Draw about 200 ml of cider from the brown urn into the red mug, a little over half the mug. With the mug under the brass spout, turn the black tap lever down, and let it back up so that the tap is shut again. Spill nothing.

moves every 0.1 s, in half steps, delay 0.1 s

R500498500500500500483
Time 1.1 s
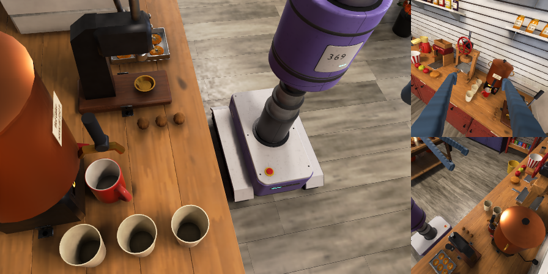C560 R547565323425551459445485582190e618452458

R490510497500506498500
R475532491499514494460
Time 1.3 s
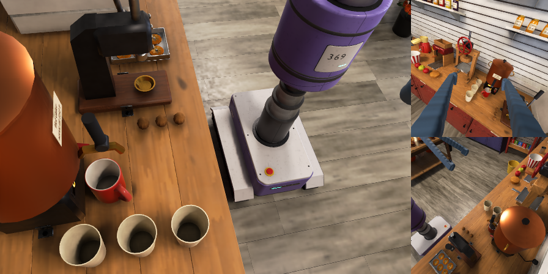C560 R546567323424552461447486584168e619452456

R460554483499520490500
R448568480499526488466
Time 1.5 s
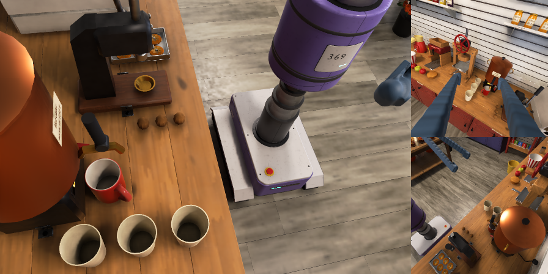C560 R543572321423554465452488587148e619452447

R442574481497530488500
R442578481497530490476
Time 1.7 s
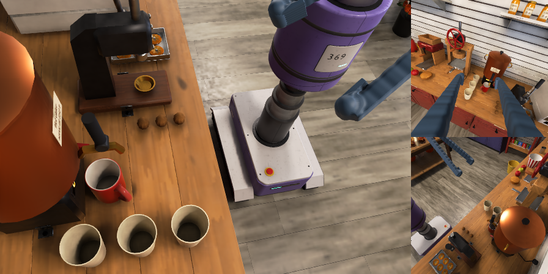C560 R536580319423558474462491592124e618453434

R441578485497528490500
R443576487497526490496
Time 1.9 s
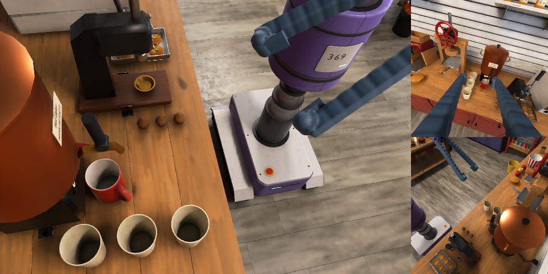C560 R530590317423561482472493596108e617456421

R441576489497526492500
R441576487497526492500
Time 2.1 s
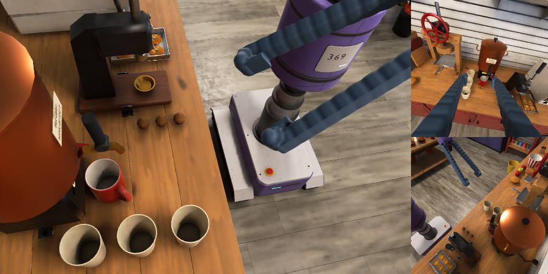C560 R523598316424564490482494598105e613459409

R441576489497524492500
R441576491497524494500
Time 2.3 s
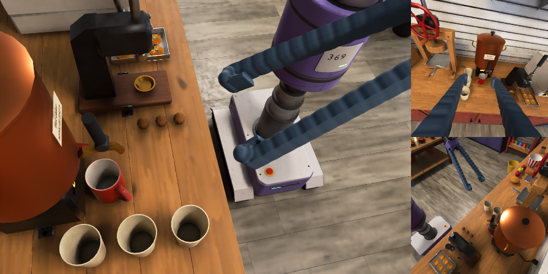C560 R517607315426567497492495600105e609464399

R441576491495524493500
R443578489495524493500
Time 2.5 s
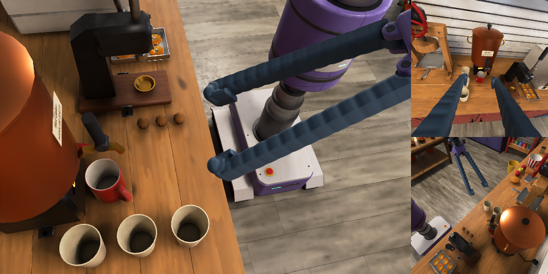C560 R510616313427569503501497600105e604469389

R440578493495522493500
R440576493497522494500
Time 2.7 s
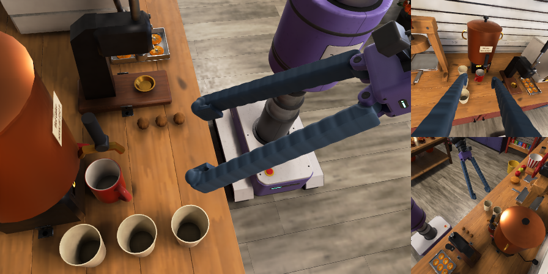C560 R504625313430571509511498599105e598475380

R440574493497522494500
R440576493495520495500
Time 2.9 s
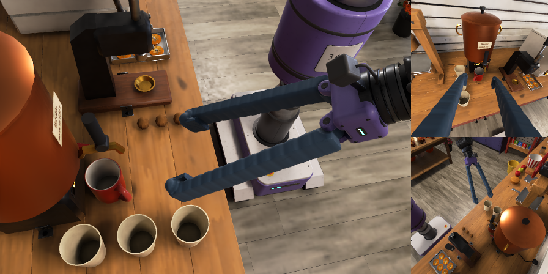C560 R497633312433573515520498598105e592482372

R440576497495520495500
R442574497495520495500
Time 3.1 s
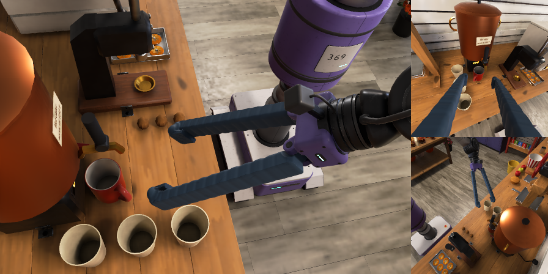C560 R491642311437575520528498596105e586489365

R448566496496518498500
R458552497496514498500
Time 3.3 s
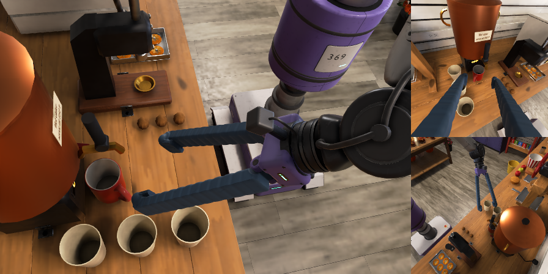C560 R485650311440576524536498593105e580496360

R476528499496506500500
R490510503
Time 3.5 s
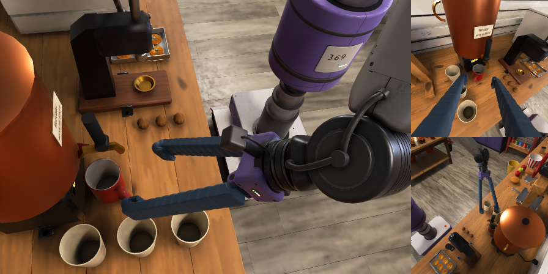C560 R482654311441577526539499592105e576499358

R500498502
hold
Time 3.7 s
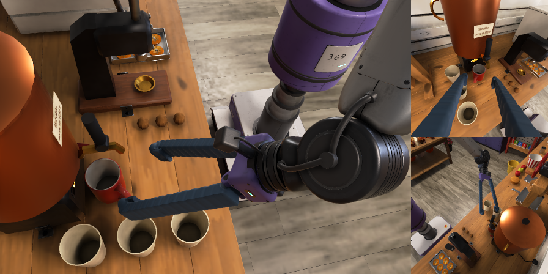C560 R482654311441577525538500592105e576499358

hold
hold
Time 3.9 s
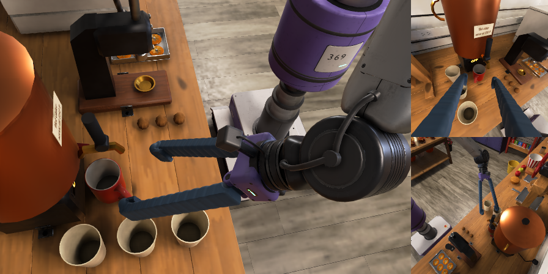C560 R482655311441577525538500592105e576499358

hold
R500494502
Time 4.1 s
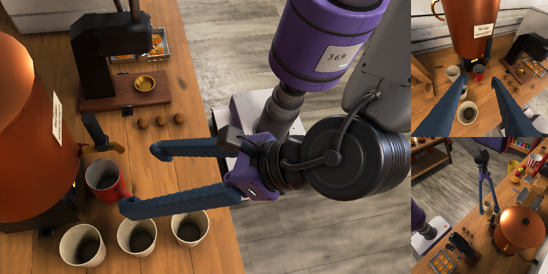C560 R482654311441577525538500592105e577499358

hold
hold
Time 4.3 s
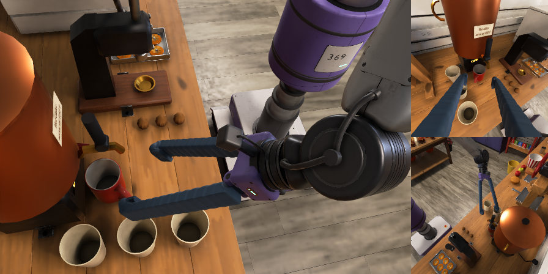C560 R482654311441577525538500592105e577499358

R500496502
hold
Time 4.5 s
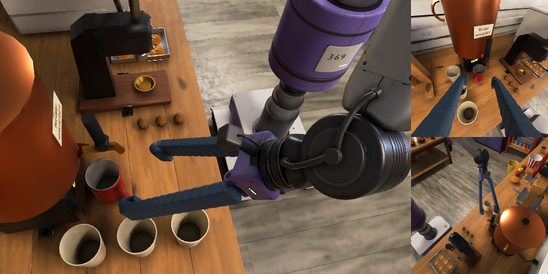C560 R482654311441577525538500592105e577499358

R498500502500502500497
R479516506
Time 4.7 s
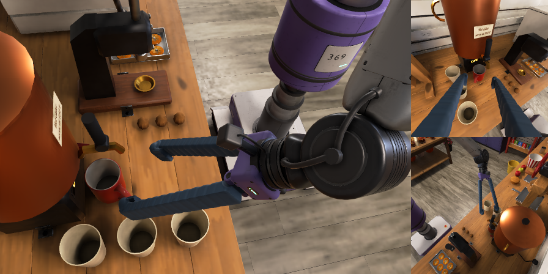C560 R482654311441577525539500592103e576499358

R460536511500500500495
R448552516
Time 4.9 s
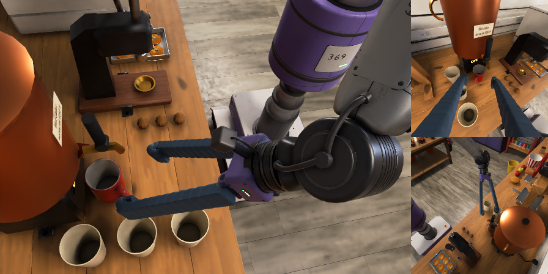C560 R478658312441577525539500592098e573502357

R444554518
R448554516
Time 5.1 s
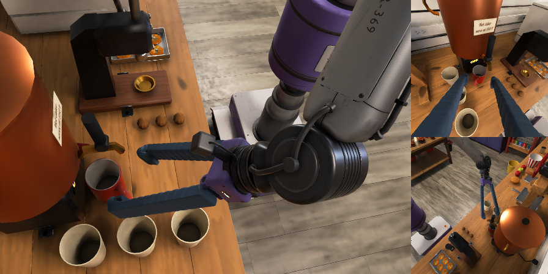C560 R470666314441577526539499592098e568506355

R454550517
R460548517
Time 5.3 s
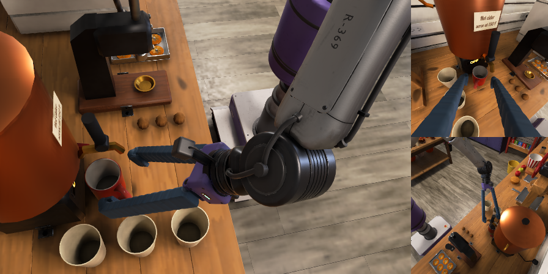C560 R467670315441577526539499592098e564510354

R460546517
R466542514
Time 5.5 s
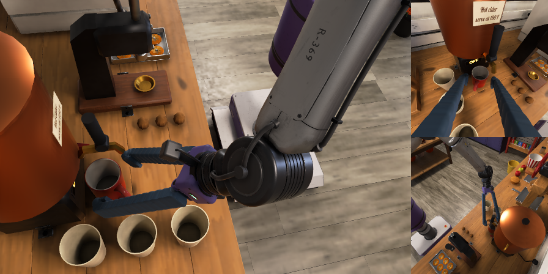C560 R461677317441577525539499592098e561513353

R472530513
R485516508
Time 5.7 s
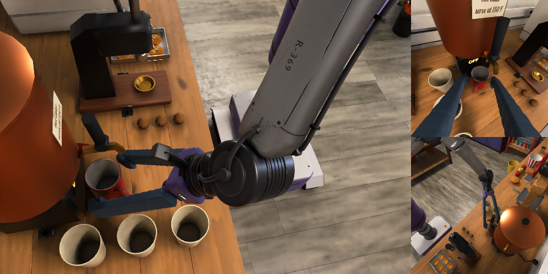C560 R459681319441577525539499592098e558516353

hold
hold
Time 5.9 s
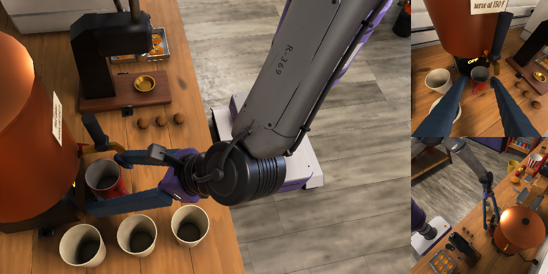C560 R458681319441577525539500592098e557516353

R500496500500500500471
hold
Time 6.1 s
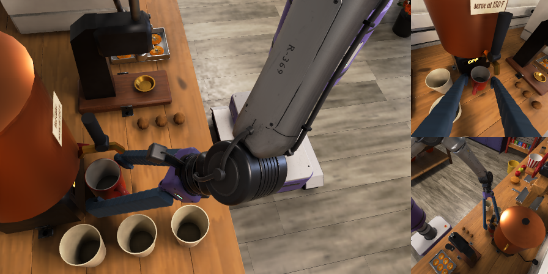C560 R458681319441577525539500592094e557516353

hold
hold
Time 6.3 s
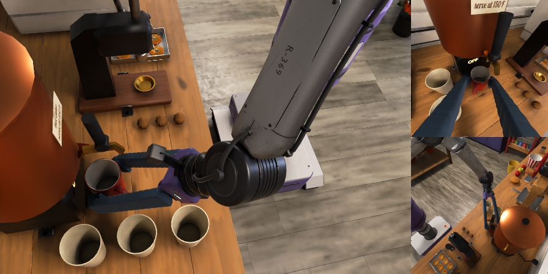C560 R458681319441577525539500592078e557517353

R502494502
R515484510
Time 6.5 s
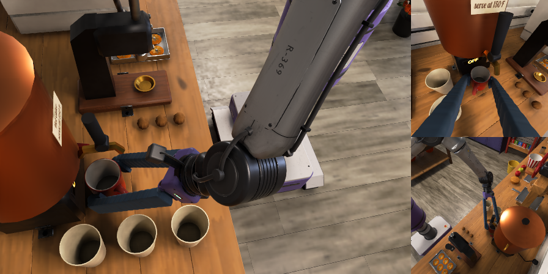C560 R459681319441577525539500592078e557516353

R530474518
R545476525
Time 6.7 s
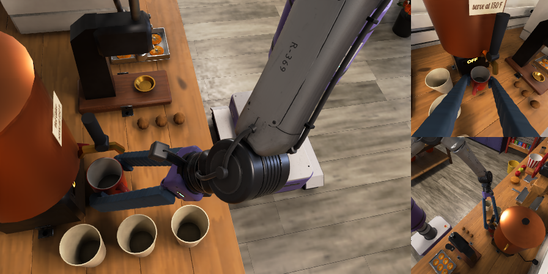C560 R462679320440577525538500592079e560513354

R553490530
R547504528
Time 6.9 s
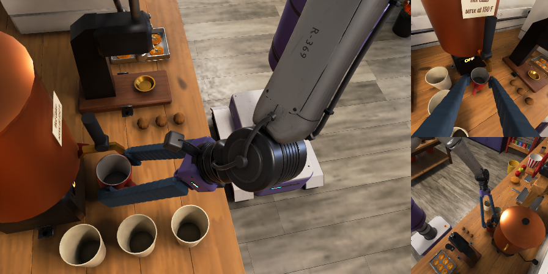C560 R467677323440576524538501593080e563509355

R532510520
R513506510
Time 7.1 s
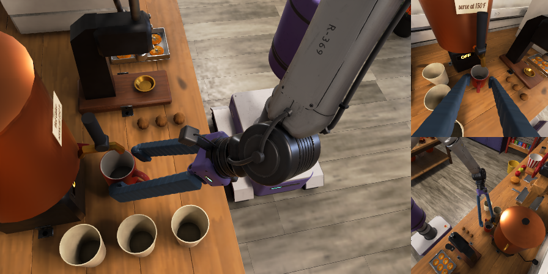C560 R471679325440576525538500592080e564509355

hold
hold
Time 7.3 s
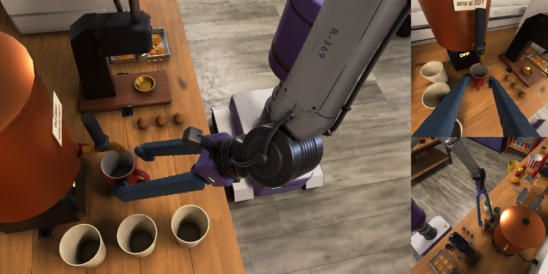C560 R472679325441577525539500592079e565509355

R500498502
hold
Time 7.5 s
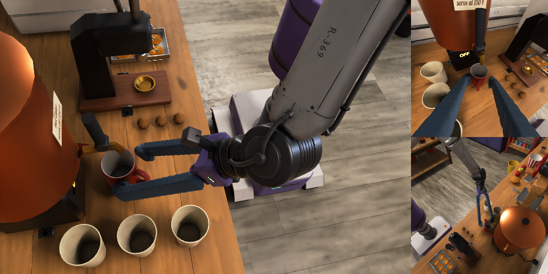C560 R471679325441577525539500592080e564509355

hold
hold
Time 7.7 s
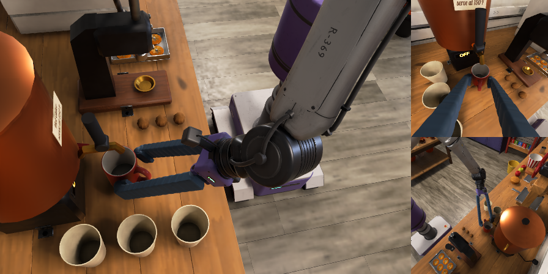C560 R472679325441577525539500592069e564509355

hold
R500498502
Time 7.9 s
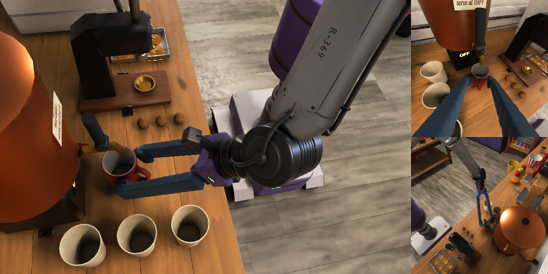C560 R472679325441577525539500592069e564509355

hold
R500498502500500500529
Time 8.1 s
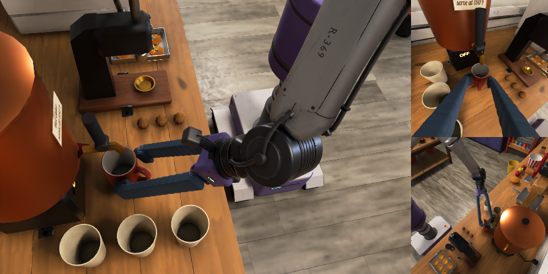C560 R472679325441577525539500592070e564509355

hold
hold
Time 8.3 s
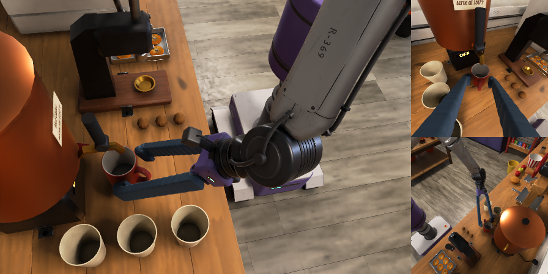C560 R472679325441577525539500592098e564509355

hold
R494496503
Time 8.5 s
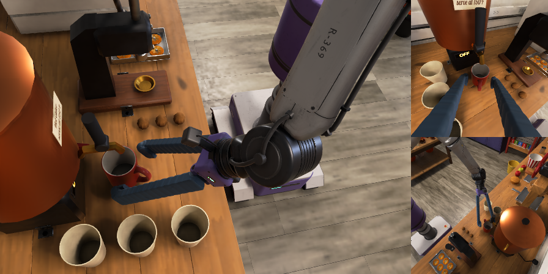C560 R472679325441577525539500592098e564509355

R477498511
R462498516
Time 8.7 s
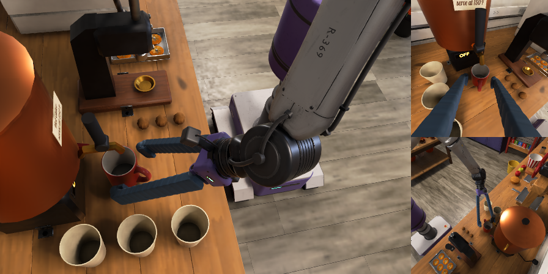C560 R468679327441577525539499592098e563509355

R458500517
R468498514
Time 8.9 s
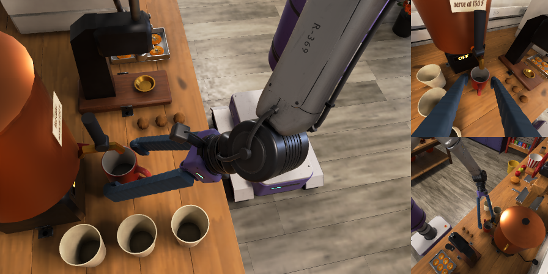C560 R465679328441577525539499592098e560510356

R483498506
hold
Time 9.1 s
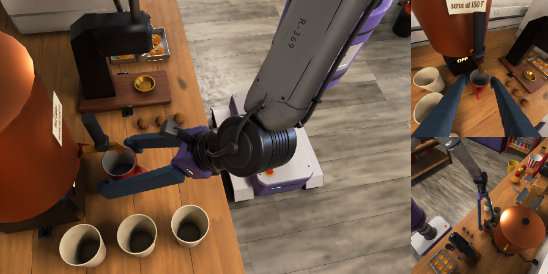C560 R463679329441577525539499592098e559510357

hold
R500498502500500502471
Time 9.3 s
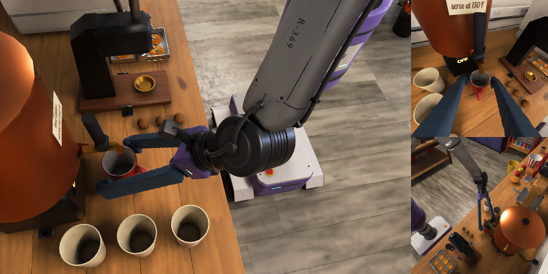C560 R463679329441577525539500592097e559510357

hold
hold
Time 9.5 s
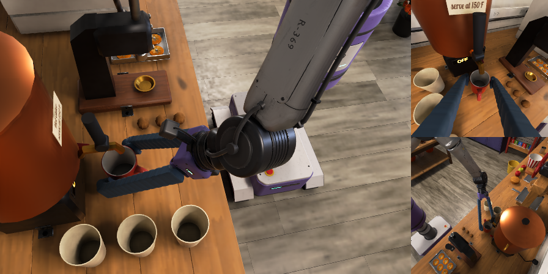C560 R463679329440576525539500592081e559510357

hold
R504494500
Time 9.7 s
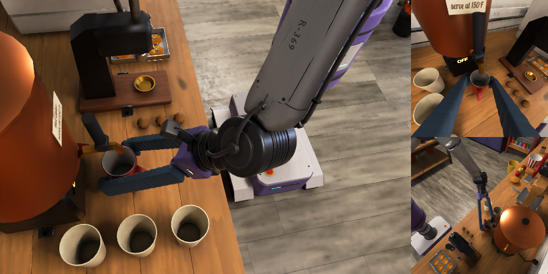C560 R463679329440576525539500592081e559510357

R514486498
R523484495
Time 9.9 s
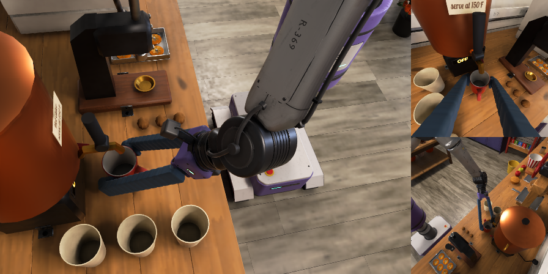C560 R464679328440576525539500592081e560509357

R525490493
R519498492
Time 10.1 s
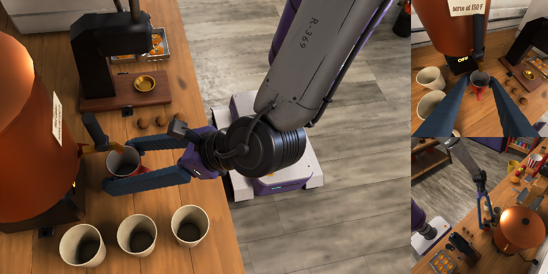C560 R467678327440576525539500592081e562509356

R510498497
R504496500498500498500
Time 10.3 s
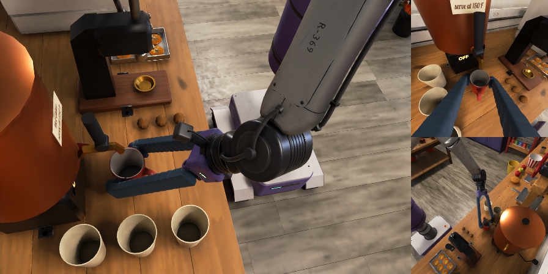C560 R468678327440576525539500592081e563509356

hold
hold
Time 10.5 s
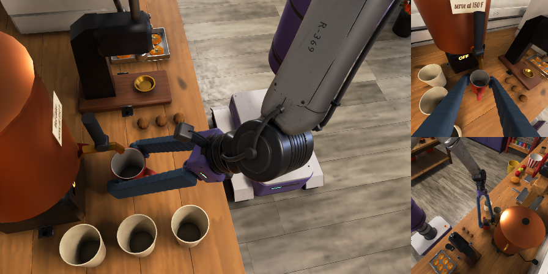C560 R468678327441577525539500592081e562508356

hold
R500500502
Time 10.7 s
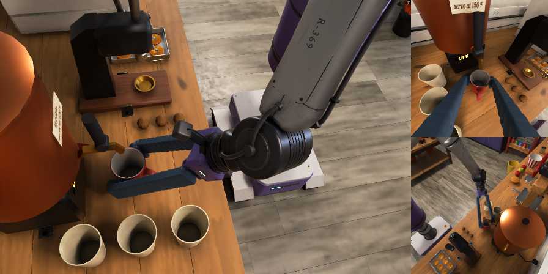C560 R468678327441577525539500592081e562508356

R500506502500500500516
hold
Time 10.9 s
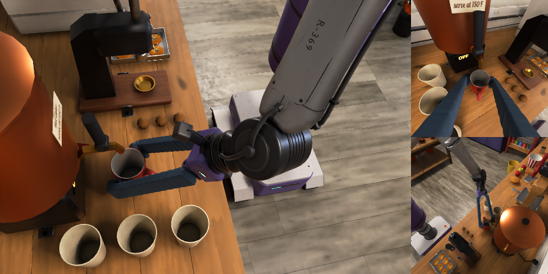C560 R468679327441577525539500592081e562509356

hold
hold
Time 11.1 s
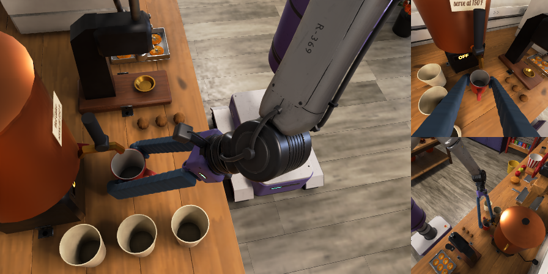C560 R468679327441577525539500592081e562509356

hold
hold
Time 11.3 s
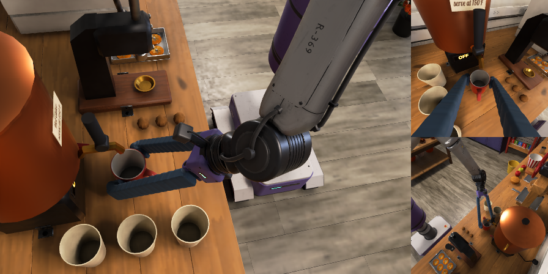C560 R468679327441577525539500592097e562509356

R502494500
R515476494
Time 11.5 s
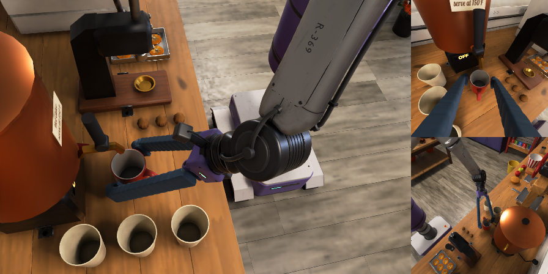C560 R469679327441577525539500592097e562509356

R532456488
R546438483
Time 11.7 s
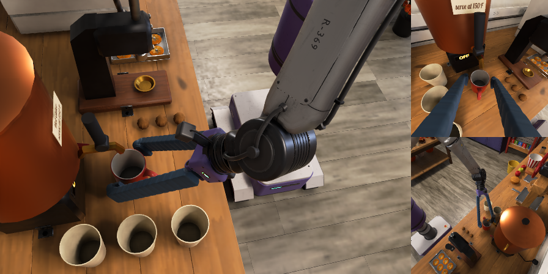C560 R471675325441577525539500592097e565506357

R550434484500502500496
R542440489492510501500
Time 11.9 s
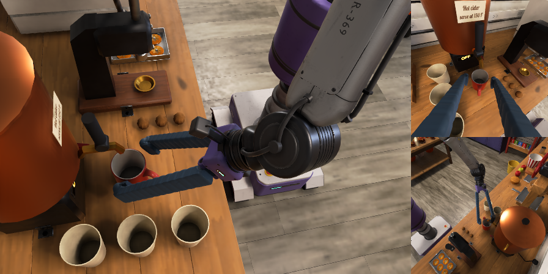C560 R477668323441577524539501592097e570501358

R529450493484518502492
R516462502480524502500
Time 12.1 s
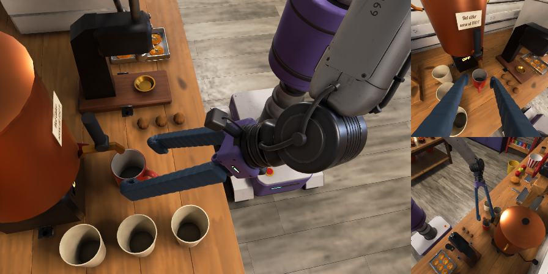C560 R480662322441577523544507589089e573497361

R507472505477528503495
R503476506477528503500
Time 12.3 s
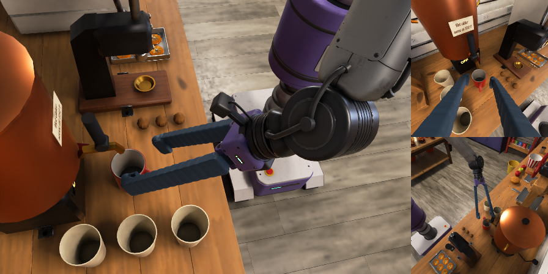C560 R481660322442578522553515583084e574495364

R501476506475528503495
R501476506475528503500
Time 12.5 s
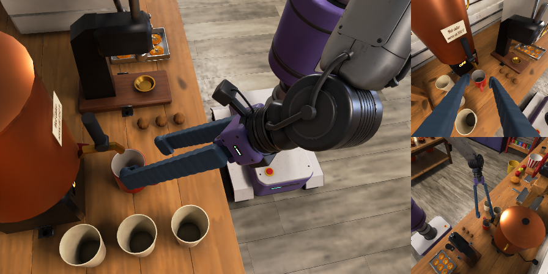C560 R482657323444580521563525573079e574492366

R500478504477526503495
R502478502477526503500
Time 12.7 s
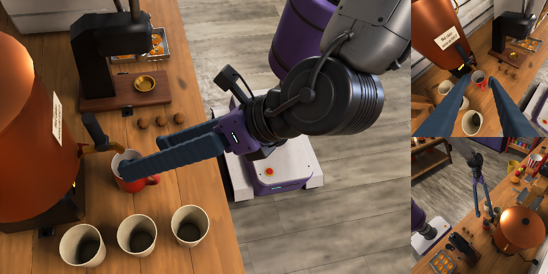C560 R482654323444581519569532564074e575490369

R501478506475528503496
R501476506476528501500
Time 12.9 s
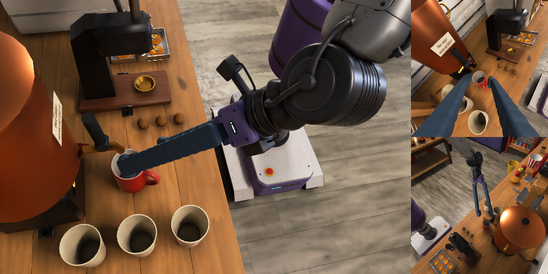C560 R482652324445582518575539553070e575488371

R501478506478528501495
R500478504478528501500
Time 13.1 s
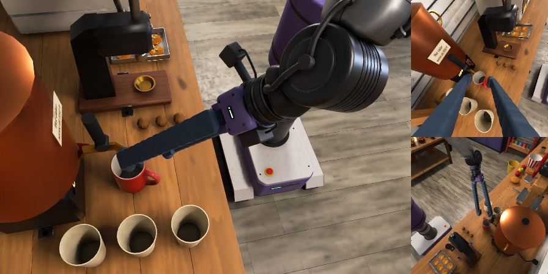C560 R482651324446583517579542545065e575485374

R500478504477528503497
R499478506477528503500
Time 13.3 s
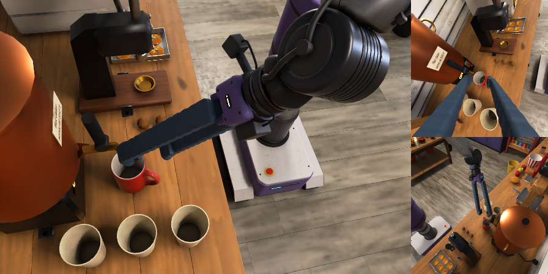C560 R482648325447583515583548529062e576484376

R500480504478528501500
R498480504478528501500
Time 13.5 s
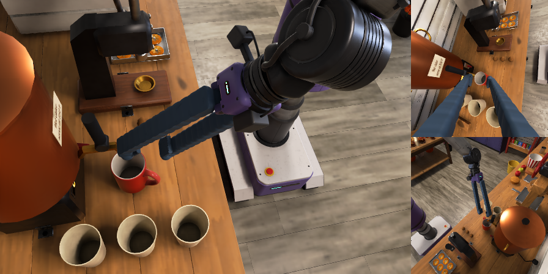C560 R482646324448584513585550519062e576482379

R497480506478528501500
R497480506478528501500
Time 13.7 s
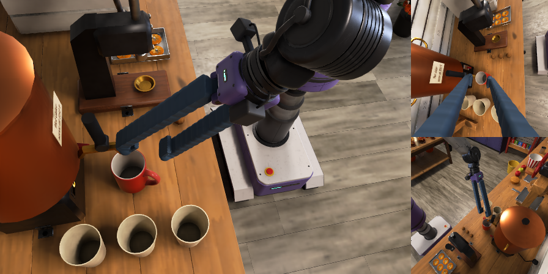C560 R482645325448585512586551505062e576480381

R498478504476528501500
R498480504478528501500
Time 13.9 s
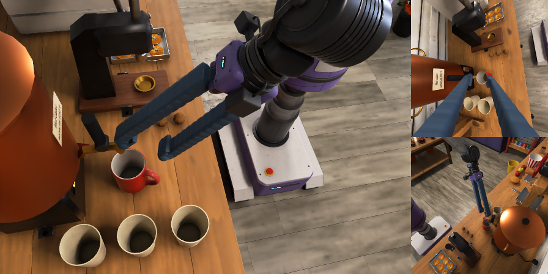C560 R481642325449585509585552488062e576478384

R498480504478528501500
R496480504478528499500
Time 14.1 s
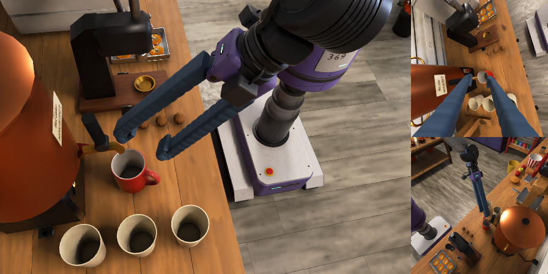C560 R481641325449586508583551478062e577477386

R495480505478528499500
R495482505478528501500
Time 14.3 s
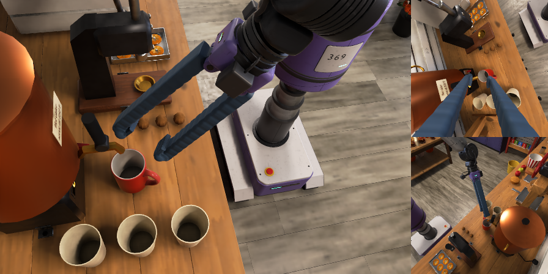C560 R480638326450586506579548462062e577475389

R496482504478528501500
R496480504478528499500
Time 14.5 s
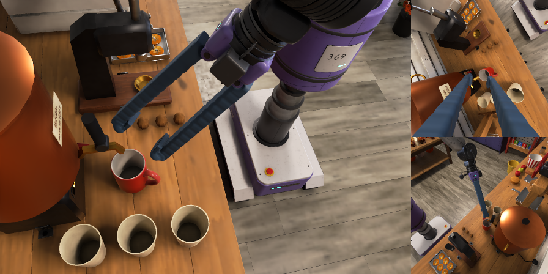C560 R480637326450586504574545450062e578474391

R496482504478530499500
R494482503476530499500
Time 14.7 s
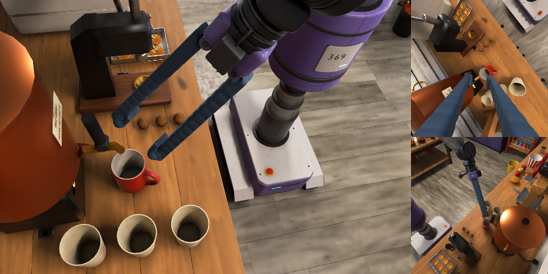C560 R479635326450587502568540438062e578473393

R494482501478528499500
R493482505478528497500
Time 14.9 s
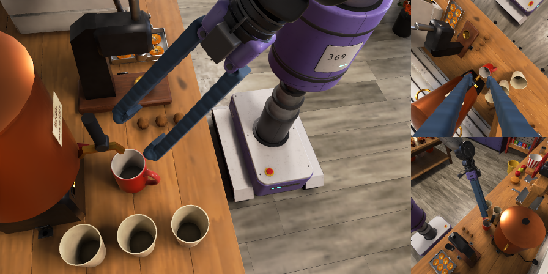C560 R479634327451587500562536430062e578471395

R494484503478528497500
R494484503478528499500
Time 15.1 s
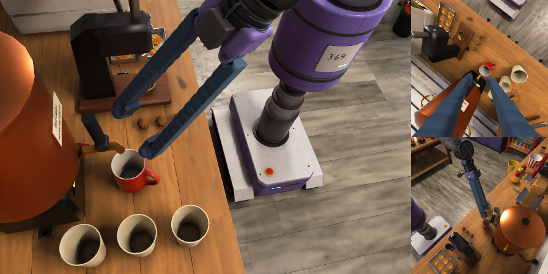C560 R478632327451587498555529421062e578470398

R491482505478528499500
R492482503478528497500
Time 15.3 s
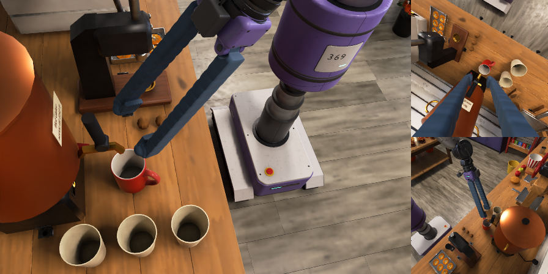C560 R477630327451587496543520412062e579469400

R492484503478528497500
R492484501478528497500
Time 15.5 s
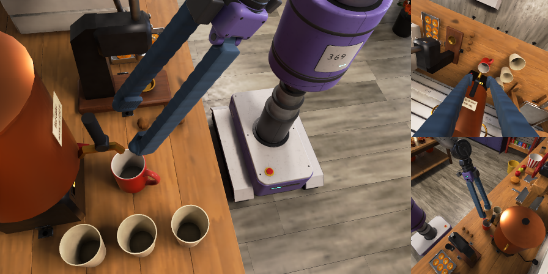C560 R476629327451587494536514408062e579468402

R492484501478528497500
R492486503482524498500
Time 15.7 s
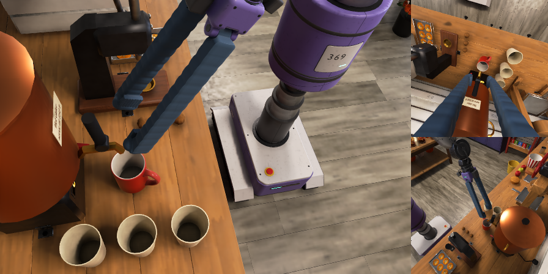C560 R476627327451587492526506404062e579467403

R494490503488516499500
R498494502494508501500
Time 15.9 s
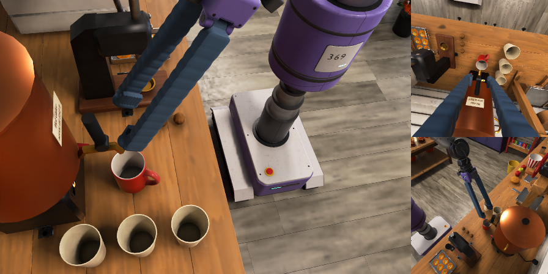C560 R475627328451587491520501402062e579467404

hold
R500498500500500500500
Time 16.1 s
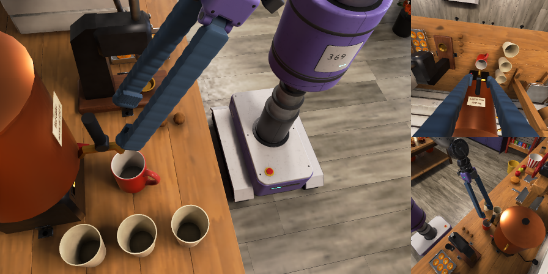C560 R475626328451586491518500402062e579467405

R500498500
hold
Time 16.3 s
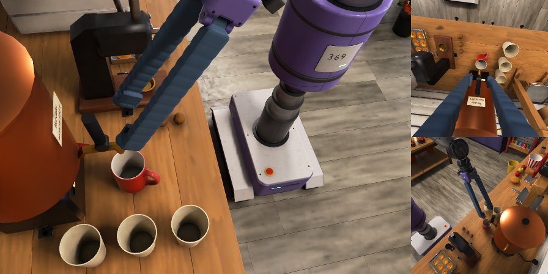C560 R475626327451587491518500402062e579467405

R498498502500500500494
R478498499
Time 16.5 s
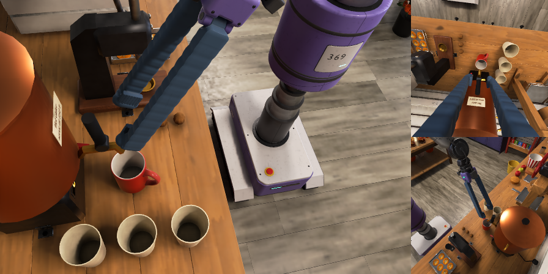C560 R474626328451587491518500402056e579467405

R458498499500500500496
R448500498
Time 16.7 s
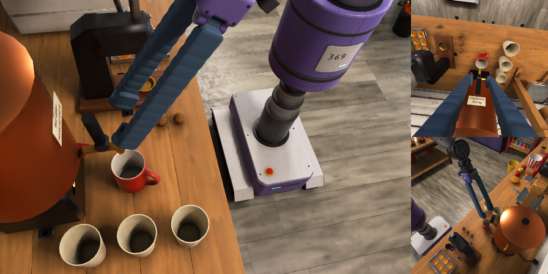C560 R470627327451587491518500402052e577468404

R450500496498500500497
R455502493
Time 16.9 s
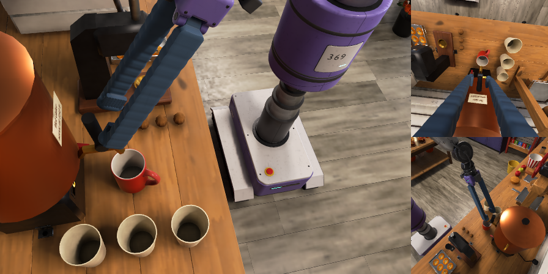C560 R465627327452587491518500402049e573470403

R462504494500500502500
R478500495
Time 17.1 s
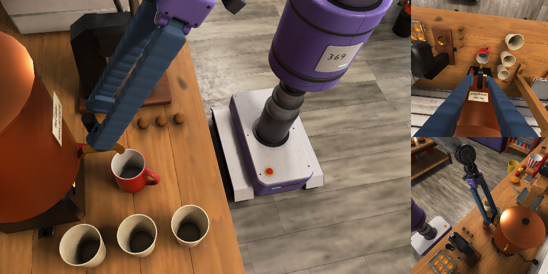C560 R460628326452587491518500402049e570471401

hold
hold
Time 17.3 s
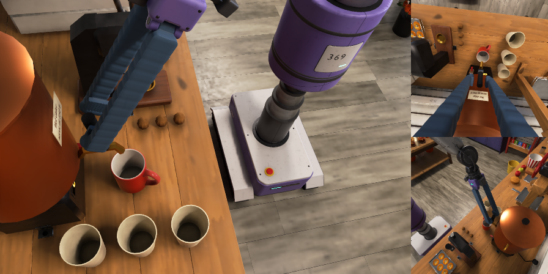C560 R460628326451587491518500402049e570472401

R500496502500500502466
hold
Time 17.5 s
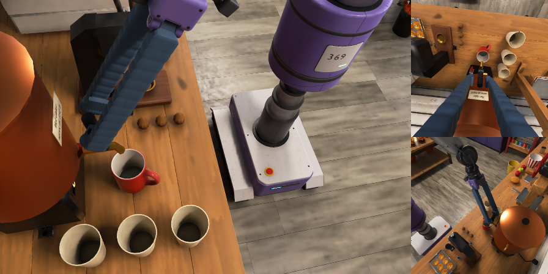C560 R460628326451587491518500402040e570472401

hold
hold
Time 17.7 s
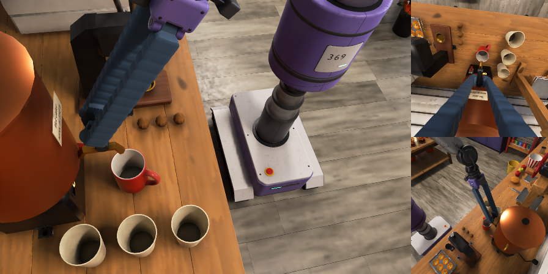C560 R460628325451586491518500402023e570472401

hold
hold
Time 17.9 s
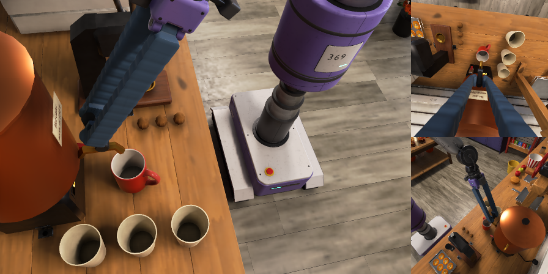C560 R460628325451586491519500402023e570472401

R509498509
R519498510
R531500514
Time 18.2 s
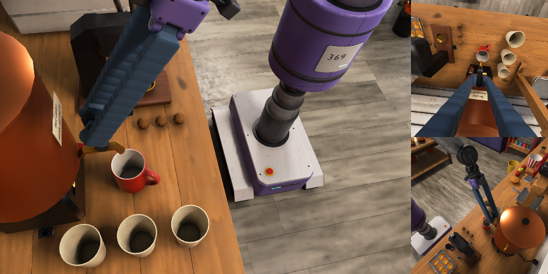C560 R460628325450586491518500402023e571471401

R539504515
R539508515
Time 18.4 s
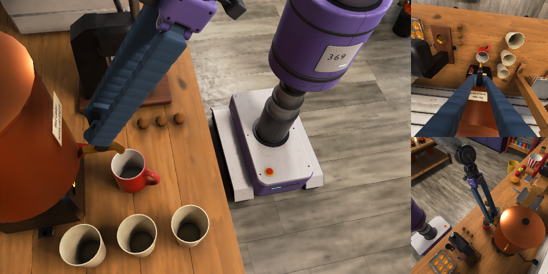C560 R463628326450586490519500402023e573470402

R537512514
R529512511
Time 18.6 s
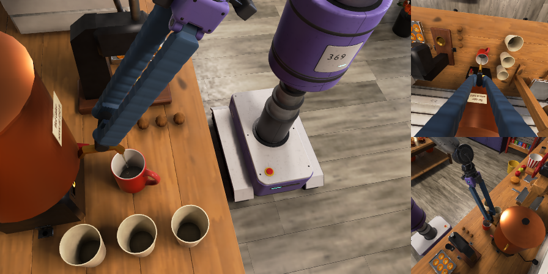C560 R467629327450586490519500402023e575469402

R523510511
hold
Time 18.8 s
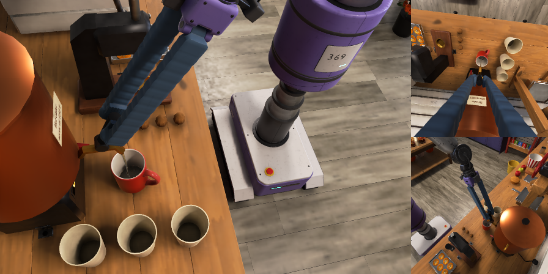C560 R469630327450586490519500402023e575469402

hold
hold
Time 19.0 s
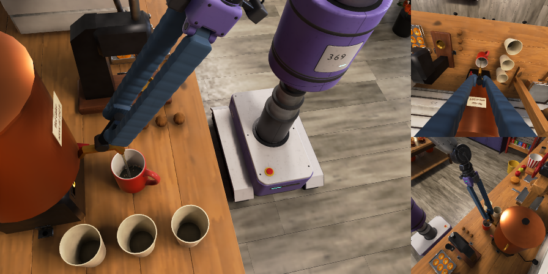C560 R470630327450586490519500402023e575469402

hold
hold
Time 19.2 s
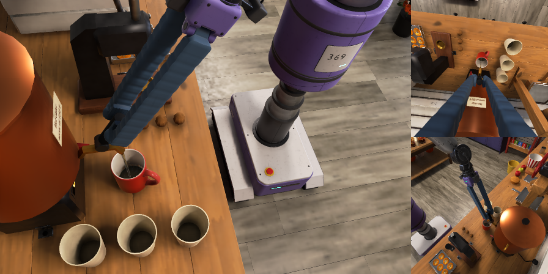C560 R470630327450586490519500402023e575469402

hold
hold
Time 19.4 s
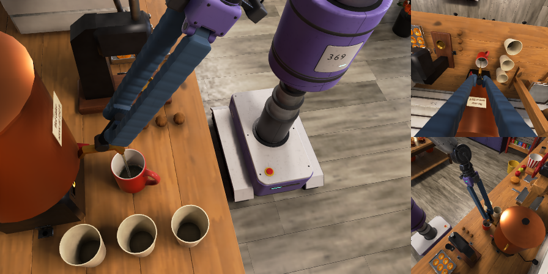C560 R470630327450586490519500402023e575469402

hold
hold
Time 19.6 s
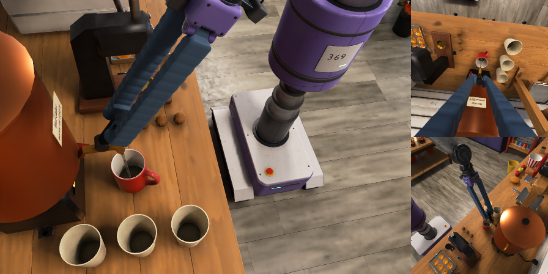C560 R470630327450586490519500402023e575469402

hold
hold
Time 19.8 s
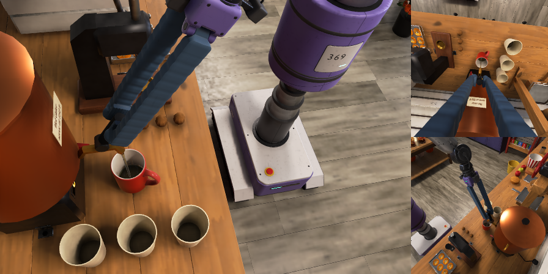C560 R470630327450586490519500402023e575469402

hold
hold
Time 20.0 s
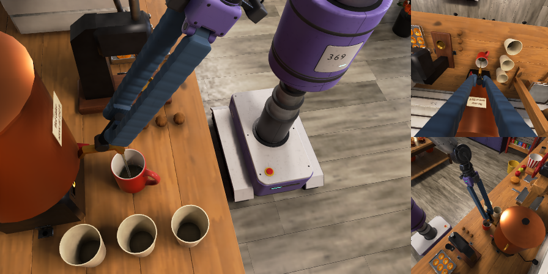C560 R470630327450586490519500402023e575469402

hold
hold
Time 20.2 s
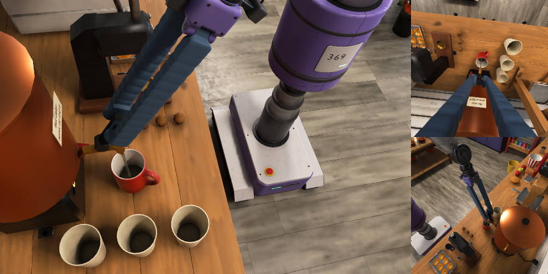C560 R470630327450586490519500402023e575469402

hold
hold
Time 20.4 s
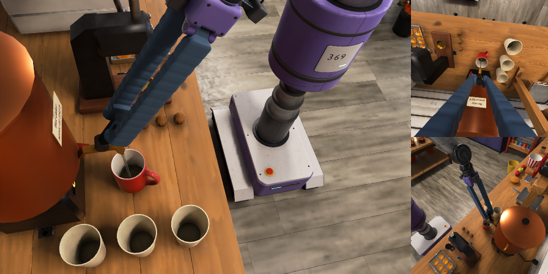C560 R470630327450586490519500402023e575469402

hold
hold
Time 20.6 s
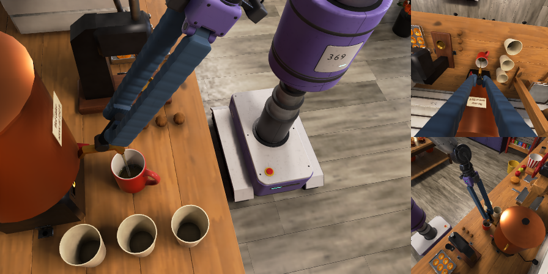C560 R470630327450586490519500402023e575469402

hold
hold
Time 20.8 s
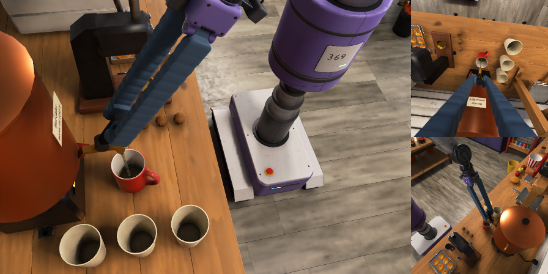C560 R470630327450586491519500402023e575469402

hold
hold
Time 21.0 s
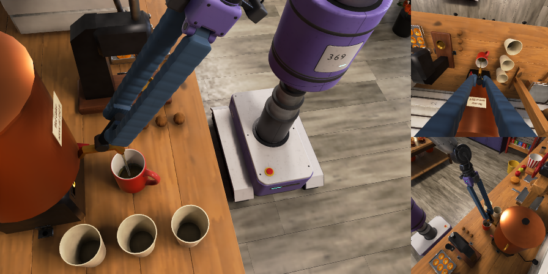C560 R470630327450586491519500402023e575469402

hold
hold
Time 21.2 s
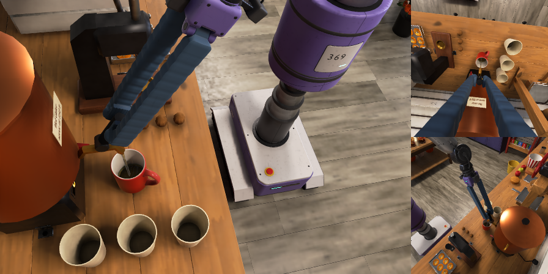C560 R470630327450586491519500402023e575469402

hold
hold
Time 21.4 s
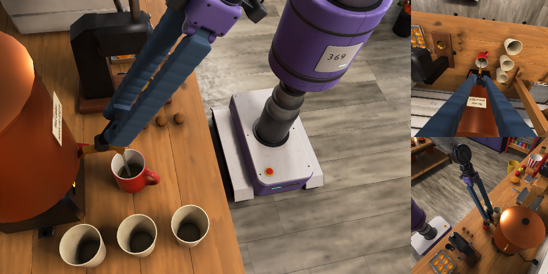C560 R470630327450586491519500402023e575469402

hold
hold
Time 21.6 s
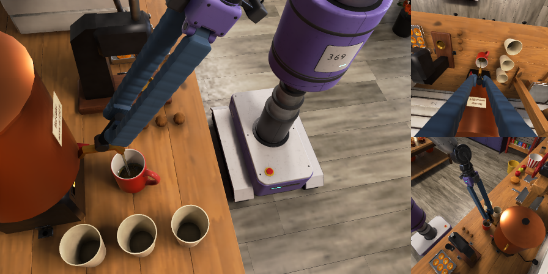C560 R470630327450586491519500402023e575469402

hold
hold
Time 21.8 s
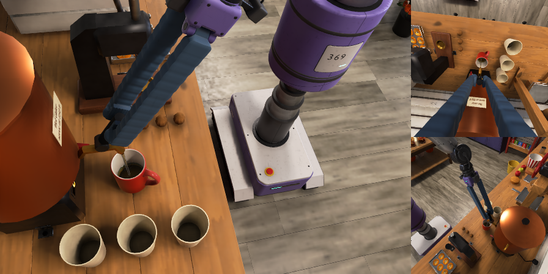C560 R470630327450586491519500402023e575469402

hold
hold
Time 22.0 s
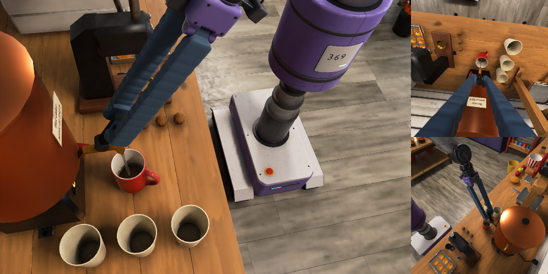C560 R470630327450586491519500402023e575469402

hold
hold
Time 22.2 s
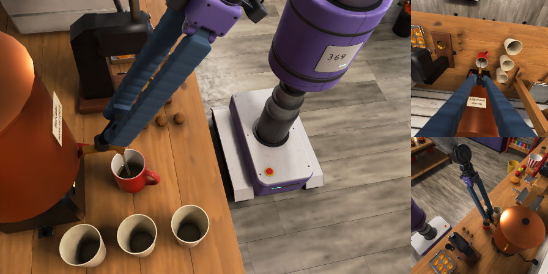C560 R470630327450586491519500402023e575469402

hold
hold
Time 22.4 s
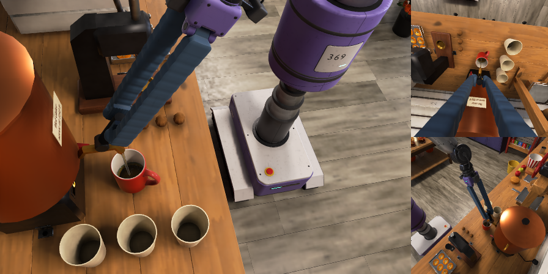C560 R470630327450586491519500402023e575469402

hold
hold
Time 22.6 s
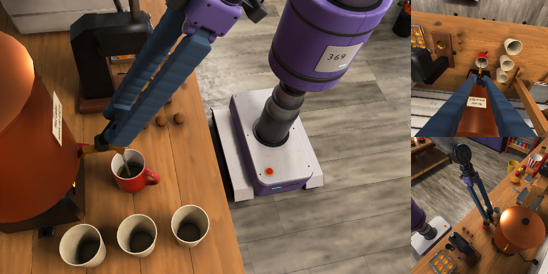C560 R470630327450586491519500402023e575469402

hold
hold
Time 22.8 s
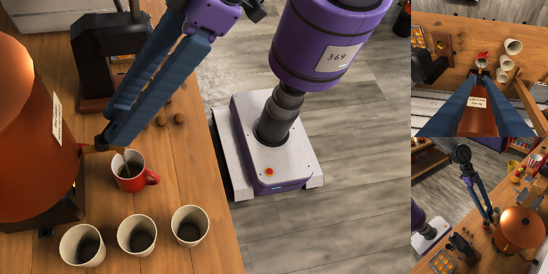C560 R470630327450586491519500402023e575469402

hold
hold
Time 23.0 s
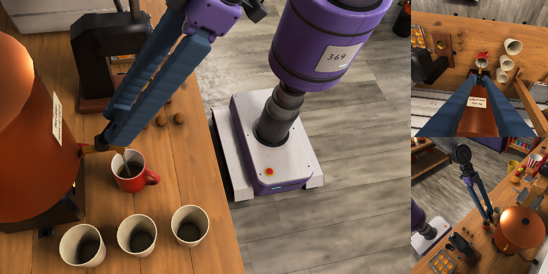C560 R470630327450586491519500402023e575469402

hold
hold
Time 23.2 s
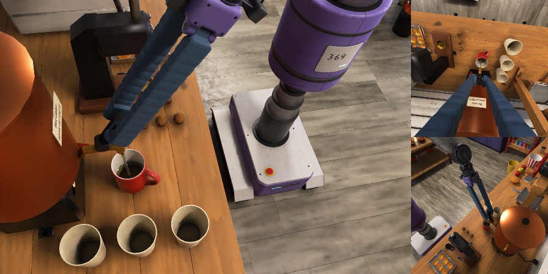C560 R470630327450586491519500402023e575469402

hold
hold
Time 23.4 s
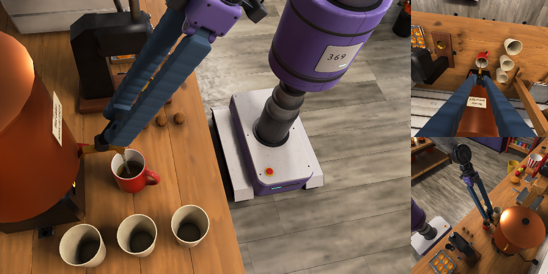C560 R470630327450586491519500402023e575469402

hold
hold
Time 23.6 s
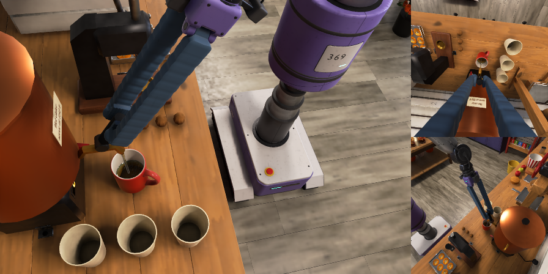C560 R470630327450586491519500402023e575469402

hold
hold
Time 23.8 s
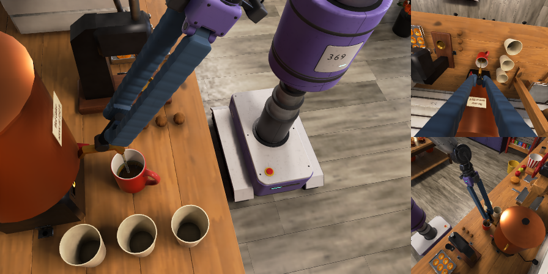C560 R470630327450586491519500402023e575469402

hold
hold
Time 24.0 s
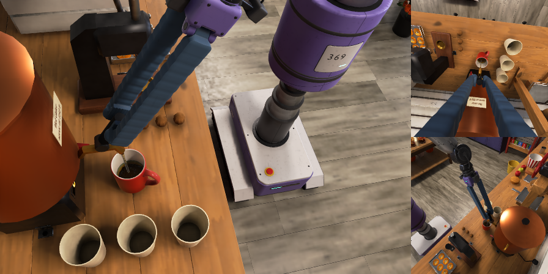C560 R470630327450586491519500402023e575469402

hold
hold
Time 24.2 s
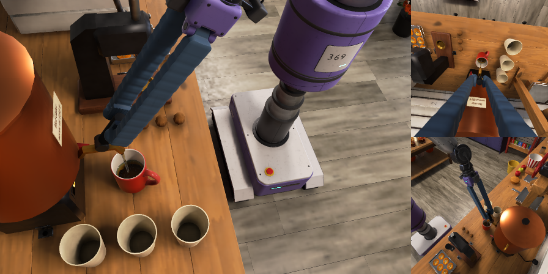C560 R470630327450586491519500402023e575469402

hold
hold
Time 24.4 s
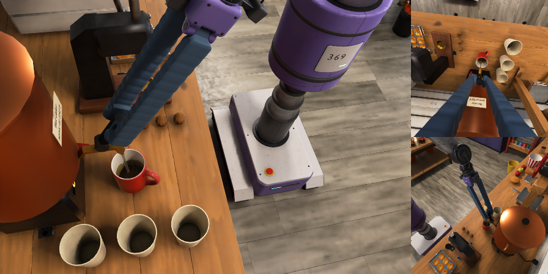C560 R470630327450586491519500402023e575469402

hold
hold
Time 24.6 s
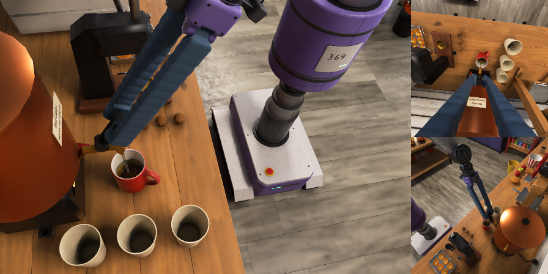C560 R470630327450586491519500402023e575469402

hold
hold
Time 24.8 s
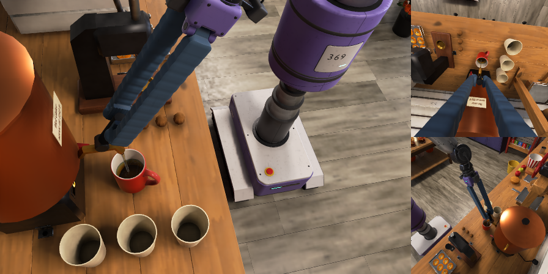C560 R470630327450586491519500402023e575469402

hold
hold
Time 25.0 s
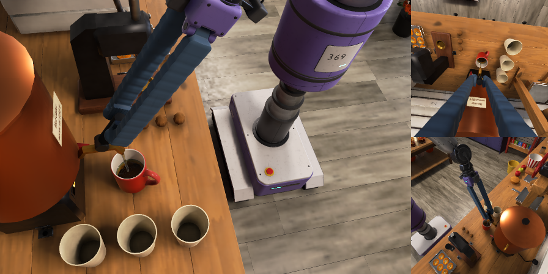C560 R470630327450586491519500402023e575469402

hold
hold
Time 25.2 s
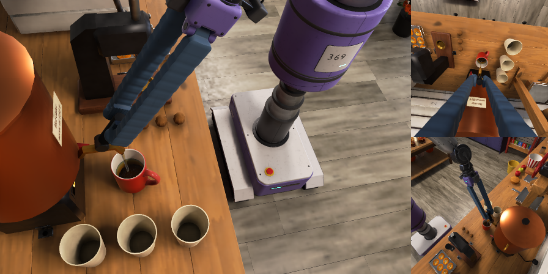C560 R470630327450586491519500402023e575469402

hold
hold
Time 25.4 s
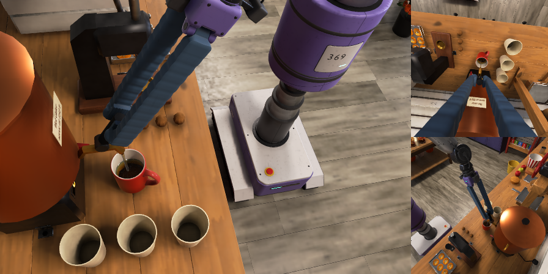C560 R470630327450586491519500402023e575469402

hold
R495496505
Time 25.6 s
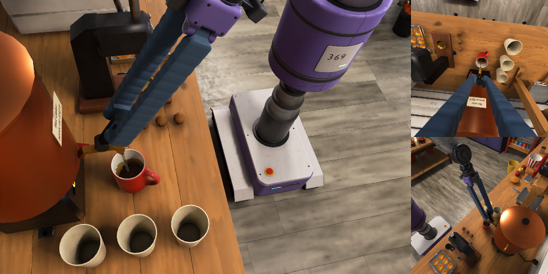C560 R470630327450586491519500402023e575469402

R483490504
R474488501
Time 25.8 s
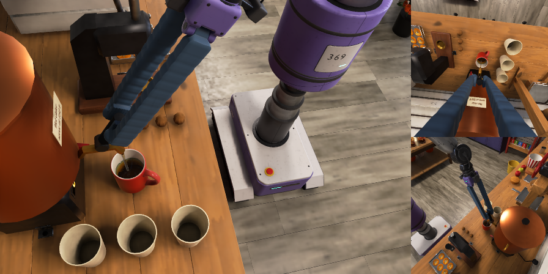C560 R468629327451586491519500402023e575469402

R470488500
R470492500
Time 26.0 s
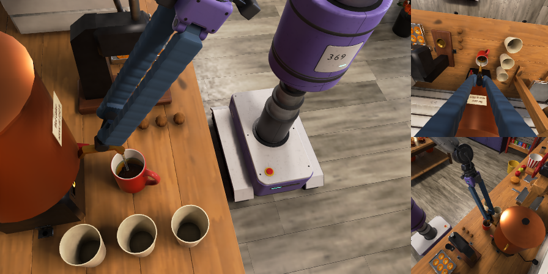C560 R465628326451587491519500402023e573470402

R472496501
R479498504
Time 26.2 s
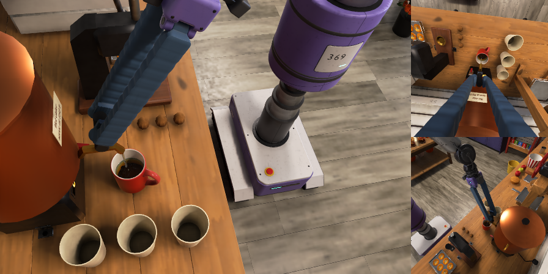C560 R462628326451587491519500402023e571471401

R489498505
hold
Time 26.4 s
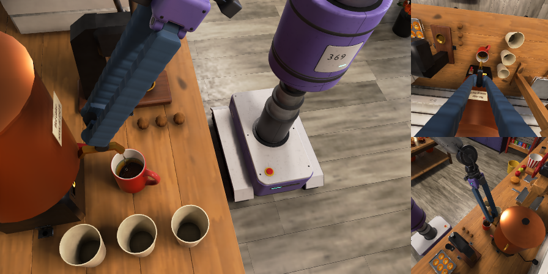C560 R460628325451587491519500402023e570471401

hold
hold
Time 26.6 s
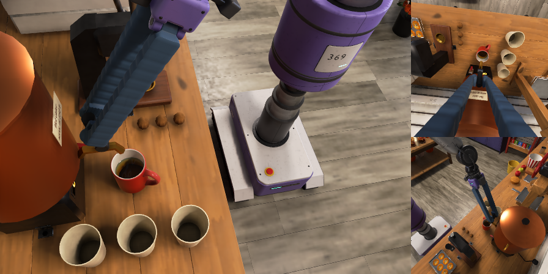C560 R460628325451586490519500402023e571471401

R497498506500500500537
hold
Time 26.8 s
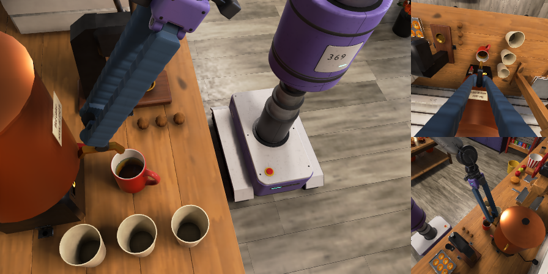C560 R460628325451586491519500402023e571471401

hold
hold
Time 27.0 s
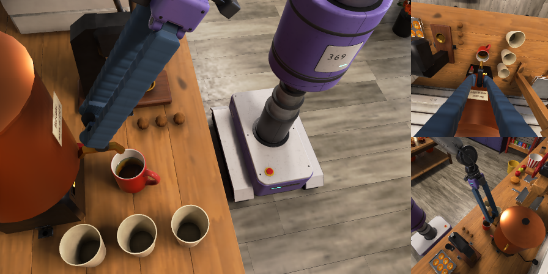C560 R460628326451586490519500402057e570471401

R502498502
hold
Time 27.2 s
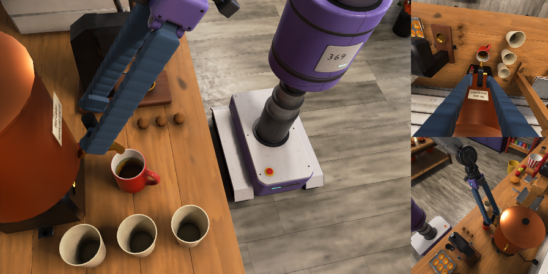C560 R460628326451586490519500402060e570471401

R512492503500500498508
R533480508
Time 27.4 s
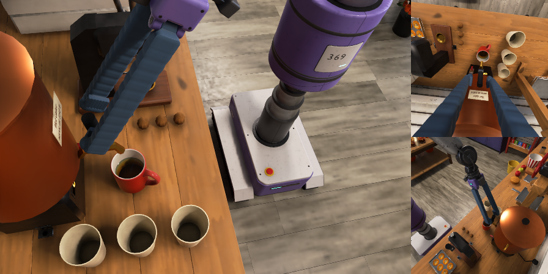C560 R460628326451586491519500402061e571471402

R553468512500500500515
R567456514
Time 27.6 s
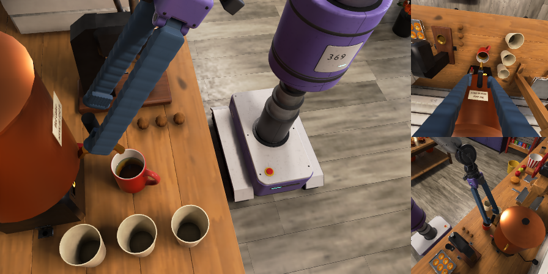C560 R464625327451587491519500402073e575468404

R567448516500500500518
R563440513
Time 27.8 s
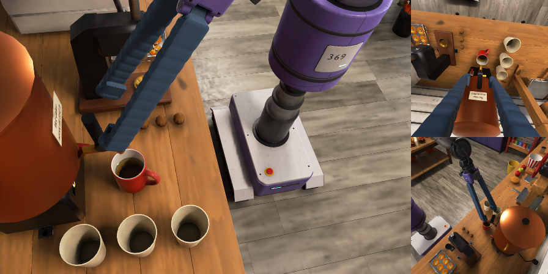C560 R472620328450586490519499402087e582465409

R553442512502500498513
R541454509
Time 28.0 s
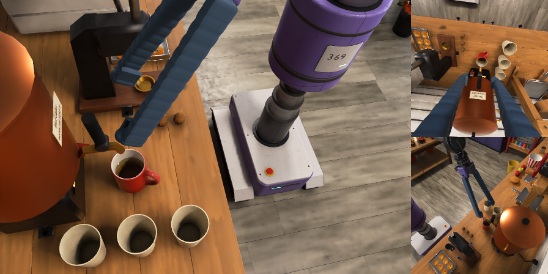C560 R480612330450586490519500402111e587462413

R525472507
R511488505
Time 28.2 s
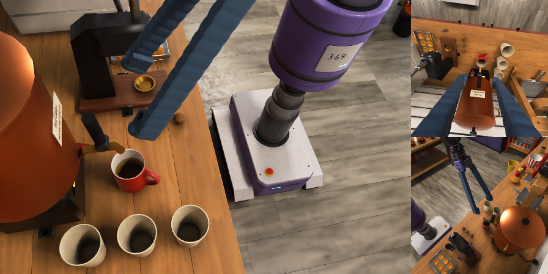C560 R482610330450586490519500402111e590460415

hold
R498498500500502498500
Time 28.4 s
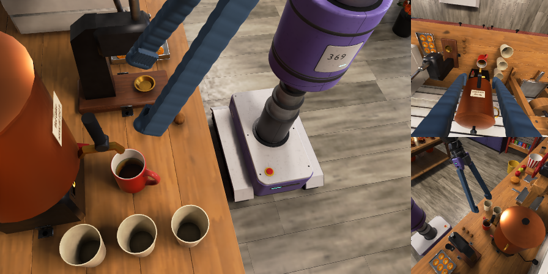C560 R483609330450586491519500402111e590460416

hold
hold
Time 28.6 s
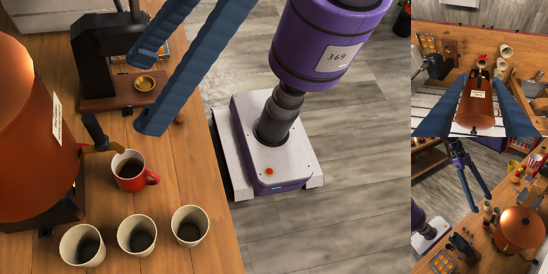C560 R483609330451587491518500402111e590461415

hold
R500498500
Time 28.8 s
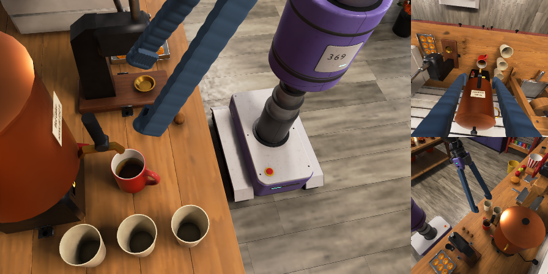C560 R483609330451587491518500402111e590461415

hold
hold
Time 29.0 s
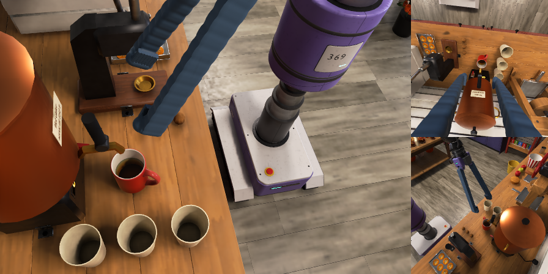C560 R483609330451587491518500402111e590461415

hold
hold
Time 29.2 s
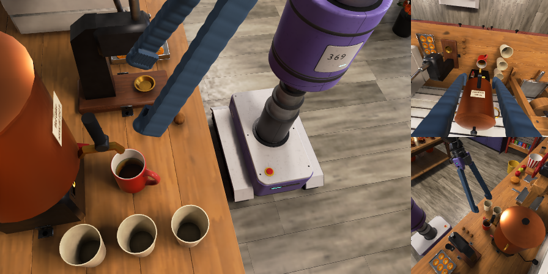C560 R483609330451587491518500402111e590461415

hold
hold
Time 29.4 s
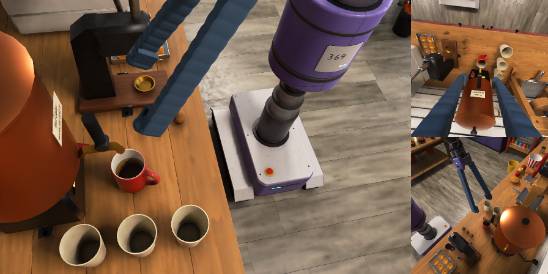C560 R483609330451587491518500402111e590461415

hold
hold
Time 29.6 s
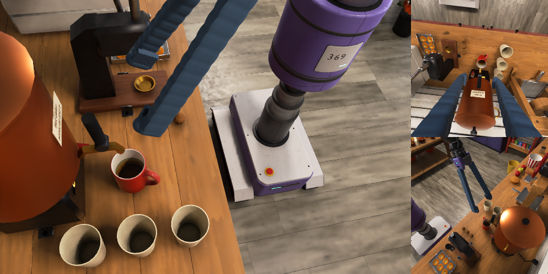C560 R483609330451587491518500402111e590461415

hold
hold
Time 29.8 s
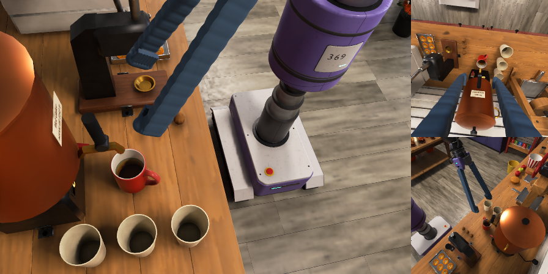C560 R483609330451587491518500402111e590461415

hold
hold
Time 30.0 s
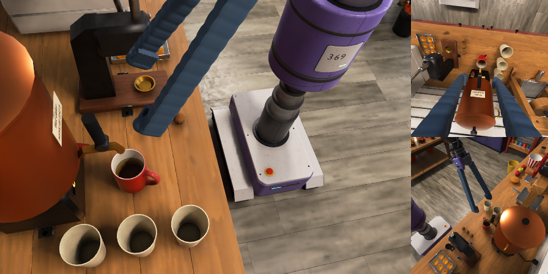C560 R483609330451587491518500402111e590461415

hold
hold
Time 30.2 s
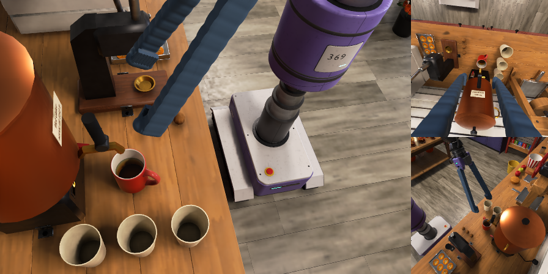C560 R483609330451587491518500402111e590461415

hold
hold
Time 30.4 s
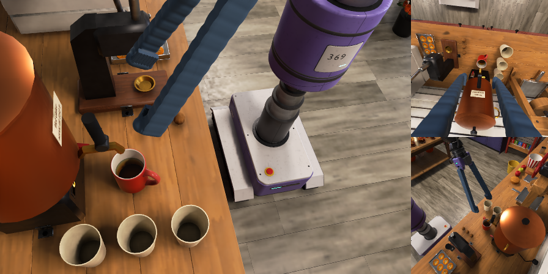C560 R483609330451587491518500402111e590461415

done
